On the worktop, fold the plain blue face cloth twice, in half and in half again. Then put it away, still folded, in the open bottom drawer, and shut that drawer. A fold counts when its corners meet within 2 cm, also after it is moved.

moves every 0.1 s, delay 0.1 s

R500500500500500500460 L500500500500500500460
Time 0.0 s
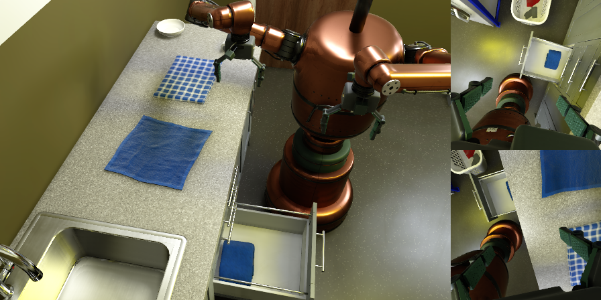C548 R513702518500600500402500518138e475669588 L598702451500600500402500518138e684650459

R497502497500503500460 L495501501501497501460
R492505492499509501460 L487504503502493502460
R486508485499515502460e498503494 L475507506504488503460
R480511480499520503460e497504491 L465510508506484504460
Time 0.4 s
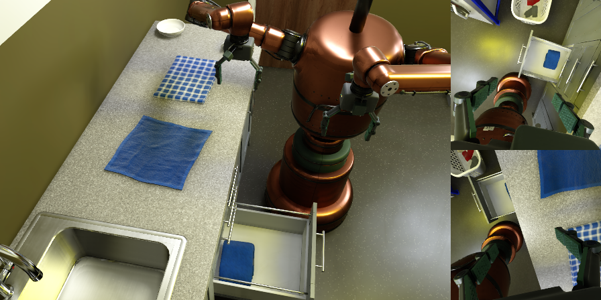C548 R512703516499600500403500523121e475669588 L596702452499600501401499514118e683650459

R477512477498523503463e497505488 L459511509507482505460
R476513476498524503500e498502490 L456512510507480505460
R476514476498525503500e499499491 L456513510507479506460
R476514476498525503500 L455513510508479506460
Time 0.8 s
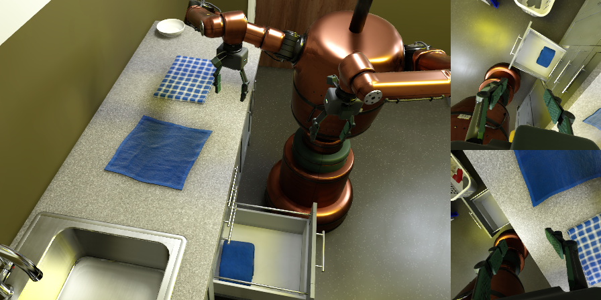C548 R506706510497600499410497544089e475670585 L584706454494600507400494497086e674653458

R476514475498525504500 L455513510508479506460
R475514475497525504500 L455513510508479507467
R476514475497525504500 L455513510507479507500
R476514476497525503500 L455512510507478507500
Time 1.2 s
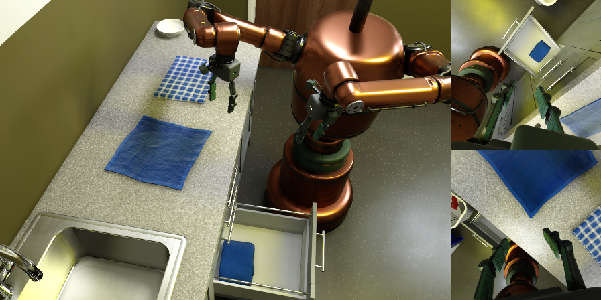C548 R497711501492600499429495570080e475669581 L568711458484598514405489469046e665657457

R476514476498525503500 L455512510507479506500
R476514475498525503500 L456512510507479506500
R475513475498525504500 L460511509507481505500
R476513475498525504500 L466509507506484505500e485505503
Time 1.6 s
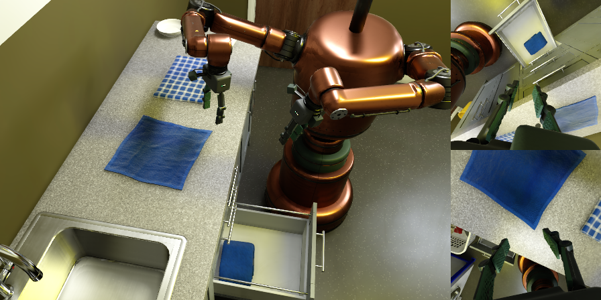C548 R489716493489599500451495587080e475667577 L553715461475595517416487447035e657661457

R476513476497524504500 L477506505504488504500e489504502
R476514476497524504500 L487503503e496501501
R476514476497525504500e505490479
R476514475498525503500e507487477
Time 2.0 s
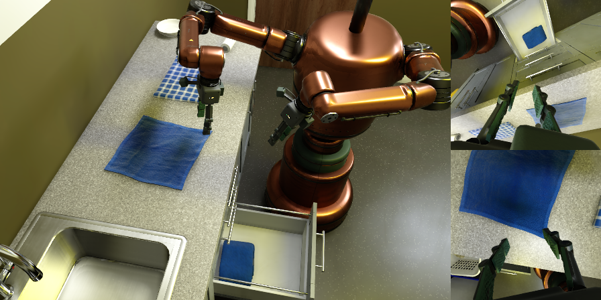C548 R481721484485599501477496597080e476664570 L546717462469593518424487436035e653662458

R476513475498525503500
R475513476498525504500
R477513478497525504500
R479514480497524504500
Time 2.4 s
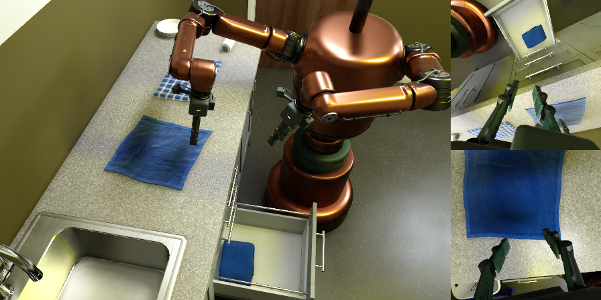C548 R473725476483598504506497600080e479660562 L545717462468593517424486436035e653663458

R482518482498521503500
R484523483498516502500e508493478
R488529488499510502500e507494483
R493532493
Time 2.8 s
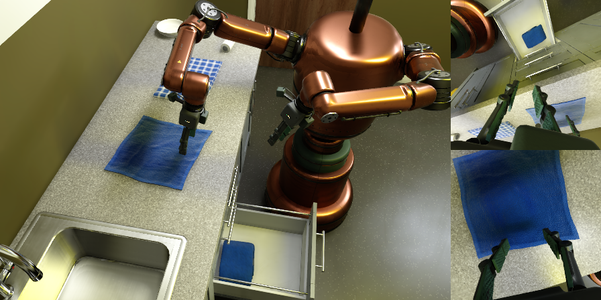C548 R467732470481598507529499596080e481658553 L545717462468593517424486436035e653662458

R498527498
R500517499
hold
hold
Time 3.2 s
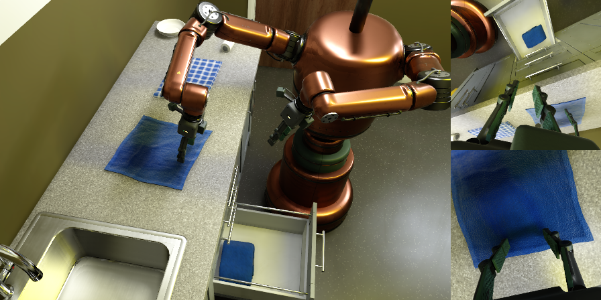C548 R465740469480598507531499595080e482658550 L545717462468593517424486436035e653662458

hold
R500500501
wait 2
R500501500
R500503500499500500500
R500506500
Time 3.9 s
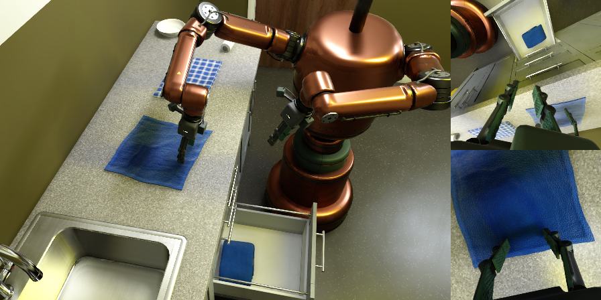C548 R465740469480598507531500595080e482658550 L545717462468593517424486436035e653662458

R500507500
R500507500e502497498
R500507500e503496497
R500506500
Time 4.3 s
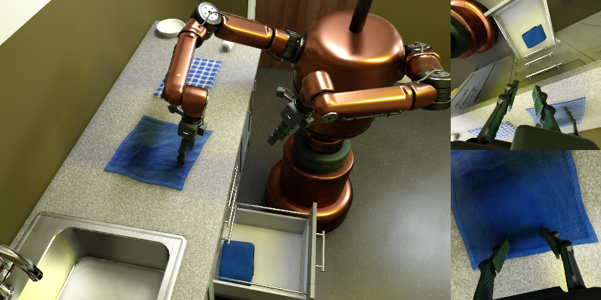C548 R465743469480598506531500595080e482658550 L545717462468593517424486436035e653662458

R501507500
R500507501
R500507501
R500499500
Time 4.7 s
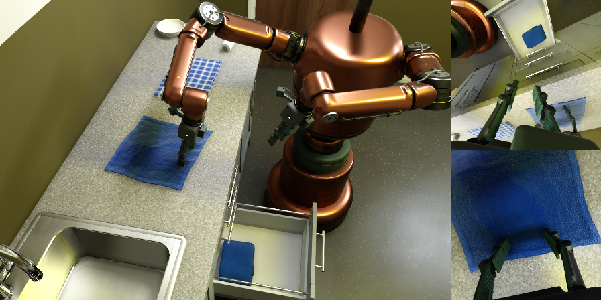C548 R465744469480598506531501595080e483657549 L545717462468593517424486436035e653663458

R500499500
hold
hold
hold
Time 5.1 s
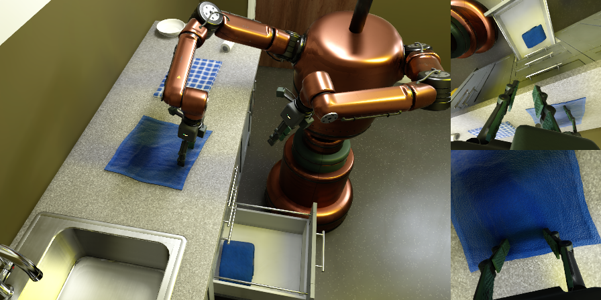C548 R465744469480598506531500595080e483657549 L545717462468593518424486436035e653663458

hold
R506501501500499500500
R512501502500497500500
R523501504500495500500
R533501505500493500500
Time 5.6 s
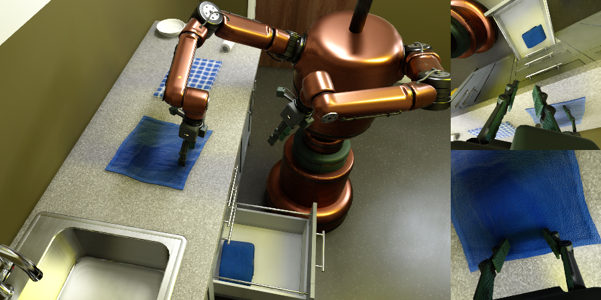C548 R466744469480598506530500595080e483657549 L545717462468593517424486436035e653663458

R543501506500492500500
R549501506500491500500
R551501507500492500500
R549501507500493499500
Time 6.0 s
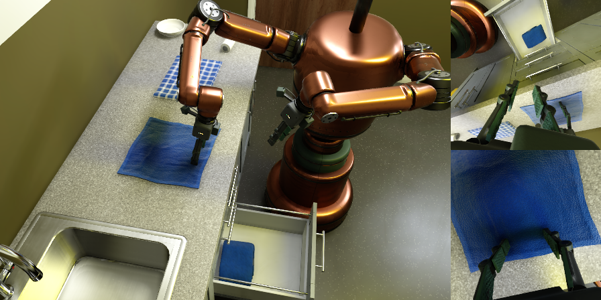C548 R478744471479598504522501598080e483656551 L545717462468593518424486436035e653663458

R542501506500494499500
R533501505500495499500e501499498
R521501503
hold
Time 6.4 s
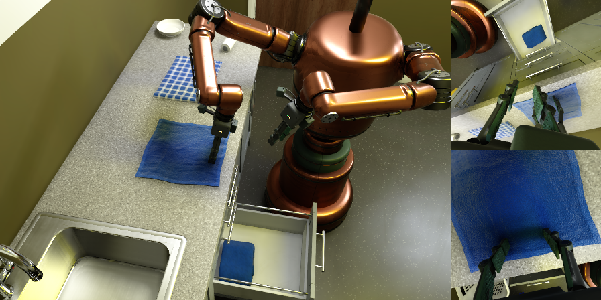C548 R492744473479598502515501599080e484654551 L545717462468593518424486436035e653663458

hold
hold
hold
R501489501
R499477501500500500490 L499500501
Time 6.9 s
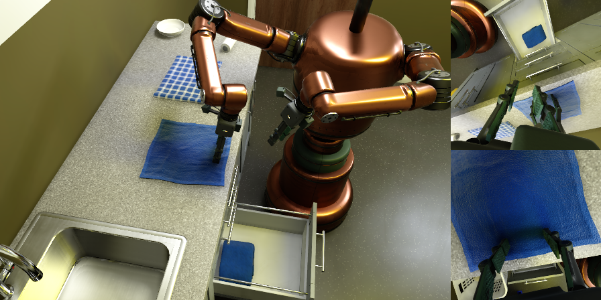C548 R495744473479598502513501599080e484654551 L545717462468593517424486436035e653662458

R489467501500500501490 L491502502501496501500
R477466502501500503460 L482505504503492502500
R462475504501500505462 L470508507505486504500
R451485506502500506500 L462511508507482505500
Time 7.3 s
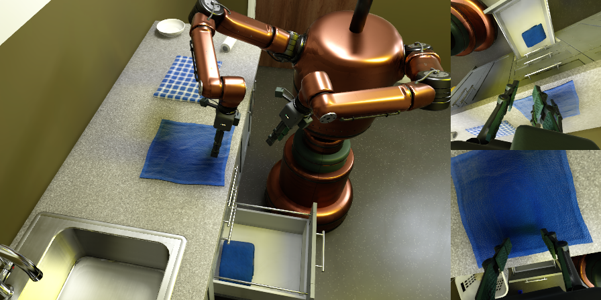C548 R492736473479598502513501599067e483653554 L543717463467593517427486433035e652663458

R444492507502500506500 L457512509507480506500
R442494507501500507500 L455513510507479506500
R441495507501500507500e494509510 L454513509507478506500
R441495507501500508500e494509508 L454513509508478506500
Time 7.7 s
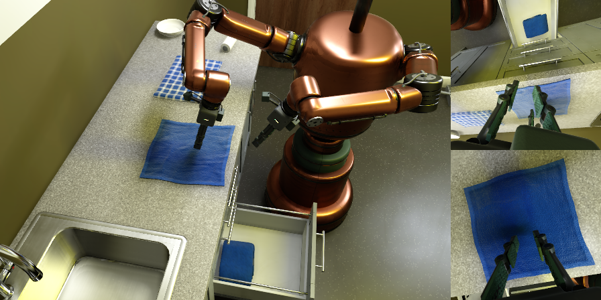C548 R475732475473596504513500599036e482655558 L530721465459589517443489419035e644667460

R441495507501500508500 L454512509508478506500
R442495506501499508500 L454512510508479506500
R444497507501499507500 L456513510507479507500
R447499506501499507500 L458514509507479506500
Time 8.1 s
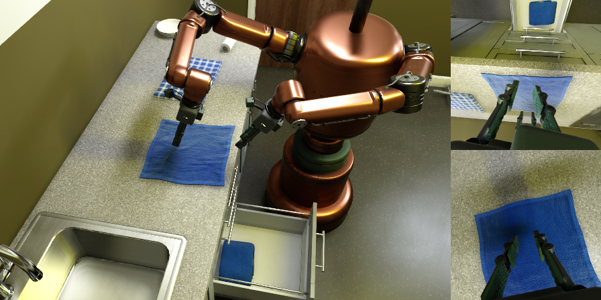C548 R458731477466594504513500599036e480657560 L517725468451586514462493408035e635670464

R455505505501500506500 L465518507505483505500
R465512504501500505500 L473522505504487504500
R479520503 L483527503
R490525501 L492529501
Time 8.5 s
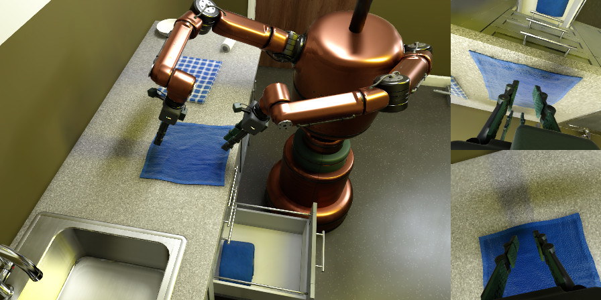C548 R440732479460591506513499599036e480658560 L503731471443582509484499401035e627673468

R497520501 L497522501
hold
hold
hold
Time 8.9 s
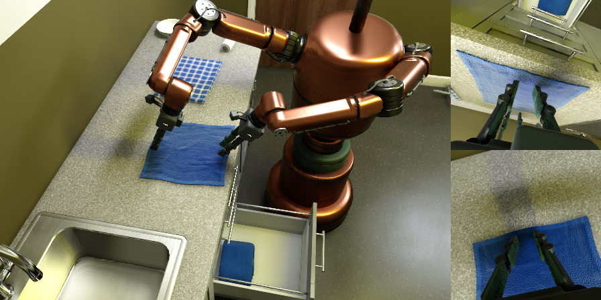C548 R437739479458591506512499599036e480659559 L500739471442581507487500401035e626678468

hold
R500500500
R500503500 L501503500
R500507500 L501509500
R501510500 L500515500
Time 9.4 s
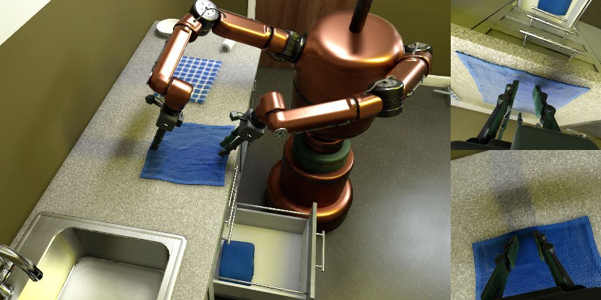C548 R437739479458591506512499599036e480659559 L500739471442581507487500401035e626678468

R502511500499501500500 L499518501
R503507501 L498516501
R503502501 L499511501
R502500500
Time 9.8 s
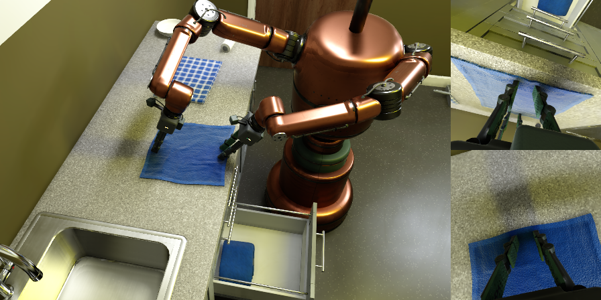C548 R437742479458591506513500599036e480659558 L500743471442581507487500401035e625681468

R500501499 L501507500
R499503499
R498503500 L501506500
L502506501
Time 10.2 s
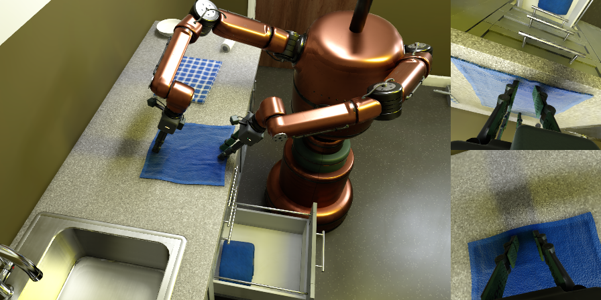C548 R438743479458591505513500599036e480659558 L500743471441580508487500401035e626681468

hold
R499501500500500500490 L502506501500500499490
R499502500500500501490 L501506501500500499490
R499502500500500501490 L501506501500500499490
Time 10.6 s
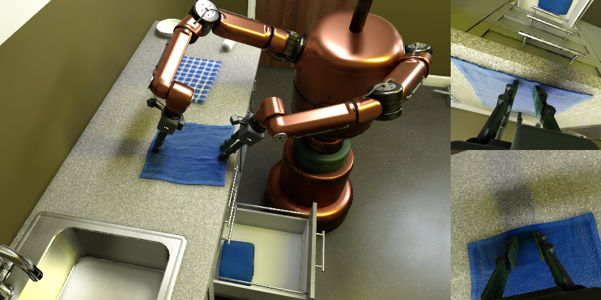C548 R438743479458591505513500599035e479659558 L500743471441580507488500401035e626681467

R499502500500500500490 L501505500500500499490
R499502500500500500490 L501505500500500499490
R499502500500500500490 L501505500500500499490
R499502500500500500492 L501505500500500499490
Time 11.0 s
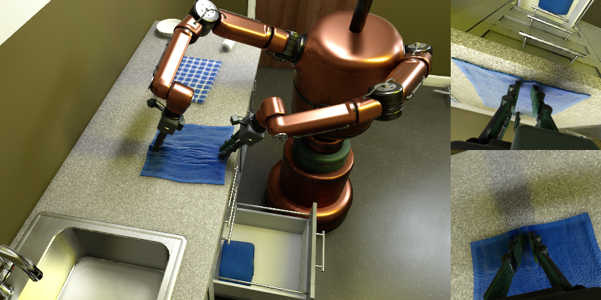C548 R437744479458591505513500599015e480659558 L500744471441580508488500401025e626681467

R499502500500500500494 L501505500499500499490
R499502500500500500495 L501505500499500499492
L501505500500500499493
R499503500
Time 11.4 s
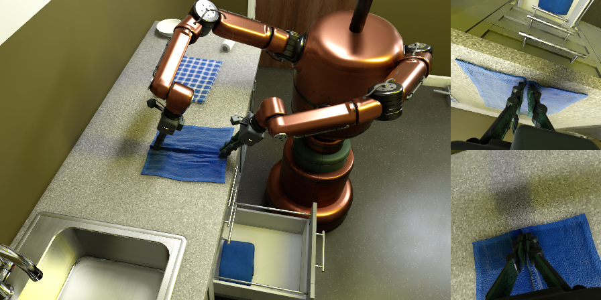C548 R437744479458591505513501599005e479659558 L500744471441580507488500401010e626681467

L500505499
hold
R499503501501500500490
hold
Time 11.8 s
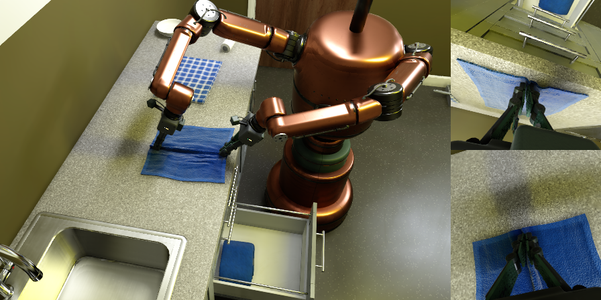C548 R437744479458591505513501599004e480659558 L500744471441580508488501401004e626681467

hold
hold
R499503501500500500500
hold
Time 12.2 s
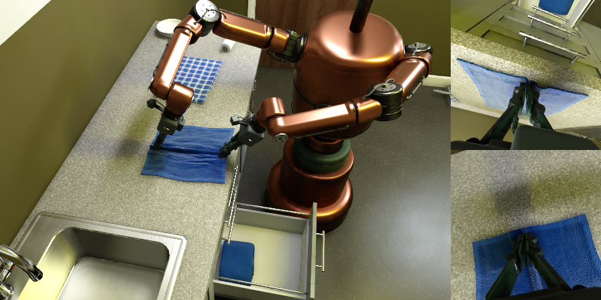C548 R437744479458591505513500599004e480659558 L500744471441580508488501401004e626681467

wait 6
L500506500
hold
L500505500
R498504500
hold
R499503500
hold
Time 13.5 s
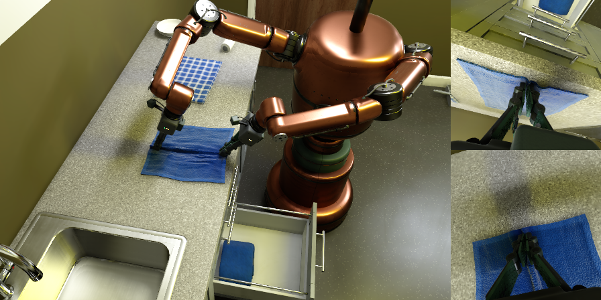C548 R437744479458591505513501599004e480659558 L500744471441580508488500401004e626681467

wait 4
L500506500
hold
hold
L500505500
hold
R498504501
hold
R499503501
hold
L500506500
hold
hold
L500505499
R498504500
hold
hold
hold
R501490499501499500500 L503492501499499498500
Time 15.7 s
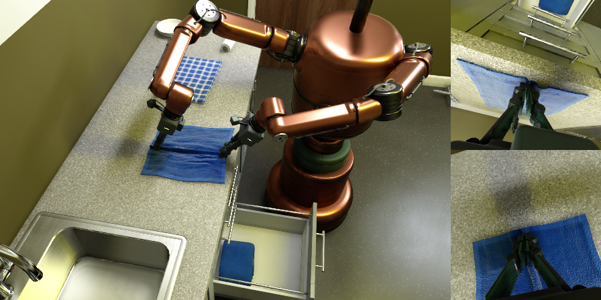C548 R437744479458591505513501599004e480659558 L500744471441580508488501401004e626681467

R505475497501497500500 L506477503499498498500
R510456494501495500500 L511457506499496497500
R516441492501493500500 L516441509500494497500
R521437488501490501500 L520437512502490497500
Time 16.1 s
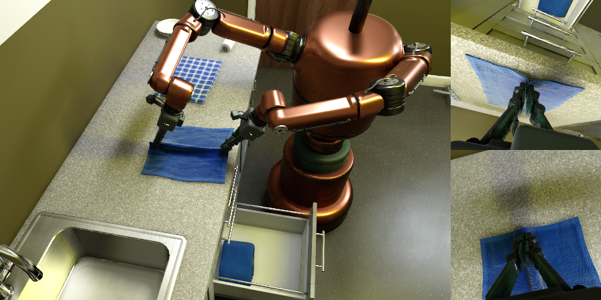C548 R439736478458591504509500600004e480659559 L502736472442581505491500400004e627676468

R523442484502486501500 L522442515504486496500
R526450479504482501500e507489495 L523449518507482495500
R530455476504479501500e509487492 L525454520508480495500
R535461475504477502500e509487490 L526461522509478496500
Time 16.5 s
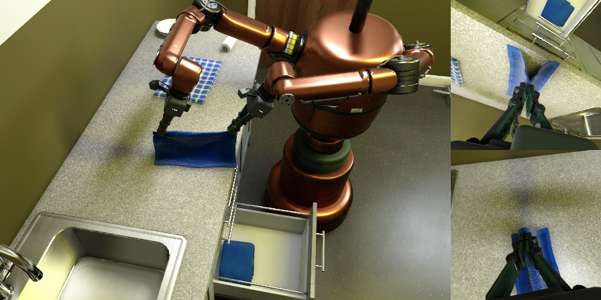C548 R446717472457590499493498600004e481655560 L509718477445584500507505400004e631659470

R538468474504476502500 L526469522510477496500
R541477474503476502500 L525478522510477497500
R542485474503476502500 L524485521510477497500
R544490475502475502500 L524490521510477497500
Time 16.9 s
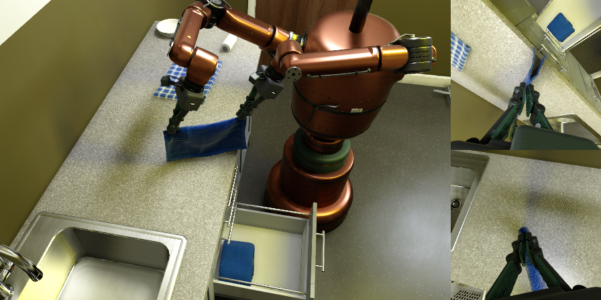C548 R458707464456590492468493595004e485650557 L517708484449586496532514406004e636645475

R546494476503475502500 L523493520510477498500
R548497477502475502500 L522496519510477498500
R550499477502475502500 L520499519510477499500
R551501478502475502500e506495491 L518502518510477500500e508476518
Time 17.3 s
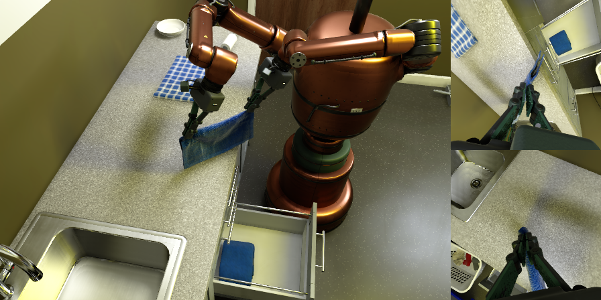C548 R471706457457589484447489584004e487647554 L523706490452587493552522418004e640636480

R552503480502475502500 L517504517509477501500
R552506482502475502500 L515506517509477501500
R551508483502475502500 L512509516510477502500
R550512484501475502500 L508512514510477502500
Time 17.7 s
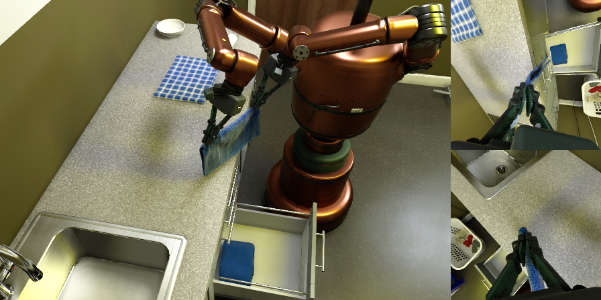C548 R490707450461588474424485563004e490645551 L529707496454588489573531439004e643628486

R547516485501475503500 L505516512509478503500
R543520488500474503500 L501521511508478504500
R539525490500475503500 L497525511508478505500
R531534493500478502500e496508494 L493535510507481505500
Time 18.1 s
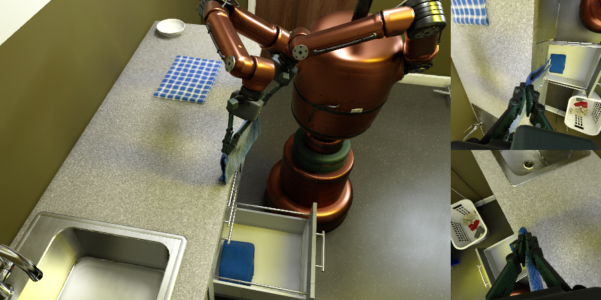C548 R503711445466587466411482543003e492643548 L530712500453588487583538460004e642624491

R522543495501482502500e496510492 L488544509506484506500
R506550498501486503500e493513494 L479551508505489507500
R489551502500490503500 L471553507504492508500
R470546507500494503500 L461547509503496508500
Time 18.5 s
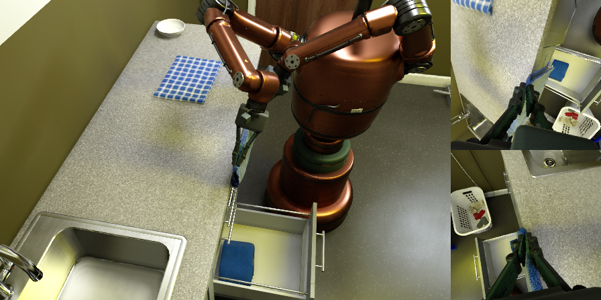C548 R511726443471587460405478521003e491645545 L526727503450585484586547481004e633624498

R456538510500497503500 L452539511502498507500
R445527511 L444529512501500506500
R439519512 L439520513
R436512513 L436513513500501504500
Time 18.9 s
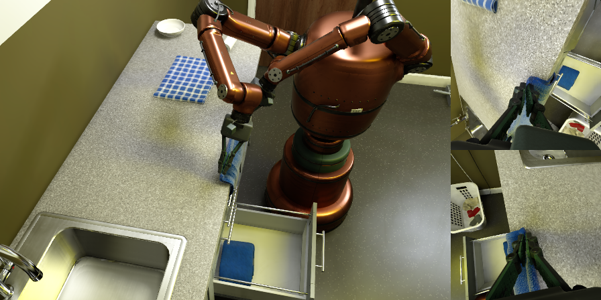C548 R499737446470586458405476518003e486651548 L513738505445582484584553484004e619633503

R436509513500500502500 L436508514
R443506512 L443506513500500503500
R454504509 L454504510
R471502506 L470502507
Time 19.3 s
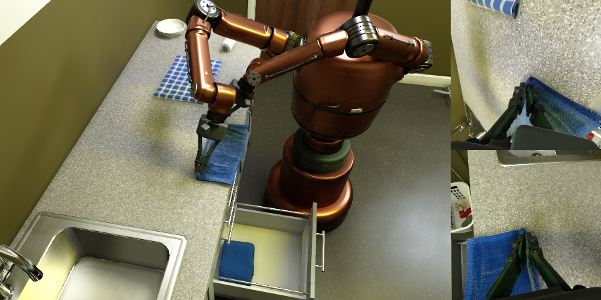C548 R477741450470586458405475518003e481657558 L490743510443581484582555484004e606648506

hold
hold
hold
hold
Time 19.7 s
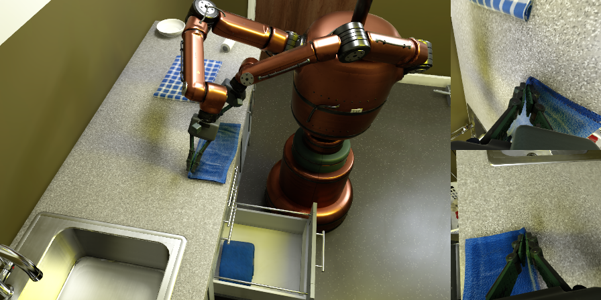C548 R471742451469586458405474518003e479659561 L485743511442580484582556485004e602655508

R500500500500500500530 L500501501500500501530
hold
hold
hold
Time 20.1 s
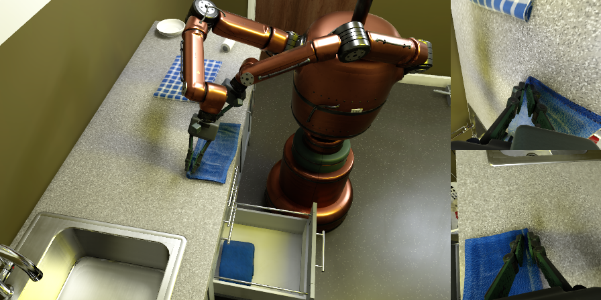C548 R471741451469585458405474518016e479659561 L485743511441579484581557484012e602654509

hold
hold
R501497500 L501498500
R502487501 L502487500
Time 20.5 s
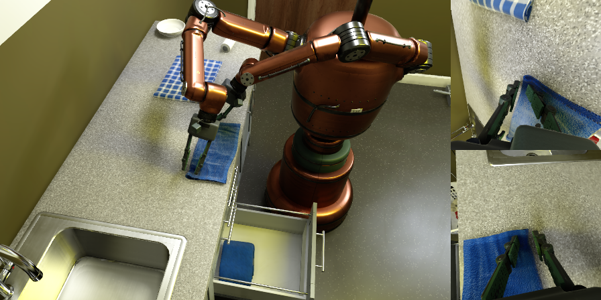C548 R471741451469585458405474518034e479659561 L485743511441580484581557484031e602654509

R503475503500500500516 L505475500501500500516
R505465508501502499500 L509465496502499500500
R506463513501506497500 L513462491504496500500
R506471514502511495500 L512471489508493500500
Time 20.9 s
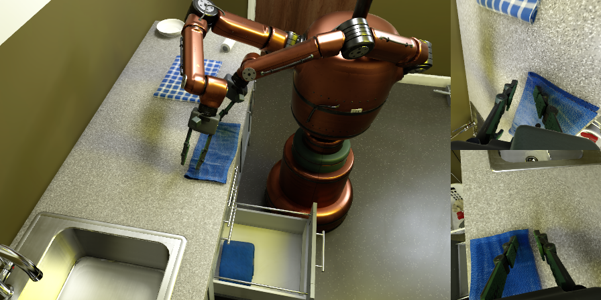C548 R472734453469586459405475519044e479660563 L487736511442580485581557486046e604651508

R504483513502516492500e500500500 L510482488512489501500
R503492511502520491500 L509492489515487501500
R503497511503521490500 L508496488516485501500
R504498512503522490500 L508497487516485501500
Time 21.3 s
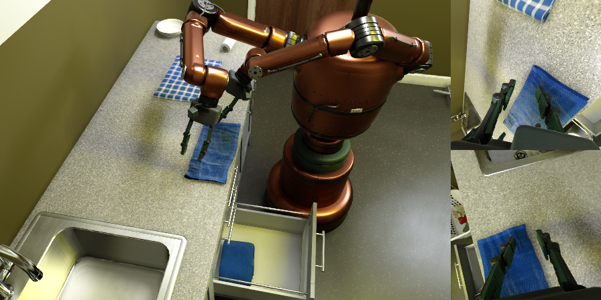C548 R473728456470589465407481532050e478660565 L489730507442581488581558500050e609647503

R504499513503522490500 L509498487516485501500
R504500513503522490500 L509499486516485502500
R504500513503521490500 L510500485516485502500
R503500514502521490500 L510500484516485502500
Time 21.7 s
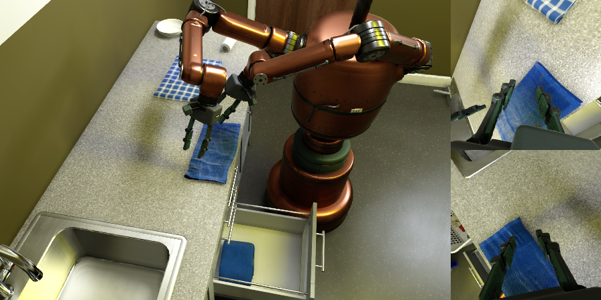C548 R474728461473593476418491556050e479658563 L492729502443582493578557527050e612647497

R504501514502521490500 L510500484516485501500
R504501515502522490500 L510501485516485501500
R504501514503522490500 L510500485516486501500
R504500514503521489500 L510500484516486501500
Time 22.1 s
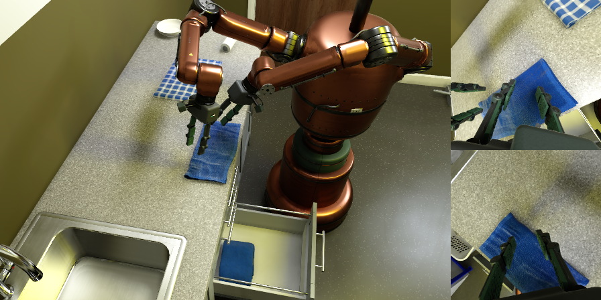C548 R475728465478596483431497572050e480658562 L495729498442582498571552547050e616648491

R504501514503521489500 L510500484516485501500
R504501514503521489500 L510501485516485501500
R504501515503522490500 L509500485516485501500
R504501514502521490500 L510500484516485502500
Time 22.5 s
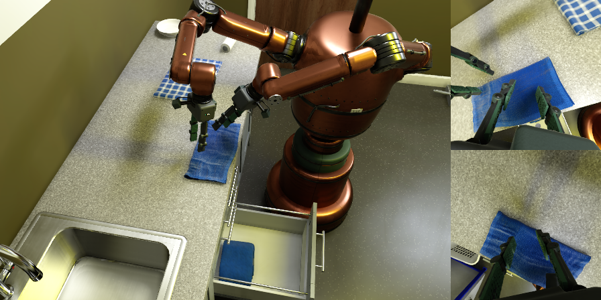C548 R476729469487599490450502587050e479658562 L498730493441581503561542567050e620649485

R504500514502521490500 L510500484516485502500
R504501514502521490500 L510500484516485501500
R504501514503522490500 L509500485516485501500
R504501513503522490500 L509500485516485501500
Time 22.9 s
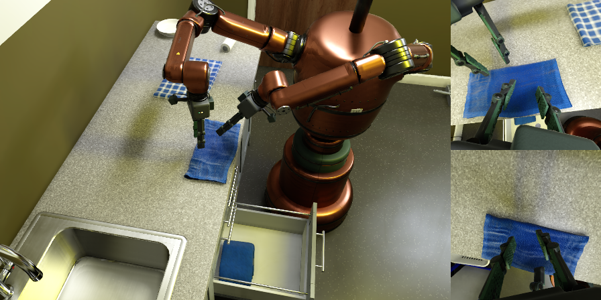C548 R478729474498600495475504597050e478660564 L501730487439579507546528584050e625651480

R504501512503521489500 L509502487516485501500
R503501511503521489500 L508501488516485502500
R503502511503521490500 L507502489515486502500
R503504511502519491500 L507504488514487501500
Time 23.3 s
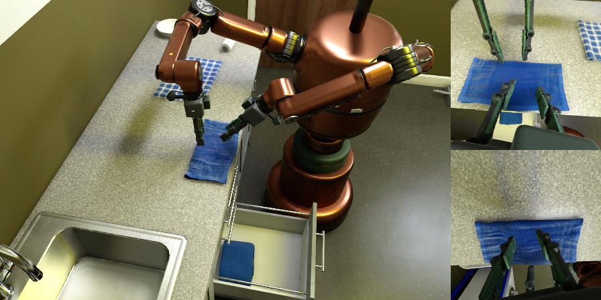C548 R478729478507600497497503600050e477662567 L504730483437577510533514593050e630653475

R503507511502516492500 L508507487512489501500
R503515509501511495500 L507515489
R502521507 L505521492504496501500
R502519504 L503518496
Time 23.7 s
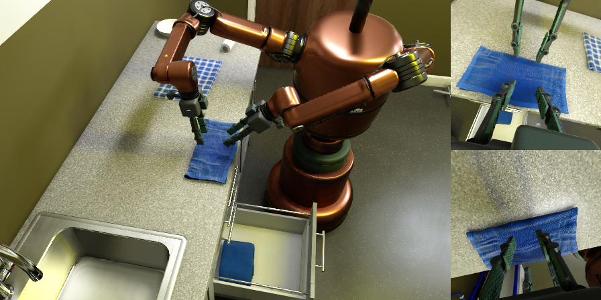C548 R479733481516599497517500598050e476665570 L506733479434574513520501598050e633656471

hold
L501503500500500500500
hold
hold
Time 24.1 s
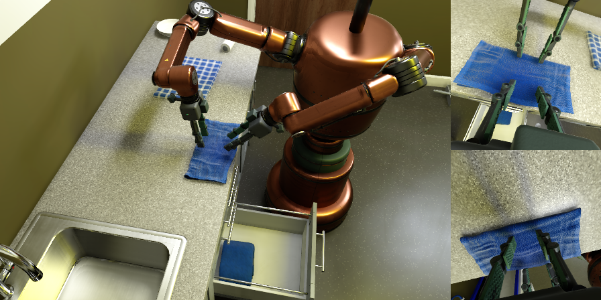C548 R479737482517599497518500598050e476666571 L507737478433574513519500598050e633658469

hold
R501504500 L500504500
R501511499500501499500 L498511499500501499500
R501518498 L497517498
R501522498500502499500 L496521497500502499500
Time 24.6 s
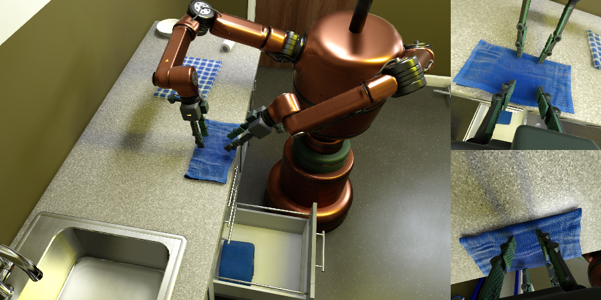C548 R480738482517599497518500598049e476666571 L506738478434574513519500598050e633659469

R501520499 L498516497
R501514499 L502507498
R501508499 L504501498
L502502499
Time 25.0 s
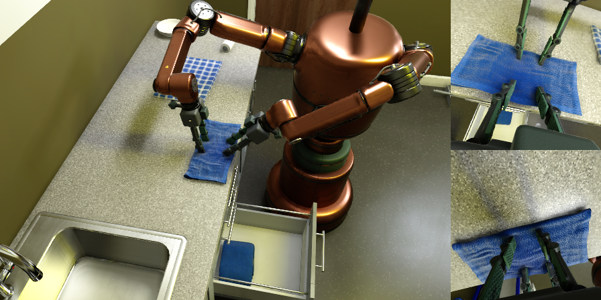C548 R480743481517598497520500598049e476665569 L505743477434574514521500598050e631664468

R500505501 L500503499
R500504501 L499503500
L499504500
R500504501
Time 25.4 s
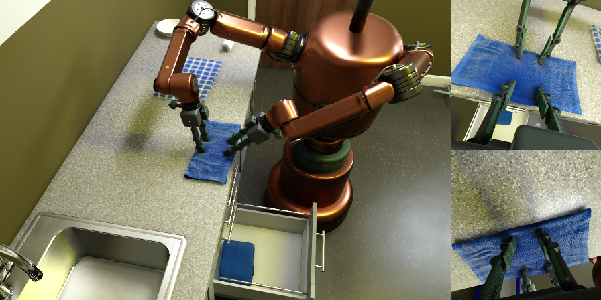C548 R480743481517598497520500598049e476665569 L506743477434574514521500598050e632664468

R500504501500500500490 L499503500500500500490
R500503501500500500490 L500503500500500499490
R500503501500500500490 L499504500500500499490
R499504501500500500490 L500504501500500499490
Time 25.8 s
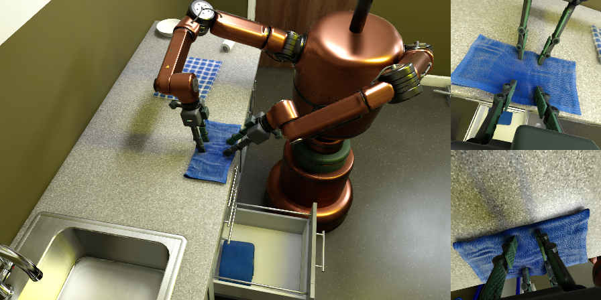C548 R480743481517598497520500598040e476665569 L506743477434574514520500598042e632664468

R499504501500500500490 L500504501500500500490
R499504500500500500490 L500504501500500500490
R499504500500500500490 L500504500500500499490
R499503500500500500490 L500504501500500499490
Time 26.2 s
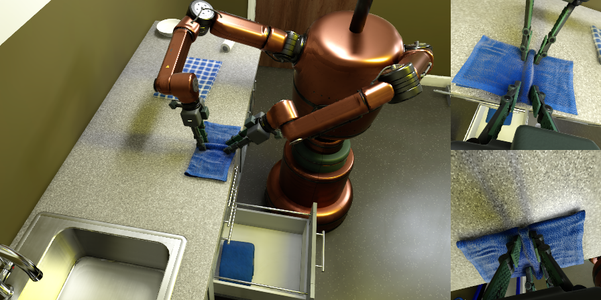C548 R480743481517598496520500598025e476666570 L505743477434574514520500598026e632664468

R499504501500500500490 L500504501500500499490
R500503501500500500492 L500504501500500499491
R500503501500500500493 L500504501500501499493
R500504501501500500494 L500504501500501499494
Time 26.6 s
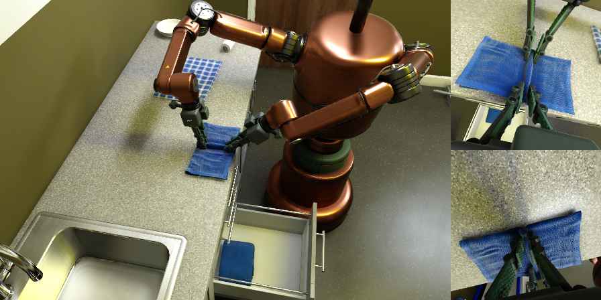C548 R480743481517598496520500598010e476666570 L505743477434574514520500598011e631664468

R499504500501500500495 L500504501500500499495
R499504500501500500495 L500504501500500500495
hold
L500505501
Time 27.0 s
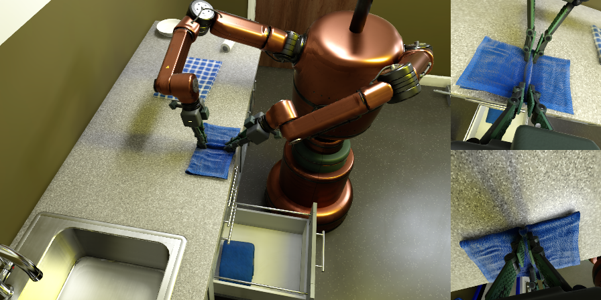C548 R480744481517598497520500598008e476665569 L505743477434574514520500598008e631664468

hold
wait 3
R501492507 L502494507501500498500
R503480515 L504481514502500498500
R505463525 L507464524503500498500
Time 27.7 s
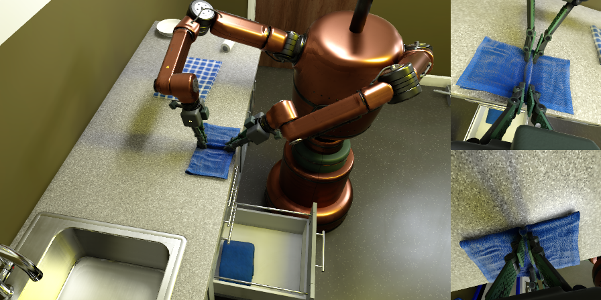C548 R480743482517598497520500598008e476666570 L505743477434574514520500598007e631664468

R508450533501500500500 L510449532504500498500
R511444539502500500500 L513443537506500498500
R513445544503500500500 L515445541507500498500
R516450549504500499500 L518451547509500498500
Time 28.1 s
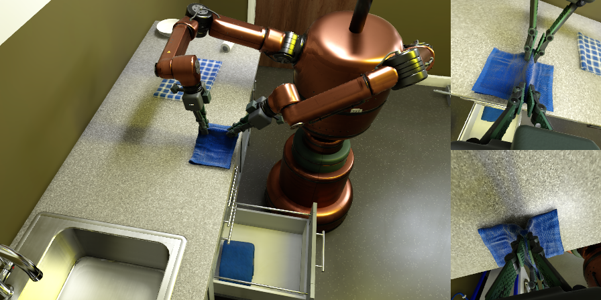C548 R482730491517598496520500598008e473674580 L508730486436575516520496598007e634652472

R518456553e498524522 L520456551510500498500
R519463551504500499500e499521519 L521464549510500497500
R517470546504499500500e501513518 L519470544510500498500
R516475541504499500500e503503517 L517475539509500498500
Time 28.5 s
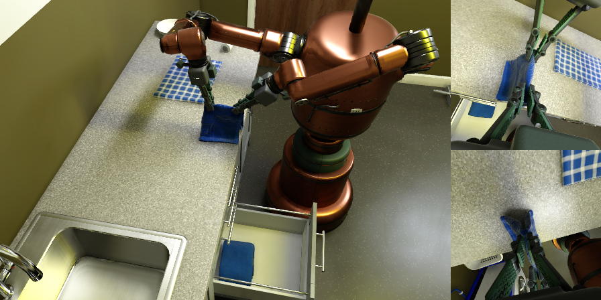C548 R488715506518598498520498598008e472683588 L513715502437574523519486597007e639640477

R516477539504499500500e507489523 L518479537510500498500
R519478539505499499500e510480528 L520480537512500497500
R519487529e510476523 L520489527514500497500e513498494
R515505506505499499500e506478507 L517507503515499497500e512517480
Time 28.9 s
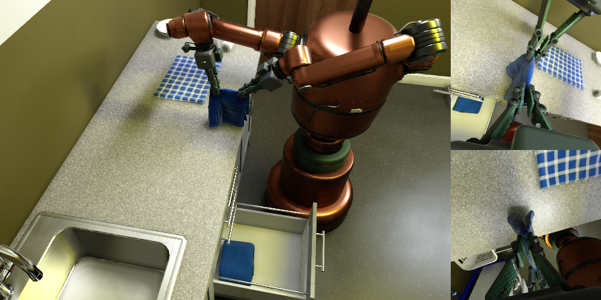C548 R492708517518598500519496598008e474683595 L517708512438573529519478596007e643635479

R509520480505499499500e501481487 L510522477516499497500
R502526461505499499500e497483469 L503529458517500496500
R496525451505500499500e496482459 L497528449517500496500
R492522449504500500500e497481454 L494525447516500497500
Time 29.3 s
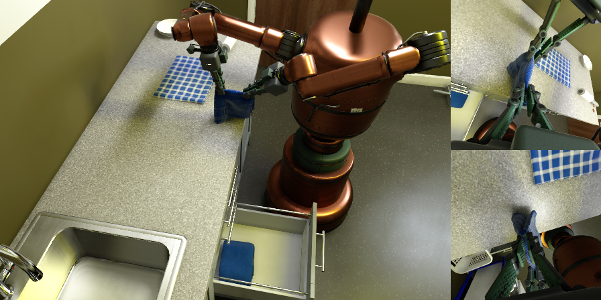C548 R497711517519598506518490598008e475677594 L522711512440569541517460590007e646643471

R491521449503500500500 L492524447515500497500
R490523449503500500500 L492527446514499498500
R490526450 L492530447512499498500
R490531451502500500500 L492533449510499498500
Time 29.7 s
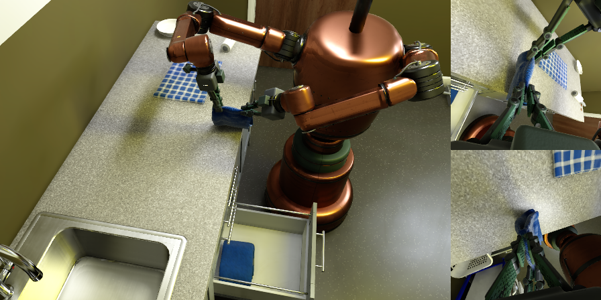C548 R494718501521597511518486597008e474670579 L519718495443563553515445582007e644660462

R490533453 L492535451509500498500
R490534454501500501500e512480452 L493536452508500498500
R491534455e515480451 L493536453506500499500
R491532457e517481450 L494535456504499499500
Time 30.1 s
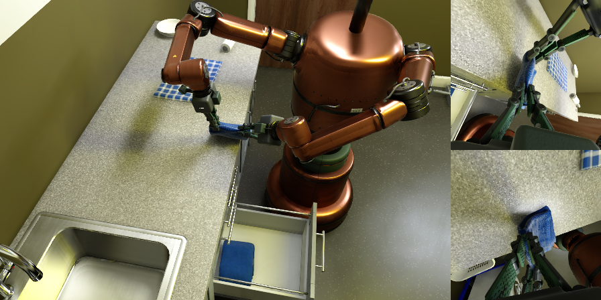C548 R492728486521597513518483597008e477663564 L517729479444558560514436575007e639676460

R491528460500501501500e517486453 L494531459
R492523464e516490459 L494526463
R493517471e513495466 L496519470
R495510481e509497479 L498511481
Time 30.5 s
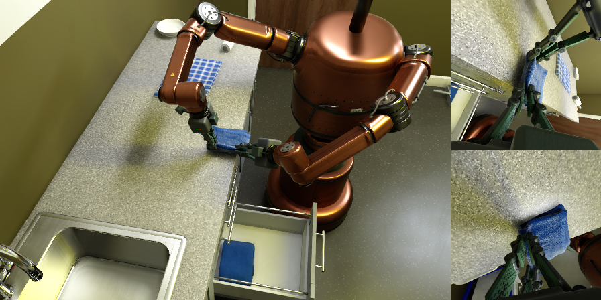C548 R490736474521597514518482597008e482658549 L515738467444556561513433573007e630690463

hold
hold
hold
hold
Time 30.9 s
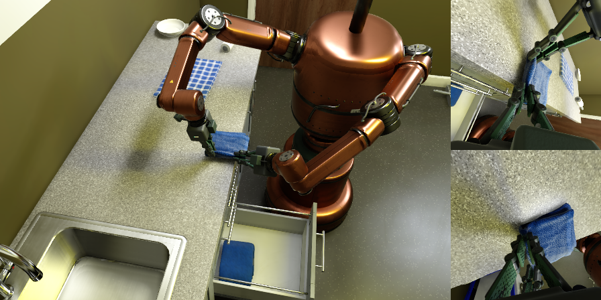C548 R488740468521597513518483597008e485657544 L513741462444556561513433573007e626695466

R500493505 L503495504496500501500
R502485511 L505486510491500502500
R504475519 L507474519485500503500
R505469525501499501500 L509467526481501504500e535442486
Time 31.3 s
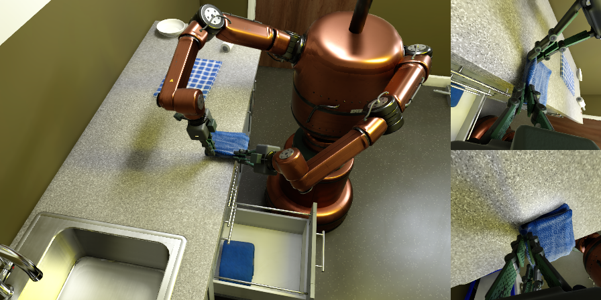C548 R488738469521597513518483597008e484657546 L513740462443557559513436575007e629691464

R505470526 L509468528478501505500e534440492
R504474524 L508472527477501505500
R504479522 L508476526476501505500
R504481522 L507480525476501504500
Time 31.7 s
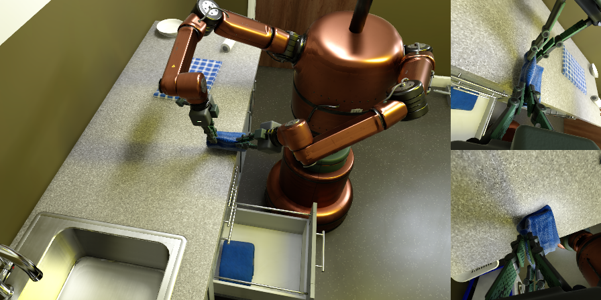C548 R490729476520597513518483597008e482656555 L515730471440566545516454588007e640672460

R503483521 L507482524476501505500
R503486520 L507485523476500505500
R503489518 L506489521476500505500
R502493515 L505493518475500504500
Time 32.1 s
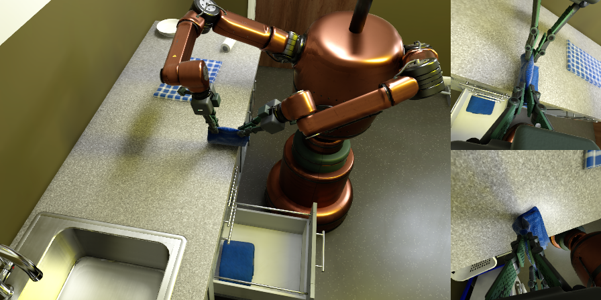C548 R491724482520597513518483597008e480658562 L517724478437572530518476595007e644655465

R501500508 L504501511476500504500
R499509500 L502509503477500503500
R497521486 L500522488480500503500
R494531474 L498532475484500502500
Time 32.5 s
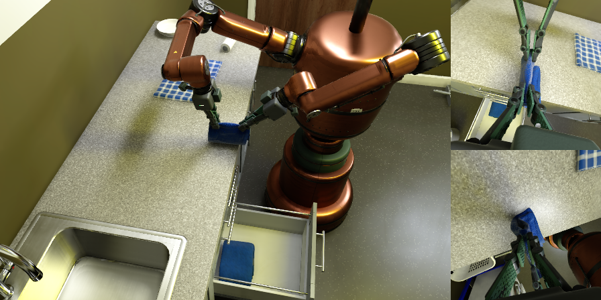C548 R492723486520597513518483597008e479660564 L518723484433574508518506598007e643640474

R492535466 L496536467489500502500
R492535463 L495535463
R493531466 L496531466
R494526471 L497527470
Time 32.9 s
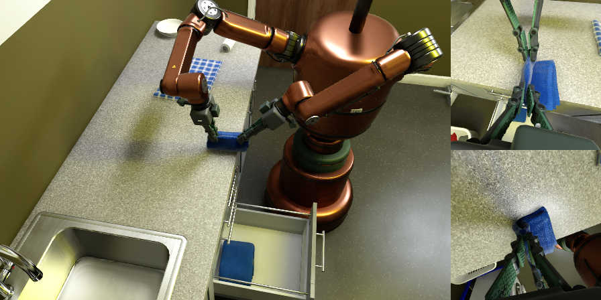C548 R490733477521597515518482597008e482656554 L516733475431573498518519596007e639643475

R495518481 L498519480
hold
hold
hold
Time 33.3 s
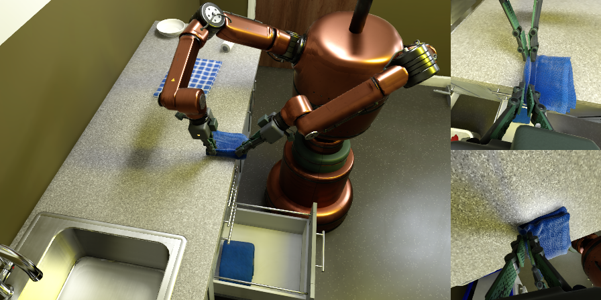C548 R489740470520597514518482597008e485656545 L515740468431572498518520596007e638651470

hold
hold
R499500498 L502501496504501499500
R498500497 L501500493509501498500
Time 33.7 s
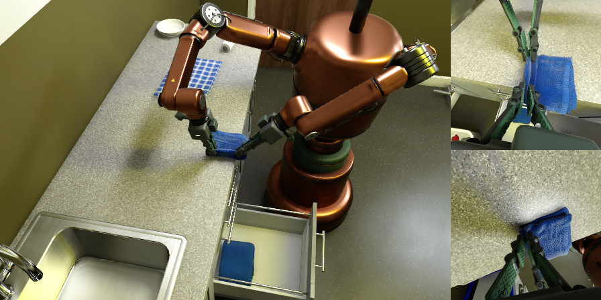C548 R489740470520597514518483597008e485656545 L515740468431572497518520596007e638651470

R498500494 L500501489515500496500
R498500492e501504491 L500501486519500496500
R497500491e502503491 L499501486521500495500
R497500492500501501500 L499500486522500496500
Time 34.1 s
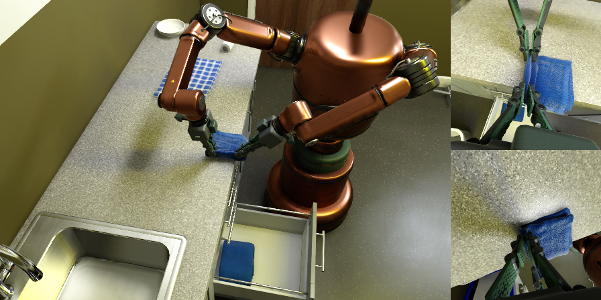C548 R489740468520597514518482597008e485656544 L515740465434574507518507598007e640659465

R498500492 L500500488520500496500
R498500494500501501534 L500500490516500497534
R498500496 L501500494510500498500
R499500498500500500500
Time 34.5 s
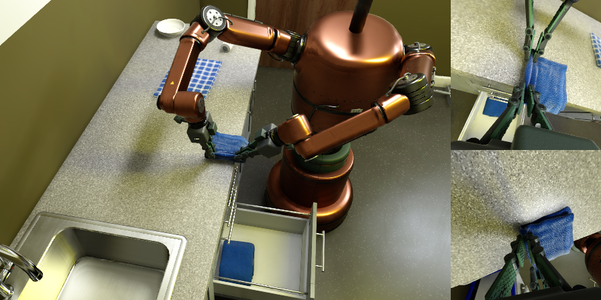C548 R488740466520597514518483597009e486657541 L514740462436574522518486597007e640670461

L501501499502500500500
hold
L500500500
hold
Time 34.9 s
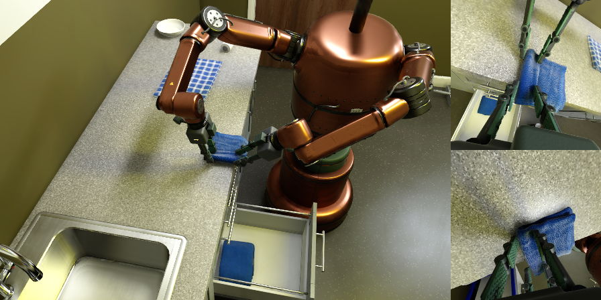C548 R488740465520597514519483597042e486657541 L514740461437573527518480596040e640672461

hold
R500497500 L501498500
R500486500 L503487499
R499471499 L506475499
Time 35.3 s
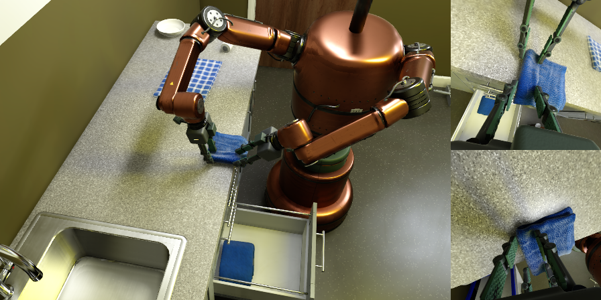C548 R488740465520597514519483597042e486657541 L514740461437573527518480596041e640672461

R497455497499498501500 L511467502503498500500
R495445495499496503500 L516469505507496501500
R492444491497490506500 L518479507512492502500
R490448488496485510500 L518490508516490502500
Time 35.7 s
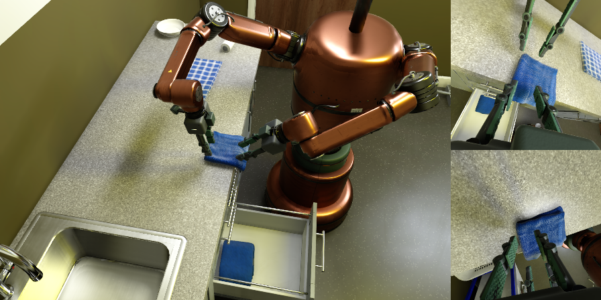C548 R486726464518598513516484597042e487654541 L517730461436572528516476596041e643667460

R488451485494482512500 L517500510518488502500
R487452484493480513500 L516504511520487503500
R486451484493480513500 L517508513520487503500
R486451483493480513500 L518510513520487503500
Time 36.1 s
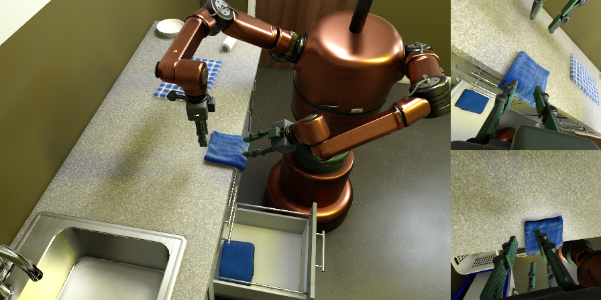C548 R482710459504600508498492600042e492648540 L523730464430564533504458590041e653668456

R486451483493480513500 L518511514520487503500
R486452483493480513500e511487498 L517511515520487503500
R485451483493480514500e510488499 L515512515520487503500
R485451483493480514500 L513512515520487503500
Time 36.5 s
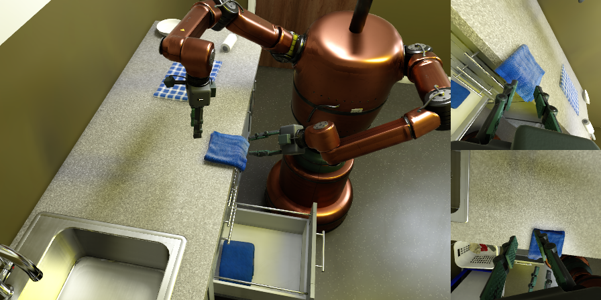C548 R478694453489599499476498597042e496643539 L528734469423554535493439579041e663675452

R486451483493480513500 L512512515520487503500
R486452483493480513500 L511512515520487503500
R486452482493480513500 L509511515520487503500
R486453483493480513500 L508512515520487503500
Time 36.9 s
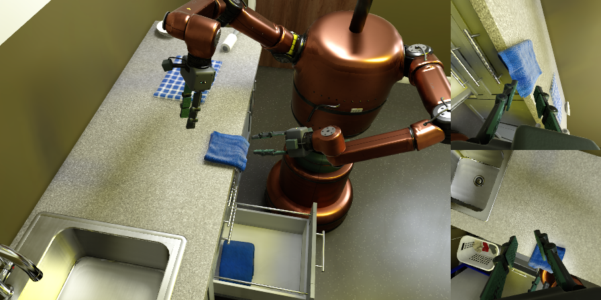C548 R473679448476596487455500589042e499639539 L532738474416543534484422561041e672686449

R488458485493483512500 L507512516520487503500
R490465488494486510500 L507513516520487503500
R494477492496491507500 L507513516520487503500
L506513516520487503500
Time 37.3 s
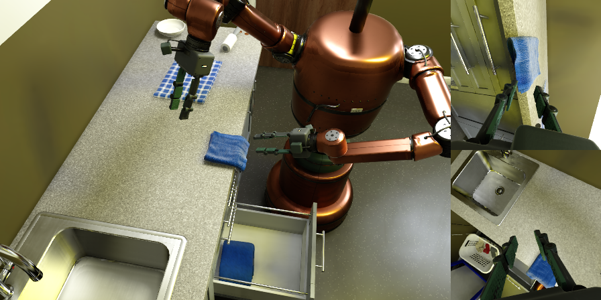C548 R469665443468592475439500579042e502636540 L534742479411533530480410539041e679701448

L506513516520487503500e518568513
L506512516519487503500
L506511514517489502500
L505509511513491502500
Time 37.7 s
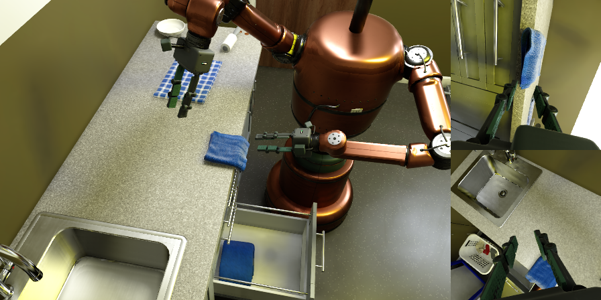C548 R468664442467591474437499578042e502636540 L536746484406525523478404516041e685722451

L503506507509494502500
hold
hold
hold
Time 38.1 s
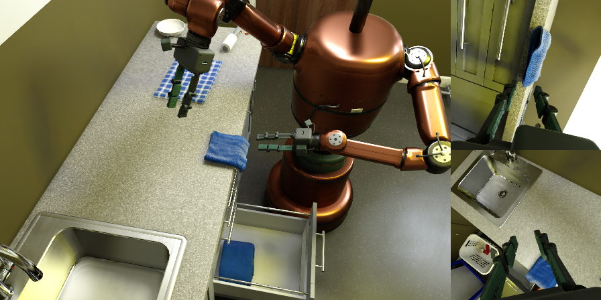C548 R468664442467591474437499578042e502636540 L537748486404521518479402504041e687735456

hold
L490500500500500500514
L480500500
L472499500
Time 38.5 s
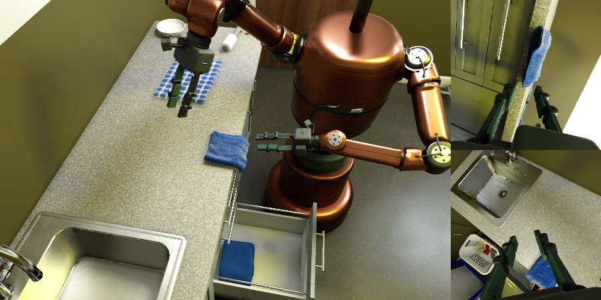C548 R468664442467590474437499578042e502636540 L536748486404521518480402504043e687736457

L472499500
L476497500500499500500
L482495501
L490491501
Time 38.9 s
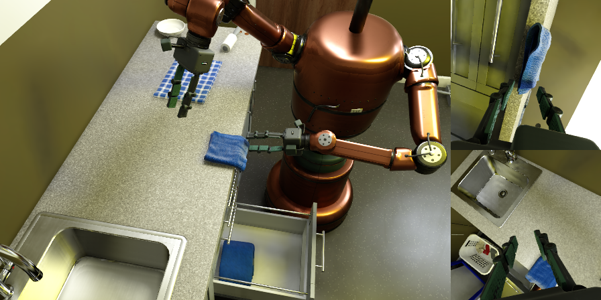C548 R468664442467590474437499578042e502636540 L527747486404521518480402504055e678736457

L497488501
L503485500
L507484499
L508483498
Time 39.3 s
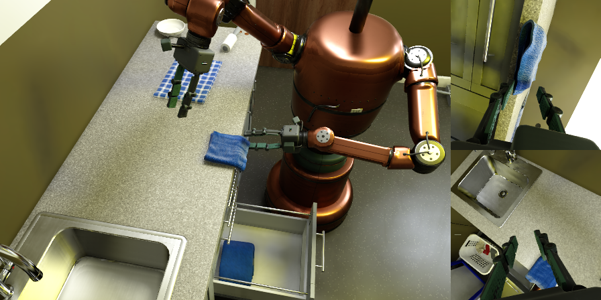C548 R468664442467591474437499578042e502636540 L526744486404521518479402504055e676734456

L508483499
L506487500
hold
hold
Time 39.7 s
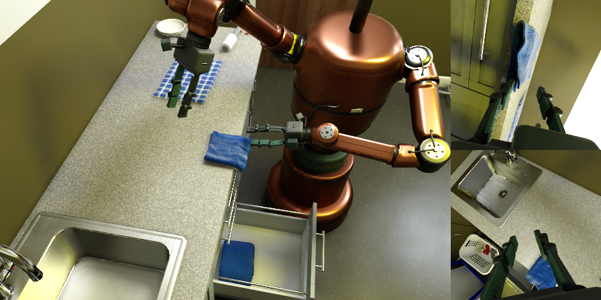C548 R468664442467591474437499578042e502636540 L528739486404521518479402504055e678730454

L500499500
hold
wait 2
L499509499
L497518498
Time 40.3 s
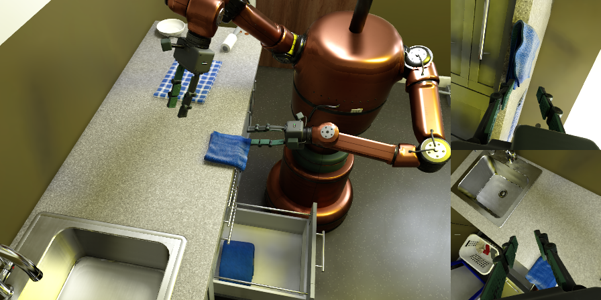C548 R468664442467591474437499578042e502636540 L528739486404521518480402504055e678730454

L494525499
L491524500
L488516502
L487507503
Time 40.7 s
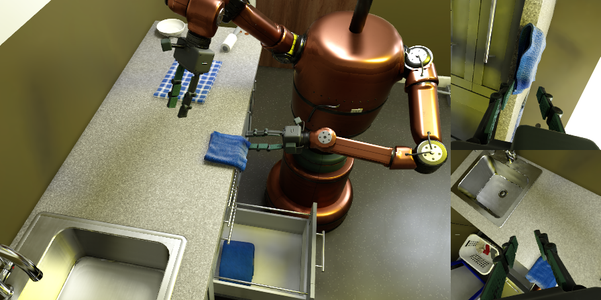C548 R468664442467591474437499578042e502636540 L526745485404521518480402504055e677735456

L491497502
L496491501
L503486499
L507483499
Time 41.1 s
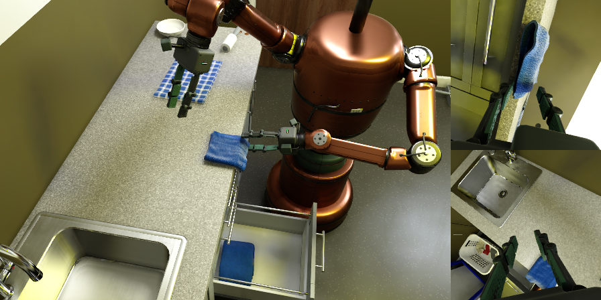C548 R468664442467591474437499578042e502636540 L523746486404521518480402504055e673736457

L508482499
L507482500
L505487499
hold
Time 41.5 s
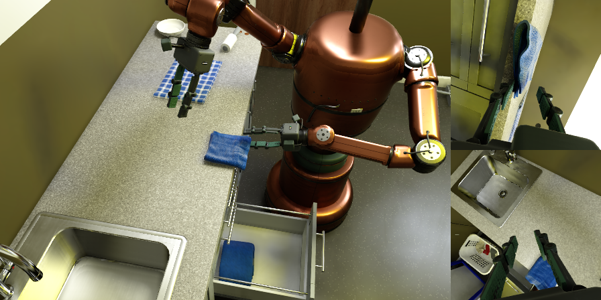C548 R468664442467591474437499578042e502636540 L525741485404521518480402504055e675732455

hold
hold
hold
hold
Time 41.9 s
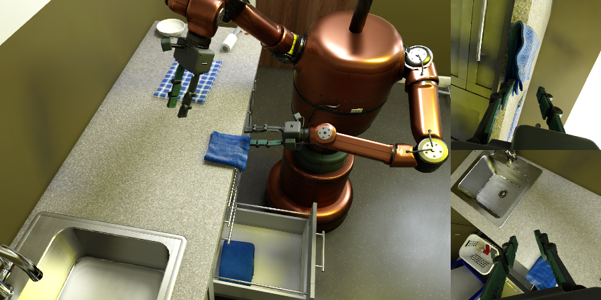C548 R468664442467591474437499578042e502636540 L526739485404521518479402504055e676730454

hold
hold
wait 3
L501500501500500500490
L501502501
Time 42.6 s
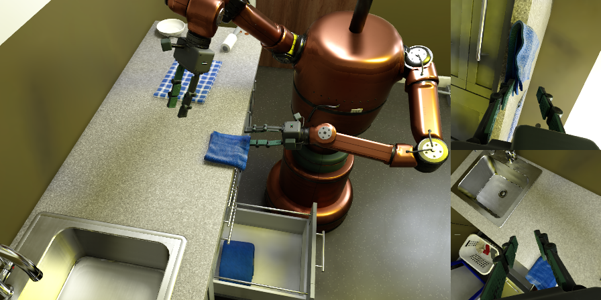C548 R468664442467591474437499578042e502636540 L526739485404521518480402504055e676730454

L502505501500500500477
L503508501
L503509500500501500475
L503509500
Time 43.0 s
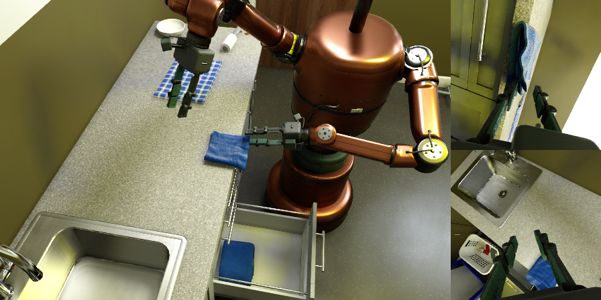C548 R468664442467591474437499578042e502636540 L526740485404521518479402504034e676731455

L502509499500500500474
L502508500
L502506500
L502504501
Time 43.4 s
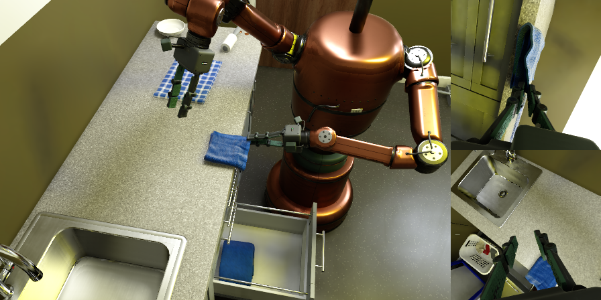C548 R468664442467591474437499578042e502636540 L527743485404521518479402504010e677734455

L501501501
L502495502
L502490505
L503490509
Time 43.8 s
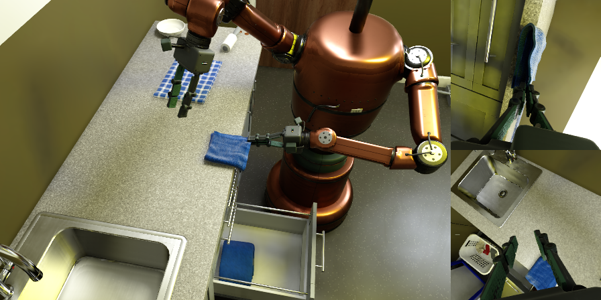C548 R468664442467591474437499578042e502636540 L527744485404521518479402504004e678735456

L502494512
hold
L501499506
hold
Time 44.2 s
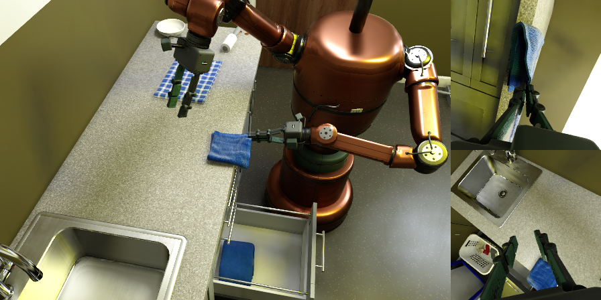C548 R468664442467591474437499578042e502636540 L528742488404521518480402504004e677734456

hold
hold
R507509509502496499460
R515519519504492498460
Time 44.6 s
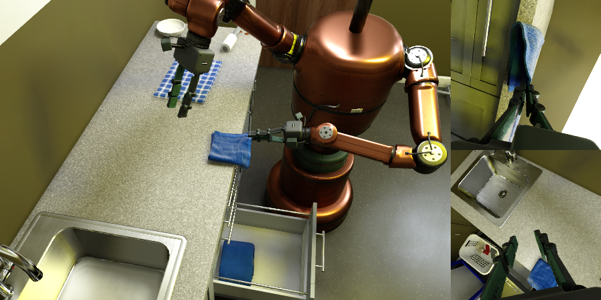C548 R468664442467591474437499578042e502636540 L528742489404521518480402504004e677735456

R523531531506487496460
R528539539508483495463
R532544544509481495500
R534546546510480495500
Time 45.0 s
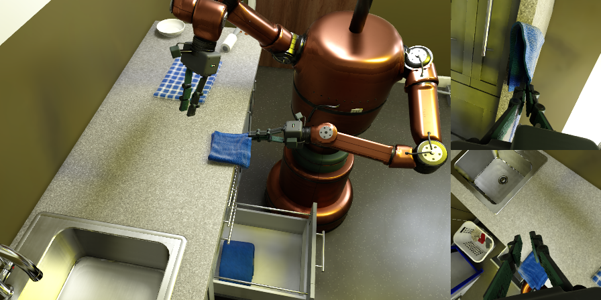C548 R475674452473593475426497568016e496638549 L528742489404521518480402504004e677735456

R535547546510481494500
R535547547510481494500
R534548547510480494500
R534548547510480494500
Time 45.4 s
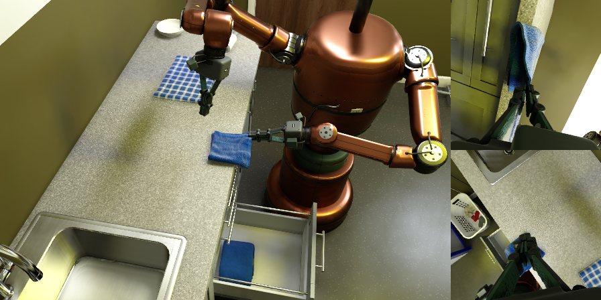C548 R485687464482596479415495552000e486646561 L528742489404521518479402504004e677734456

R534547547511480494500
R534547547511480494500
R534547547511480494500
R534548546511481494500
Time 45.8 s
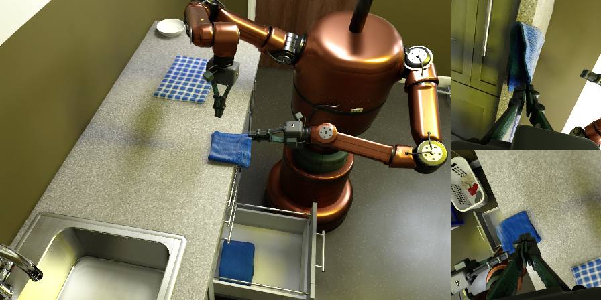C548 R497704481492599488404496529000e479657570 L528742489404521518479402504004e677734456

R532547542510481495500
R529547537510483495500
R524548529507488496500
R520548520
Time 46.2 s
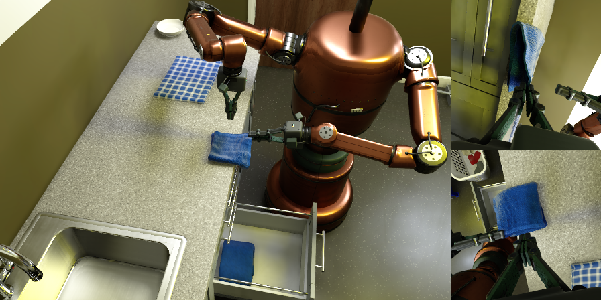C548 R507720494498600498400499508000e475667575 L528742489404521518479402504004e677734456

R515545512
R511538506501499499500
R506526503
hold
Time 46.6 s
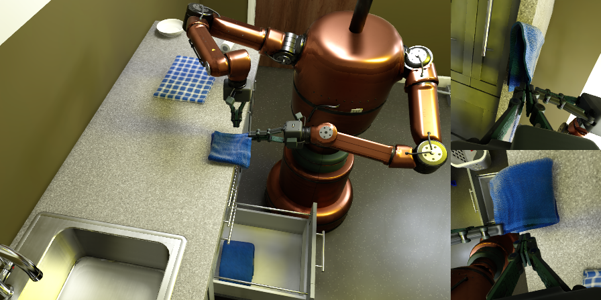C548 R511733498500600500400500505000e474671577 L528742489404521518479402504004e677735456

hold
hold
hold
R500508498
R499516497
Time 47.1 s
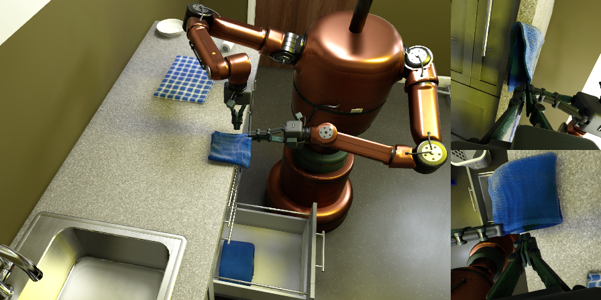C548 R512736499501600500400500504000e474671577 L528742489404521518480402504004e677735456

R499519498499500501500
R500517499
R500514500
R500512500 L500499501
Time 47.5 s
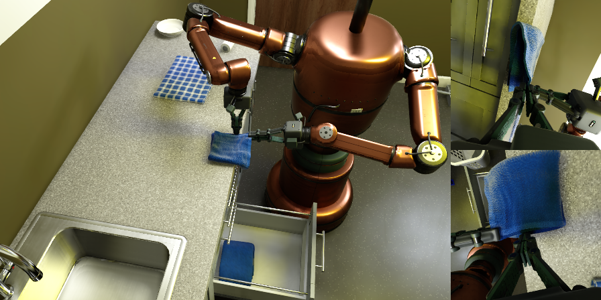C548 R512741498500600500400500504000e474671576 L528742489404521518479402504004e677735456

R500508500 L498496501
L496492503
L495490505e493491497
L496491508
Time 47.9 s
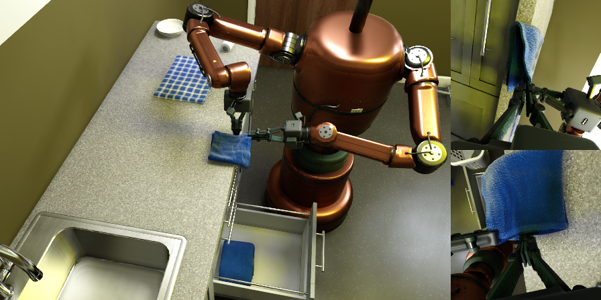C548 R512744498500600499400500504000e474671576 L527741489404521518480402504004e677734456

L497494510
L498497511501500500500
L499499508
L500499505
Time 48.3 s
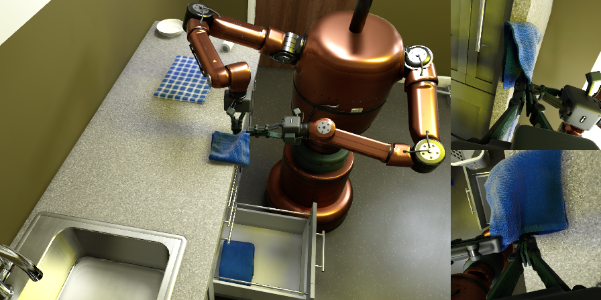C548 R512744498500600499400500504000e474671576 L526739491404521518479402504004e674733455

hold
hold
hold
hold
R500501500501500500500 L504503501
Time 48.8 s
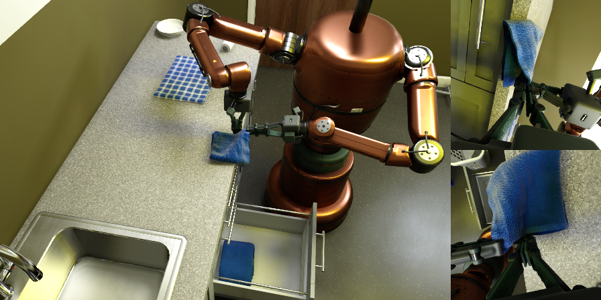C548 R512744498500600499400500504000e474671576 L526738493404521518480402503004e674734456

L507507502499501500500
L508511502
R500500500 L507513501
R500493501 L504510500
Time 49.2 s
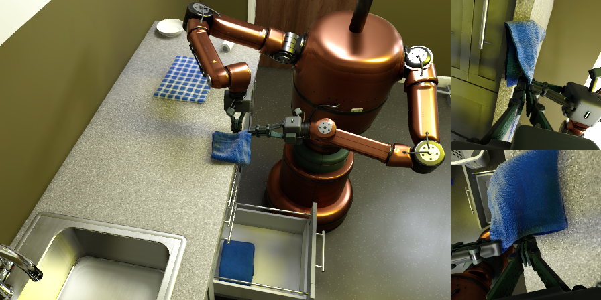C548 R512745498500600500400500504000e474670576 L528741493404521519480402504004e675735456

R500484502
R500474504
R499468506e499505506 L501500500
R499467508e499504507
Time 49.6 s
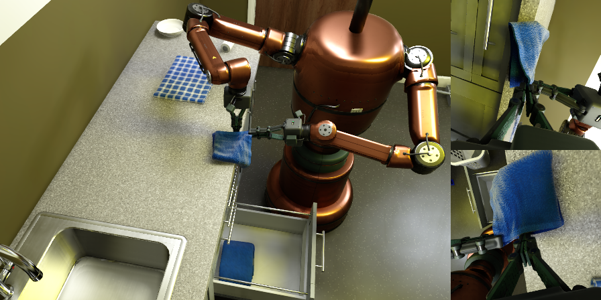C548 R511739499500600500400500504000e474671577 L528743493404521519480402504004e677737457

R499471508
R500480506
hold
hold
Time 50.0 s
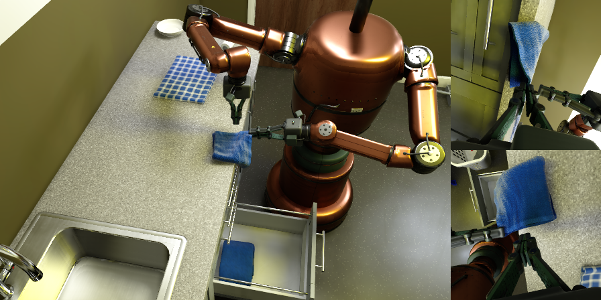C548 R511731501500600500400500504000e473673579 L528743493404521519480402504004e677737457

hold
R500499500
hold
hold
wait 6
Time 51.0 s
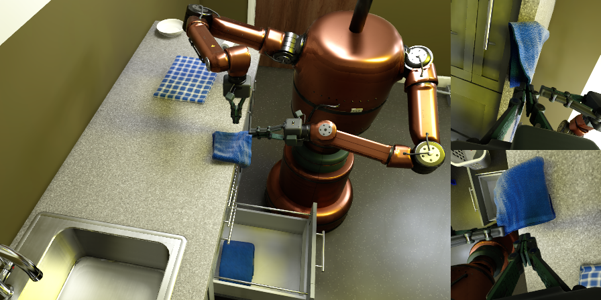C548 R511730501500600500400500504000e473672579 L528743493404521519480402504004e677737457

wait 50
R496499490
R491499478
R485499464500501499500
R482501454
R480504450e516464464
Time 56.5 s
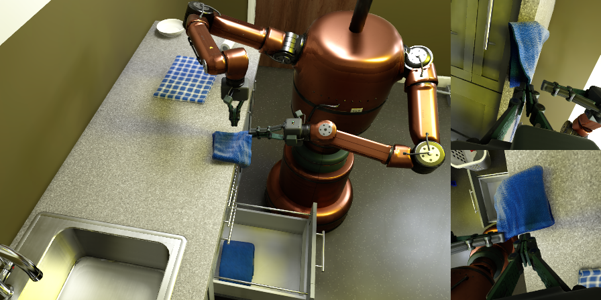C548 R509730495500600501400500505000e475667575 L528743493404521519480402504004e677737457

R480509451e517469462
R482513458e515478465
R486516466e512485470
R490518477
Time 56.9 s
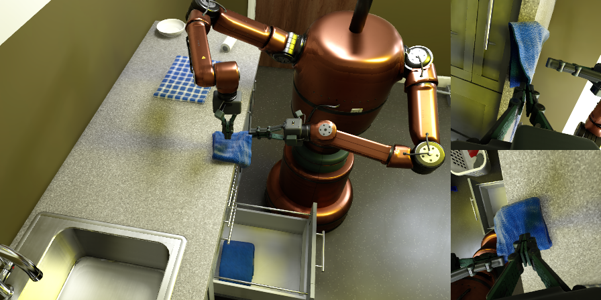C548 R502732480501600501400501505000e480656563 L528743493404521519480402504004e677737457

R494519487
R497520494
R499519498 L500500500500500500520
R500513499 L500500500500499500500
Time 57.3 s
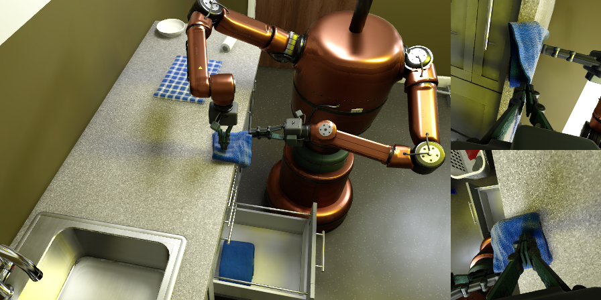C548 R500738474501600501400501505000e482654557 L528743493404521519480402504004e677737457

R500507500 L501499500500499500538
L501497501
L501496500500499500540
R497501500e497505501 L501497498500500497536
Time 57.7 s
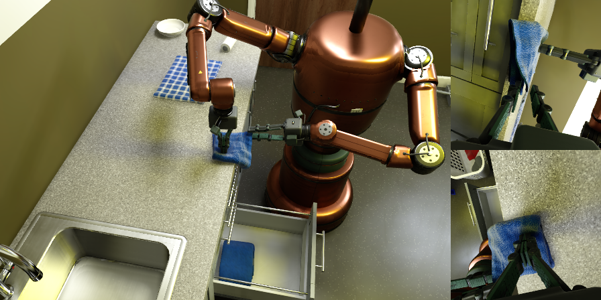C548 R500742473501600500400501505000e482654556 L528742493404521518480402504029e677737457

R493500500e495509502 L501499494499500493500
R490501501e492516503 L503503489498500490500
R487501501e489522505 L504507485498500489500
R487501501e489523505 L506511482498500489500
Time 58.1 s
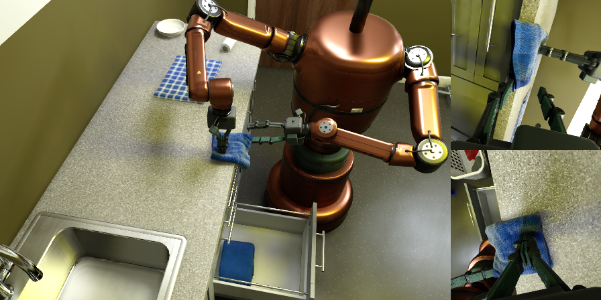C548 R498742473501600500400501505000e481657557 L529742492405526517474404505065e676730454

R487499501e490523504 L507511481498500491500
R490499501e493516503 L505509486
Re496510502
hold
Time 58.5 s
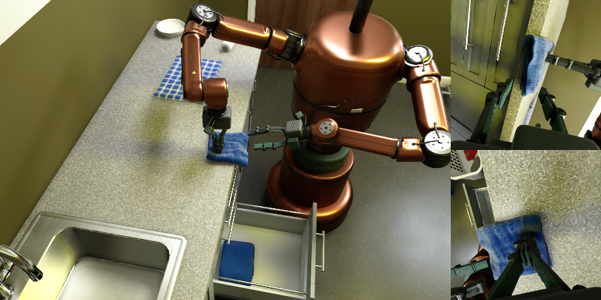C548 R495742474501600500400501505000e478664558 L530745487408536517465407506065e677717450

L501500499
hold
hold
L494500499500497498500
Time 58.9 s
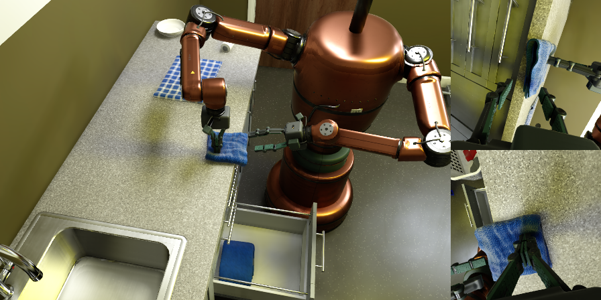C548 R493742474501600500400501505000e477665559 L531746485409537517464407507065e677716450

L488501498500494497500
L481502497500491495500e477506504
L479503497499490494500
L480501498499491495500
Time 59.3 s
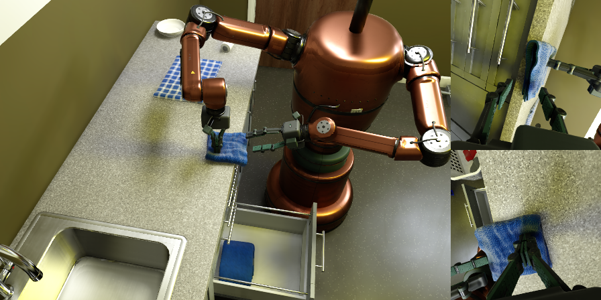C548 R494742474501600500400501505000e477665559 L529746485409539514462408505065e673717450

L482498499
L484495500500496498500
L486492501500498498462e484497502
L490493501500499496500e484484500
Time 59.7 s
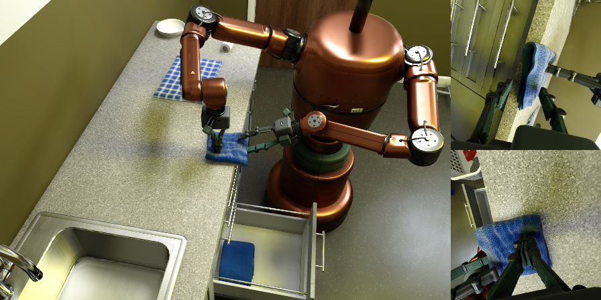C548 R494742474501600500400501505000e477665558 L521746484410544505456410502065e665717452

L494494501499500492500e483467498
L496495500499500486500
L497495501499500482500
L497495501499500479500
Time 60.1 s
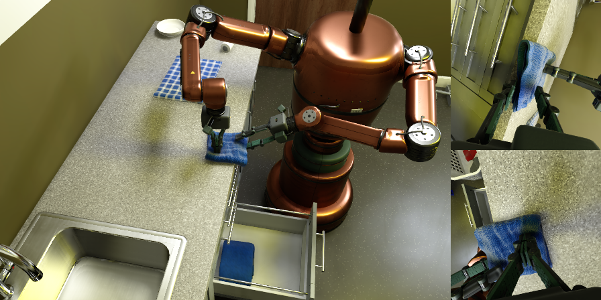C548 R494742473501600500400501505000e477665558 L519744484414550504450414502041e659708451

L497495500499500479500
L498495501499500481500e469425518
L499495501499500485500e474439519
L500496501499500490500e483461514
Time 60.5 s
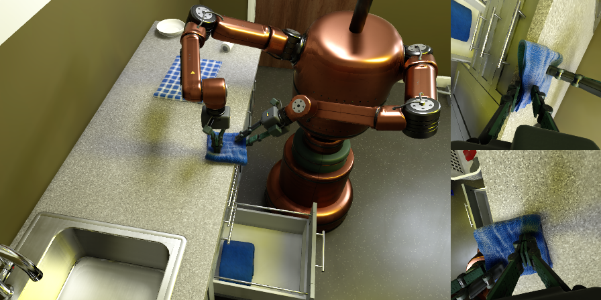C548 R494742474501600500400501505000e477665558 L517743484427568504432427503027e650683454

L500498500
hold
L500499500500499499490
L500499500500499500490
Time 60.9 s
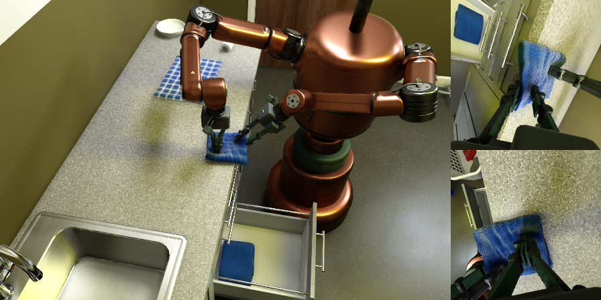C548 R493742474501600500400501505000e477665558 L517742484433574503426433504027e645673458

L500499500500500500490
L500500500500500500490
L501500500500500500492
L501499500500500500493
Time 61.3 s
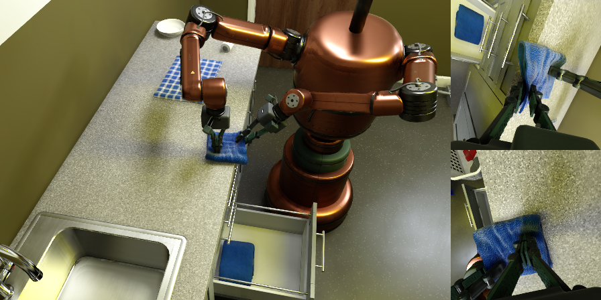C548 R494742474501600500400501505000e477665558 L517742484433575503425433503013e645673458

L501499500500500500495
L500499500500500500495
hold
hold
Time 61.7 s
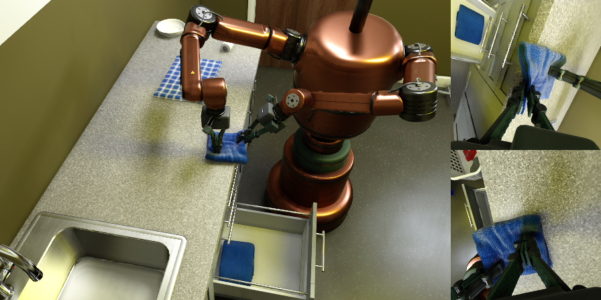C548 R494742474501600500400501505000e477665558 L517742484434575503425434503008e645673458

hold
L501500500
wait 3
R501487500500500501540
R500473500500500501540 L502499500500500501500
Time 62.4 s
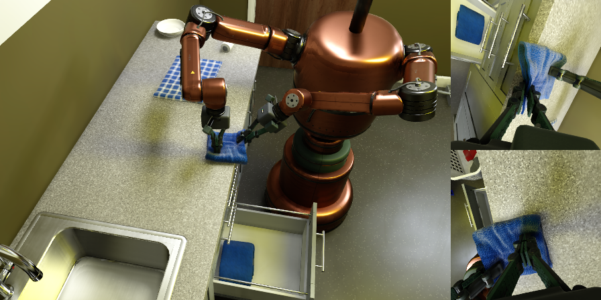C548 R494742474501600500400501505000e477665558 L517742484434575503425434503008e645673458

R498456497499501501540 L511494497500500502500
R495446493498504501540 L523489494500500504500
R490443486496510502540e507484498 L536484490500500505500e544499485
R486444480493515504540 L545482487501500506500e553499484
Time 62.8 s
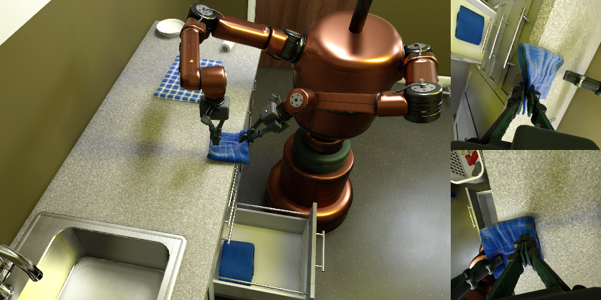C548 R493731473500600499400500506000e478663559 L520741484433574503426433503008e648673456

R482447476491519505540 L548484484501497505500
R480448474490521506500 L548488482501493502500
R478449473490521506500 L547495478501487499500
R478449472490521506500 L546500474501482496500e537500495
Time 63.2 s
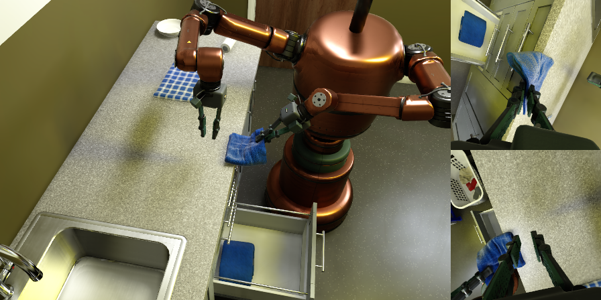C548 R486711465494599490404497528032e480658557 L536736478429571500429429500008e665673452

R478449472489521506500 L544505472501479495500e531498497
R478449472489522506500 L542509471501477494500
R478449472489522506500 L537516471501477494500e516516496
R477449472489522506500 L531524470502476495500e511537493
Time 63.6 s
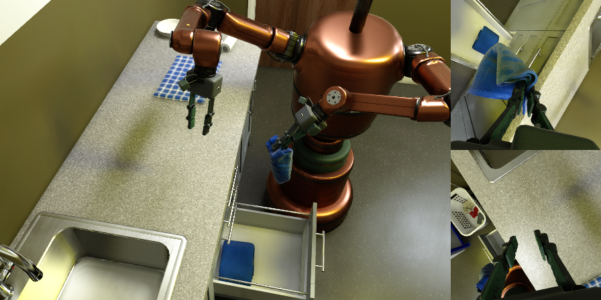C548 R479695455484597481414496551042e484653553 L550737469435574485428433483007e676673450

R478449472489521506500 L522534469502476495500e503562491
R478451473490520506500 L516544468503476496500e496579494
R481456476491518506500 L510550468503476496500e490590499
R484464481493515505500 L507553469503476496500e487594506
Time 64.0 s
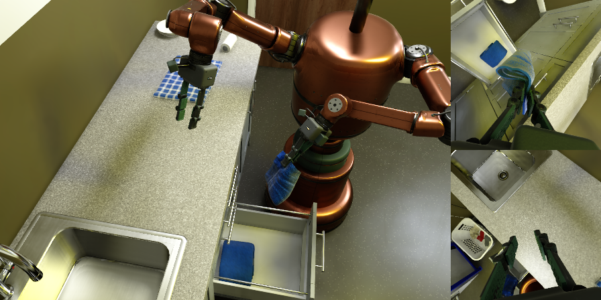C548 R473680447475594476426498568042e490647546 L557746460443578473430437465007e679689448

R491477488495509504500 L506553470502476496500e484595513
L506552471502477497500e484591520
L505546475502480497500e485578522
L505537480501484498500e487560521
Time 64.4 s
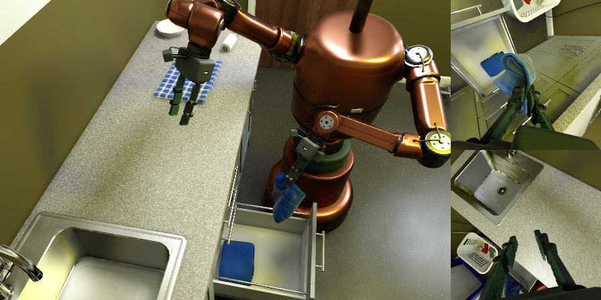C548 R469671442468591474436499577042e495643540 L559763450455581463439442446007e675718451

L503523488501489498500e491537515
hold
hold
hold
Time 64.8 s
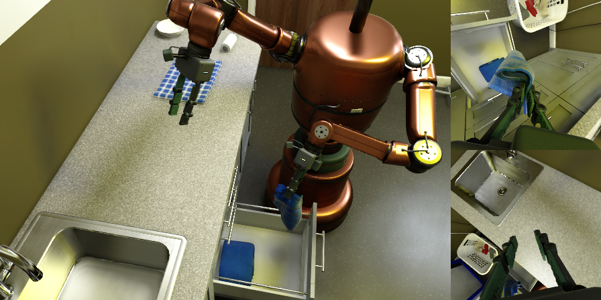C548 R469671442467591473436499577042e495643540 L561773445463583458446444437007e672734456

L500500500
hold
hold
L500500500
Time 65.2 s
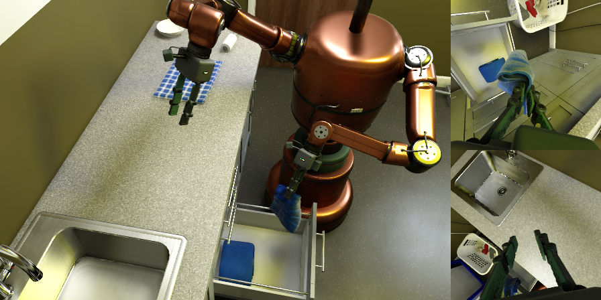C548 R469671442467591473436499577042e495643541 L561773445463583458446444437007e671734456

R500504500e502501500 L500504500e498522507
R500511499e503503501 L500511500e495544513
R500520498e504509501 L500520501e492564518
R500527498e503515502 L501527499e489572520
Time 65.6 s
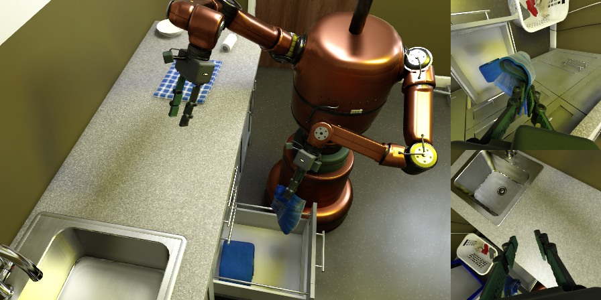C548 R468673442467591473436499577042e495643541 L560775445463583458446444437007e671739458

R500533498e501520502 L501534500e488576523
R500535499e499522502 L501536500500499500500e487573523
R500533500e498523501 L500533500e487565520
R501530500501500499500e498524500 L500530500e487558516
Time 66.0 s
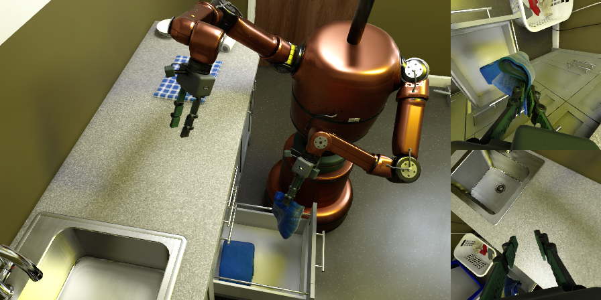C548 R468683441467591474436499577042e496649542 L561785445463583459446444437007e667763465

R501529500e497525499 L500528500e487554514
R501528500e497526499 L500528500501499500500e487552514
R500528500e496526500 L501528500e487551515
R500527500e496526500 L500527501e487550515
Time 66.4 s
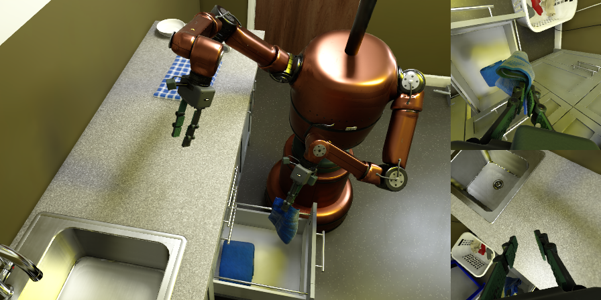C548 R468694441468591474436499577042e495657542 L561796445463583459446445437007e664781470

R500526501e495527500 L501526500e486549515
R501527501e495528500 L500527501e485549517
R500526501e495528500 L500526500e484548518
R501525501e495527500 L500526501e482548521
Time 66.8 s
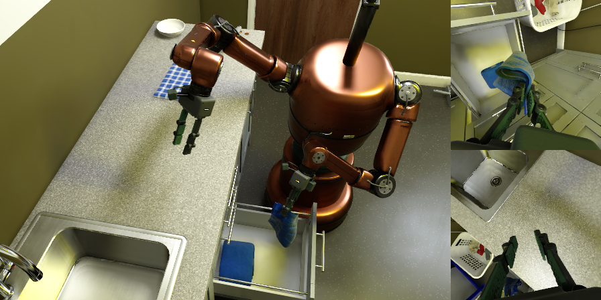C548 R468703441468591474436499577042e493666542 L561805445463583459446445436007e659797474

R501524502e495527501 L500524500499499500500e480548525
R501522502500500500500e496527501 L501522500e477547528
R501516502e497524501 L500516500e473542530
R501508503499500500500e500514502 Le474530532
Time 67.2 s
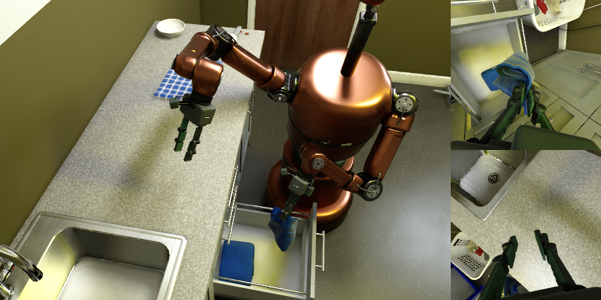C548 R468711442468591474436499577042e491675542 L561813445463583458446444437007e653813482

hold
L501500501
R501499501
hold
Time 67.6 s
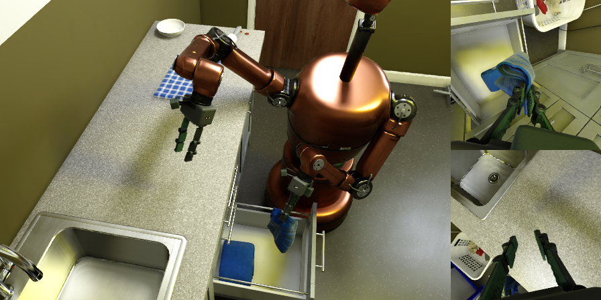C548 R468711442468591473436500577042e491678543 L561814445463583458446444437007e646820489

hold
hold
R501500500
hold
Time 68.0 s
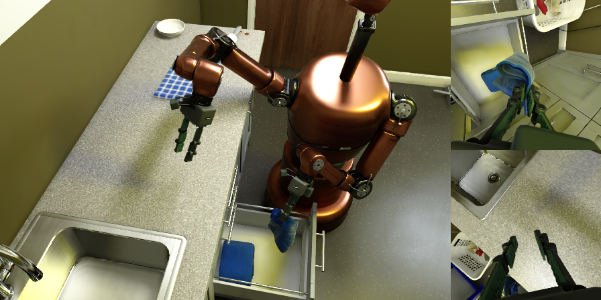C548 R468712442468591473436500577042e491678543 L561814445463583458446444437007e646820490

hold
hold
hold
hold
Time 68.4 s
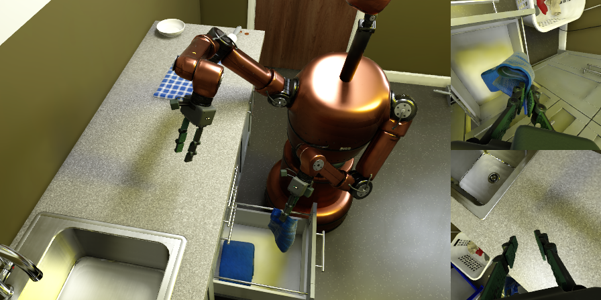C548 R468712442468591473436500577042e491678543 L561814445463583458446444437007e647820490

hold
hold
hold
hold
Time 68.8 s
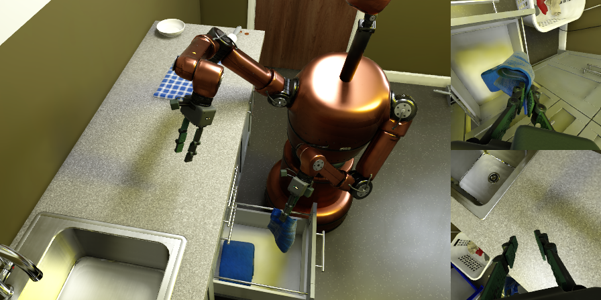C548 R468712442468591473436500577042e491678543 L561814445463583458446444437007e647820490

hold
hold
hold
hold
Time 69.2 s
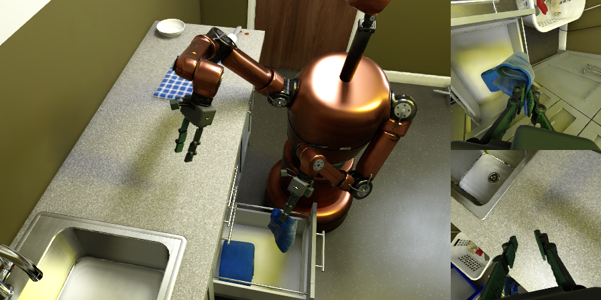C548 R468712442468591473436500577042e491678543 L561814445463583458446444437007e647820490

hold
hold
hold
hold
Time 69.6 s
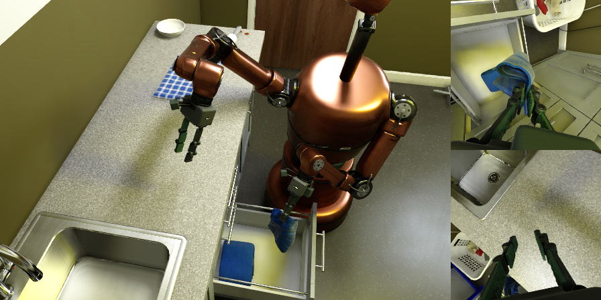C548 R468712442468591473436500577042e491678543 L561814445463583458446444437007e647820490

hold
hold
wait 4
L499508494501495500500
L497518486502491499500
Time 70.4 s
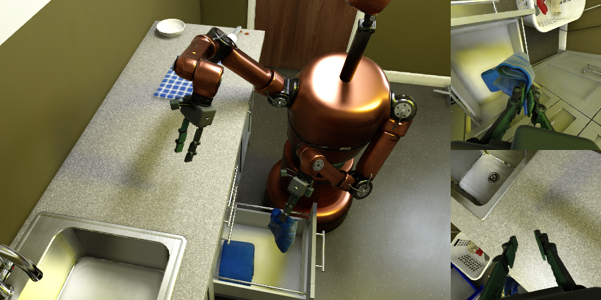C548 R468712442468591473436500577042e491678543 L561814445463583458446444437007e647820490

L494530477504485499500
L492537471505481498500
L492542467505478498500
L492545466505477498500
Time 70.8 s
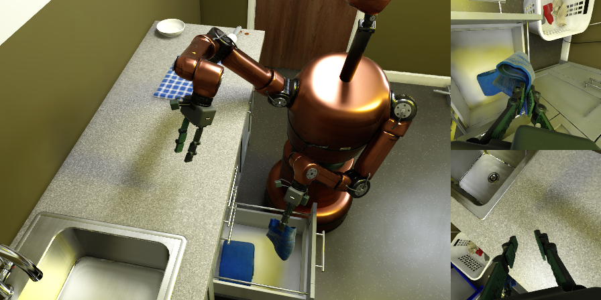C548 R468712442468591473436500577042e491678543 L559824437472586457456448426007e644820491

L492547467505476498500e482491500
L493548469505477498500e482489497
L493551472504480498500
L494556474503485499500
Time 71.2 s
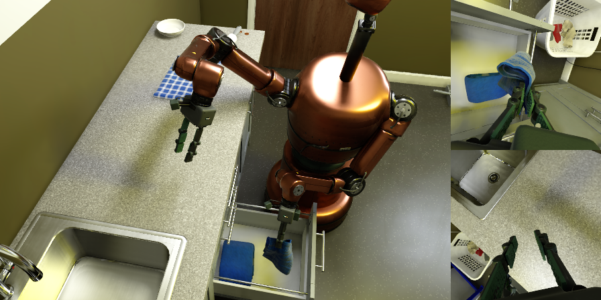C548 R468712442467591473436500577042e491678543 L556839427486589456475454415007e638817491

L495561478
L497565482e502500498
L498568486500498501500e504502498
L499569488e503501498
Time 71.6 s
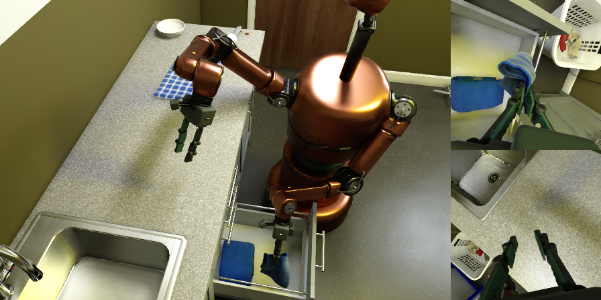C548 R468712442468591473436500577042e491678543 L554859420492590457483456412007e635815490

L499569492e499500500
L500567496
L501561505501500501500
L503555515502500501500
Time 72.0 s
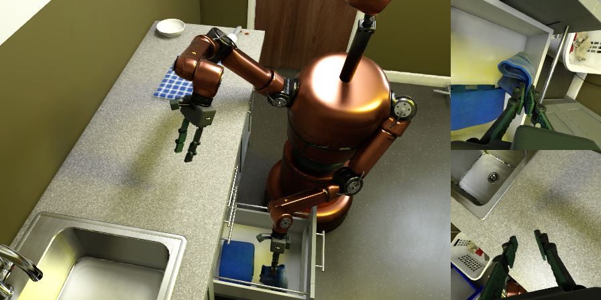C548 R468712442468591473436500577042e491678543 L554881417493590457484456412007e635814490

L505545528504500500500
L507537538507500500500
L508532544508500499500
L509531545509499499500e507511519
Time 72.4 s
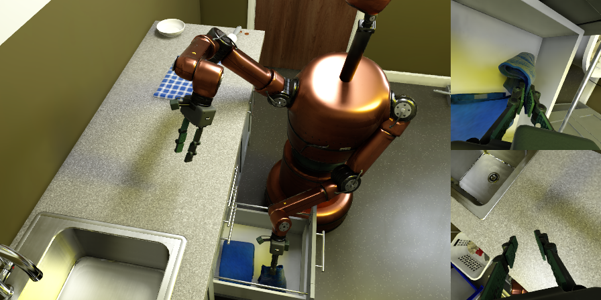C548 R468712442468591473436500577042e491678543 L555894424492591460483459410007e634816495

L508532543508499499500e507510515
L508533541508500499500e508508509
L508535539507500499500e506507508
L508534538507500499500e506505508
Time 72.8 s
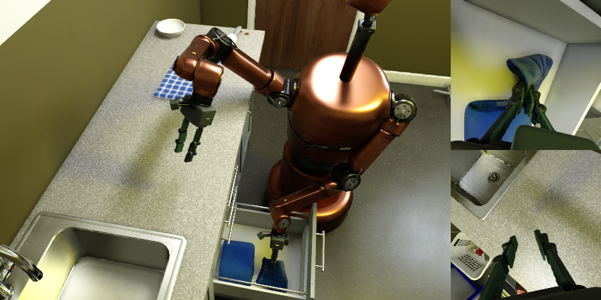C548 R468712442468591473436500577042e491678543 L558905438494594467483467407007e637820500

L508533538e506506509
L508529536e508507510
L507524535e509508512
L506518531e509508510
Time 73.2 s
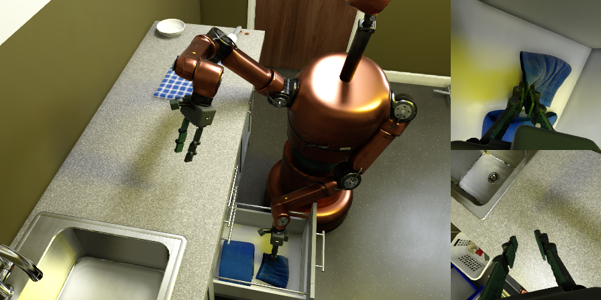C548 R468712442468591473436500577042e491678543 L560917452495596472483472406007e639822503

L503510521e507505506
L502505512
hold
hold
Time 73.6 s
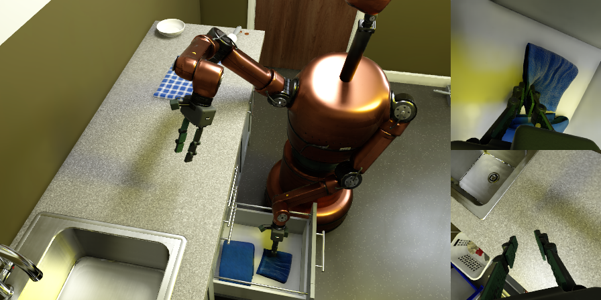C548 R468712442468591473436500577042e491678543 L561920458494596472483472406007e642824506

hold
hold
L500500500500500500538
hold
hold
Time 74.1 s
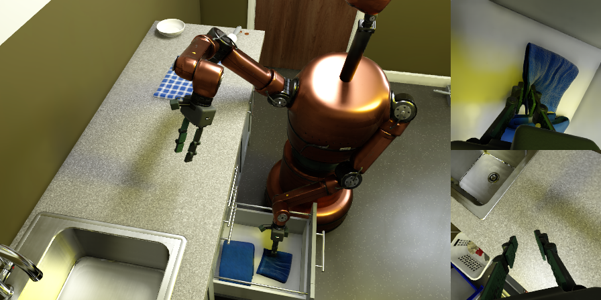C548 R468712442468591473436500577042e491678543 L561921459494596472483472406014e642824506

L500499500
hold
hold
hold
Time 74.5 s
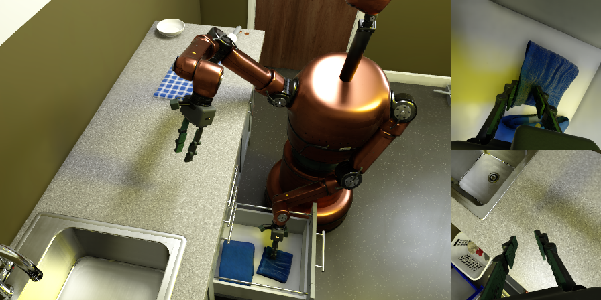C548 R468712442468591473436500577042e491678543 L561921459494596473483472406045e642824506

hold
L501496502
L502489506
L502481510
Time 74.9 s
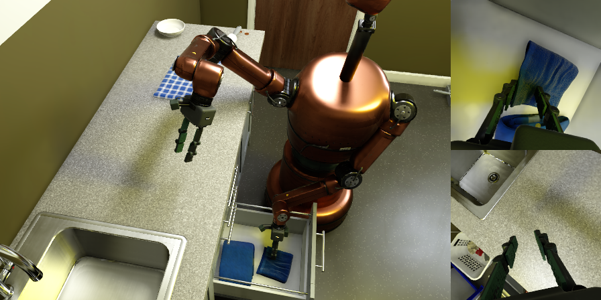C548 R468712442468591473436500577042e491678543 L562920459494596473482472406046e642824506

L502475512
L502468511
L502461508e513506503
L501459505e510504500
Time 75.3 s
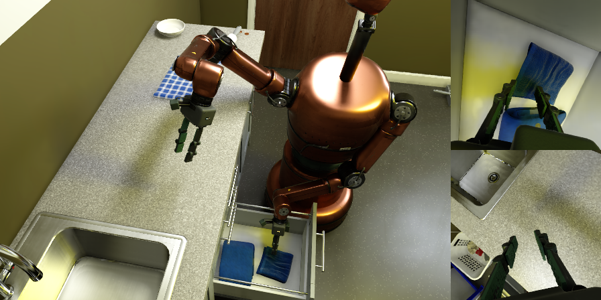C548 R468712442468591473436500577042e491678543 L562913462494596473483472406046e646827509

L500462503
L501472502
hold
L501493500500500499500
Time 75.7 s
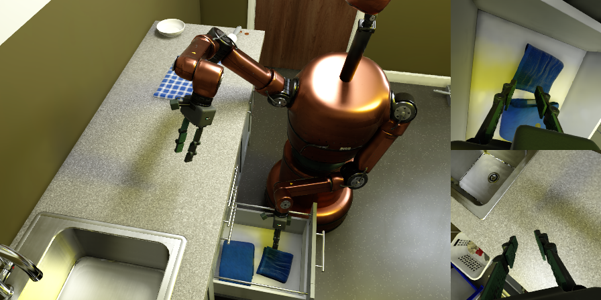C548 R468712442468591473436500577042e491678543 L562900463494596473483472406046e650828509

hold
hold
hold
L504488494499504500460
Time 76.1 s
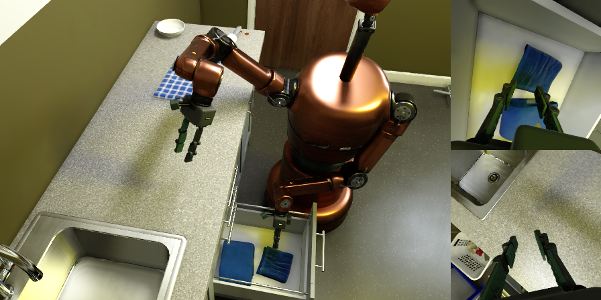C548 R468712442468591473436500577042e491678543 L563899463495596473482472406046e650828509

L509474488499508500460
L516458480498513501460e527504483
L521448477497516501460e533504477
L527444477496519501500e540504475
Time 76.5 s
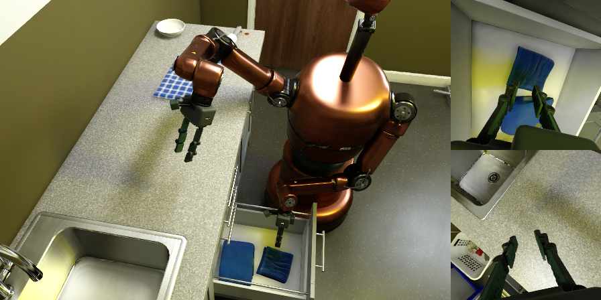C548 R468712442468591473436500577042e491678543 L566891459491596472474471408029e653829507

L530446481495520502500e544503478
L531452486494521504500e549503482
L531459491493522505500e554502485
L532465496493522506500e558500487
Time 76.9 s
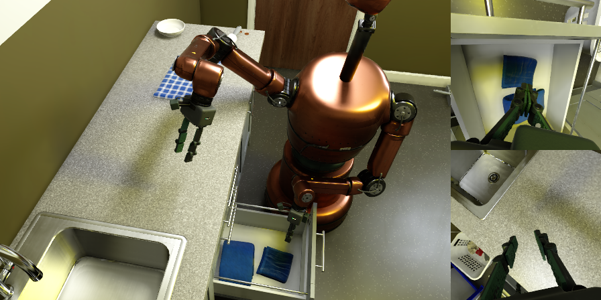C548 R468712442468591473436500577042e491678543 L575874453481593469455464418000e668830500

L533468498492522507500e562497489
L534469500492522507500e565494490
L535469501492523507500e567489491
L536472501492523507500e570485492
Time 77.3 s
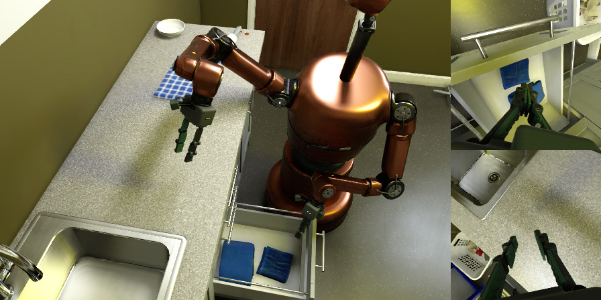C548 R468712442468591473436500577042e491678543 L586863452466588467440453435000e687830496

L539475500492523508500e573480493
L544479498493522508500e580473496
L551483496493521509500e587463500
L559491493494520510500e593451505
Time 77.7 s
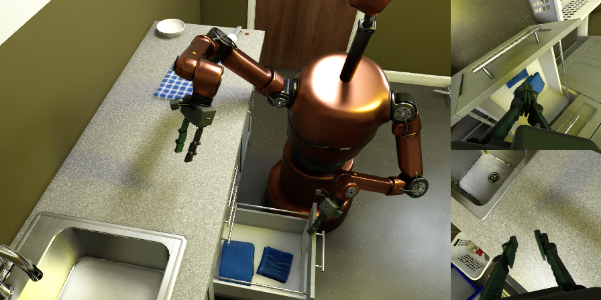C548 R468712442468591473436500577042e491679543 L597856452453583470431444454000e711824494

L565499491495519511500e595440508
L567508489496519511500
L563517489496519511500
L547532490496516511500
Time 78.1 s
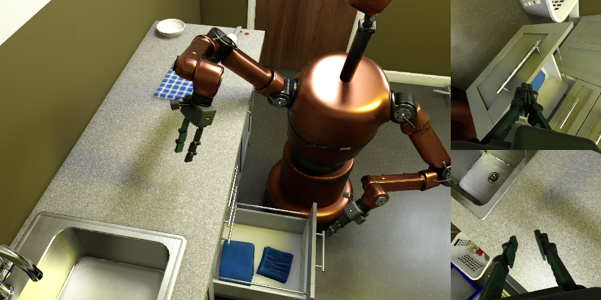C548 R469712442468591473436500577042e491679543 L619856450437574479430433475000e741807496

L527547492497513510500
L505552497498509508500
L490546500498506506500
L478531504499503504500
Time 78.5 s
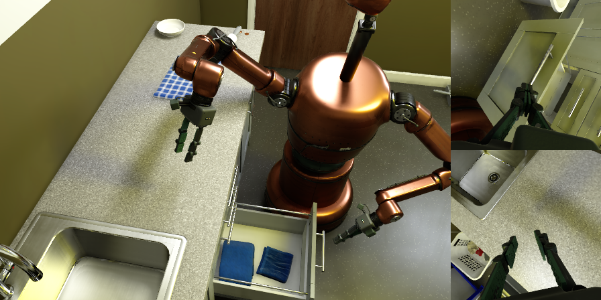C548 R468712442468591473436500577042e491679543 L627870448426566486435425487000e751794495

L470517506
L466507507
L463502507
L456500509e468530503
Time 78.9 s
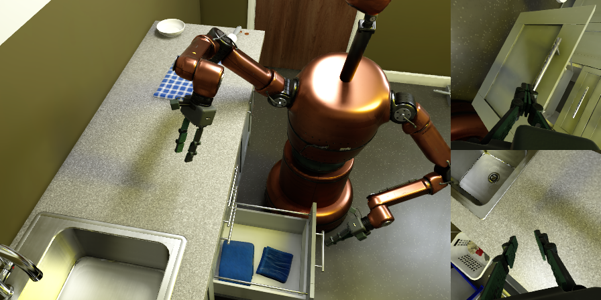C548 R469712442468591473436500577042e491679543 L619876449425564487436424489000e745802495

L448500511
L441499512
L436499513
L432498513
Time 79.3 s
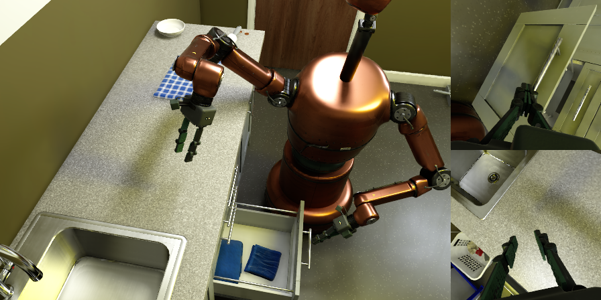C548 R469712442467591473436500577042e491678543 L603877452425565487436424489000e734812496

L431498514
L432497514e441527501
L432497514
L432497514
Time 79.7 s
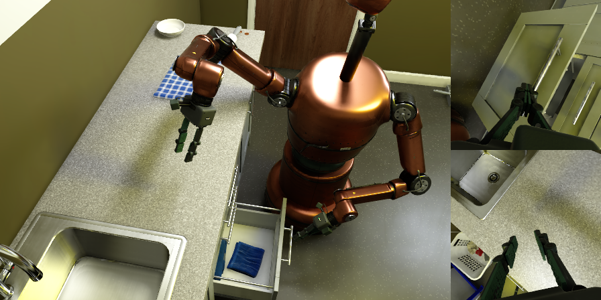C548 R468712442467591473436500577042e491678543 L581877456425565487436424489000e715824498

L432497514
L432496514
L432496514e437509503
L432496514
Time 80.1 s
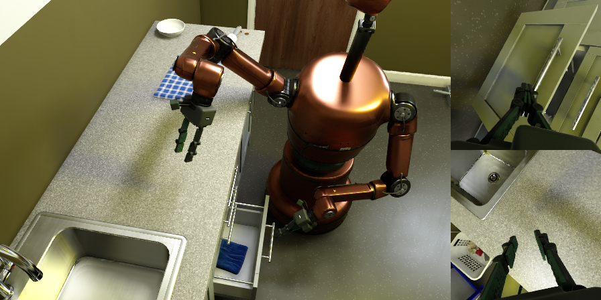C548 R468712442467591473436500577042e491678543 L560877460425565487436424489000e695830499

L433497513
L438497512
L444497511
L450497510e453494503
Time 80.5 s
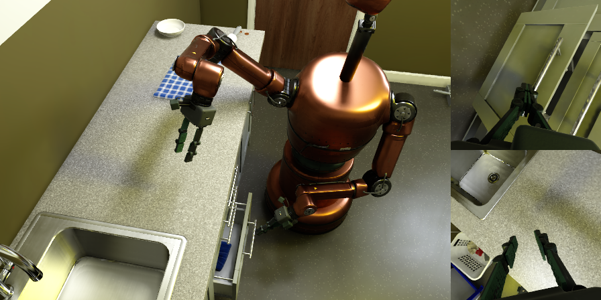C548 R468712442467591473436500577042e491678543 L541877463425565487436424489000e675831501

L455497509
L459497509
L464497508
L475498506
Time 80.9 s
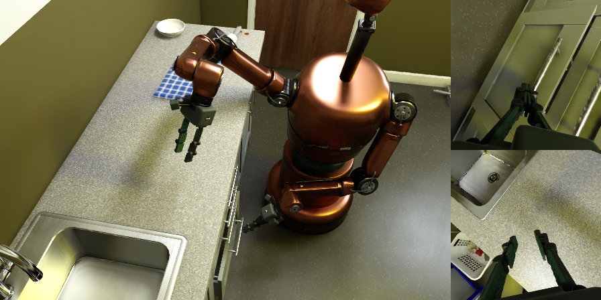C548 R468712442467591473436500577042e491678543 L524877466425565487436424489000e660829502

L487498503
hold
hold
hold
hold
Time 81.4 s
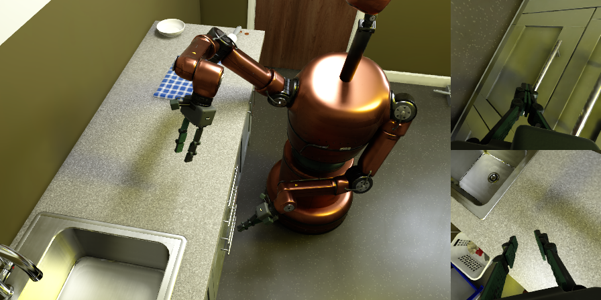C548 R468712442468591473436500577042e491678543 L519876467424564487437423489000e654828503

hold
L506500499500500500540
L513499498500500500540
L526497495500500500540
L538493493500500500540e539507492
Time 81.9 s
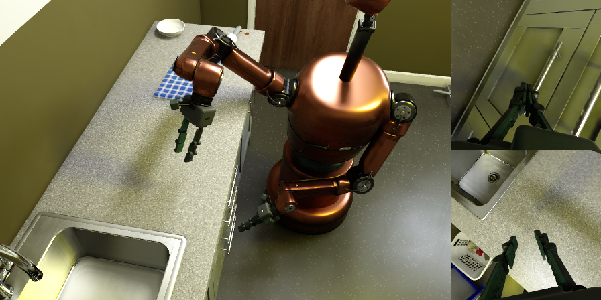C548 R468712442468591473436500577042e491678543 L522876467425564487437423489005e655828503

L549487491500500500540
L555481490500500500540
L556472490500501500534
L554467490e553499486
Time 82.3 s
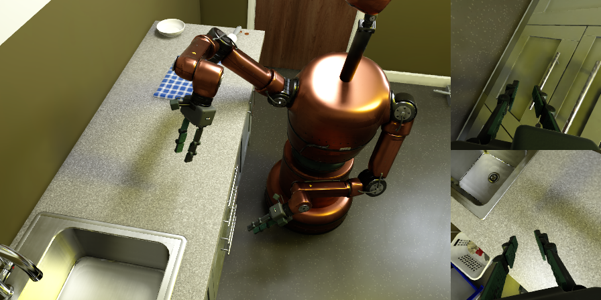C548 R468712442468591473436500577042e491678543 L535873465425564487437423489035e669831501

L545467491e544496486
L534472493e533496489
L520482496e519497493
Le509498496
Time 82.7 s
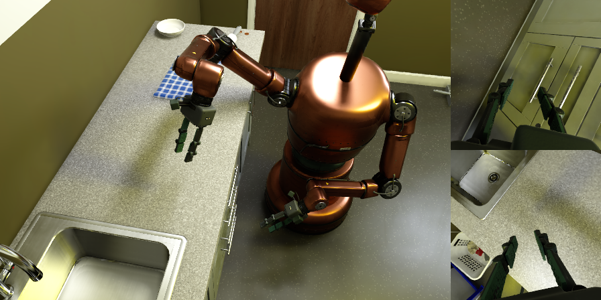C548 R468712442468591473436500577042e491678543 L551862462424564487437423490060e684830497

hold
hold
hold
hold
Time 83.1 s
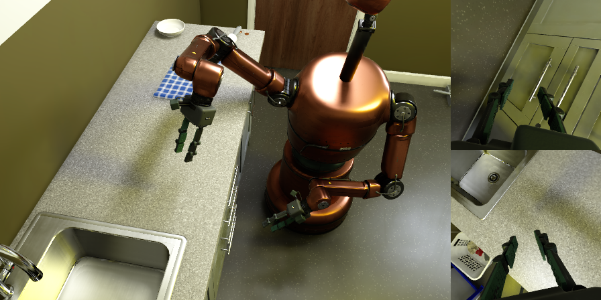C548 R468712442468591473436500577042e491678543 L553861461425564488436424490060e686830496

hold
hold
hold
hold
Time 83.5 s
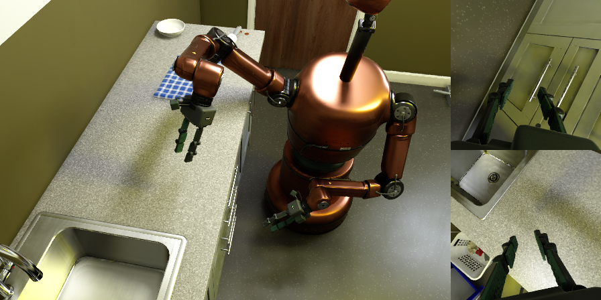C548 R468712442468591473436500577042e491678543 L553861461425564488436424490060e686830496

hold
hold
hold
hold
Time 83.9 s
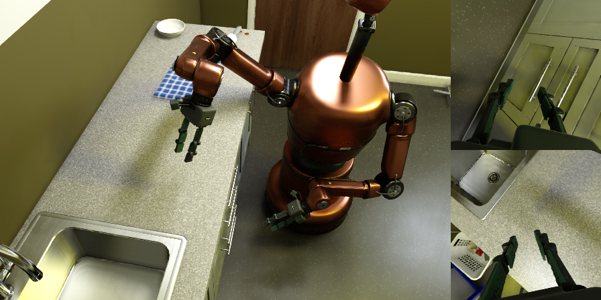C548 R468712442468591473436500577042e491678543 L553861461425564488436424490060e686830496

done
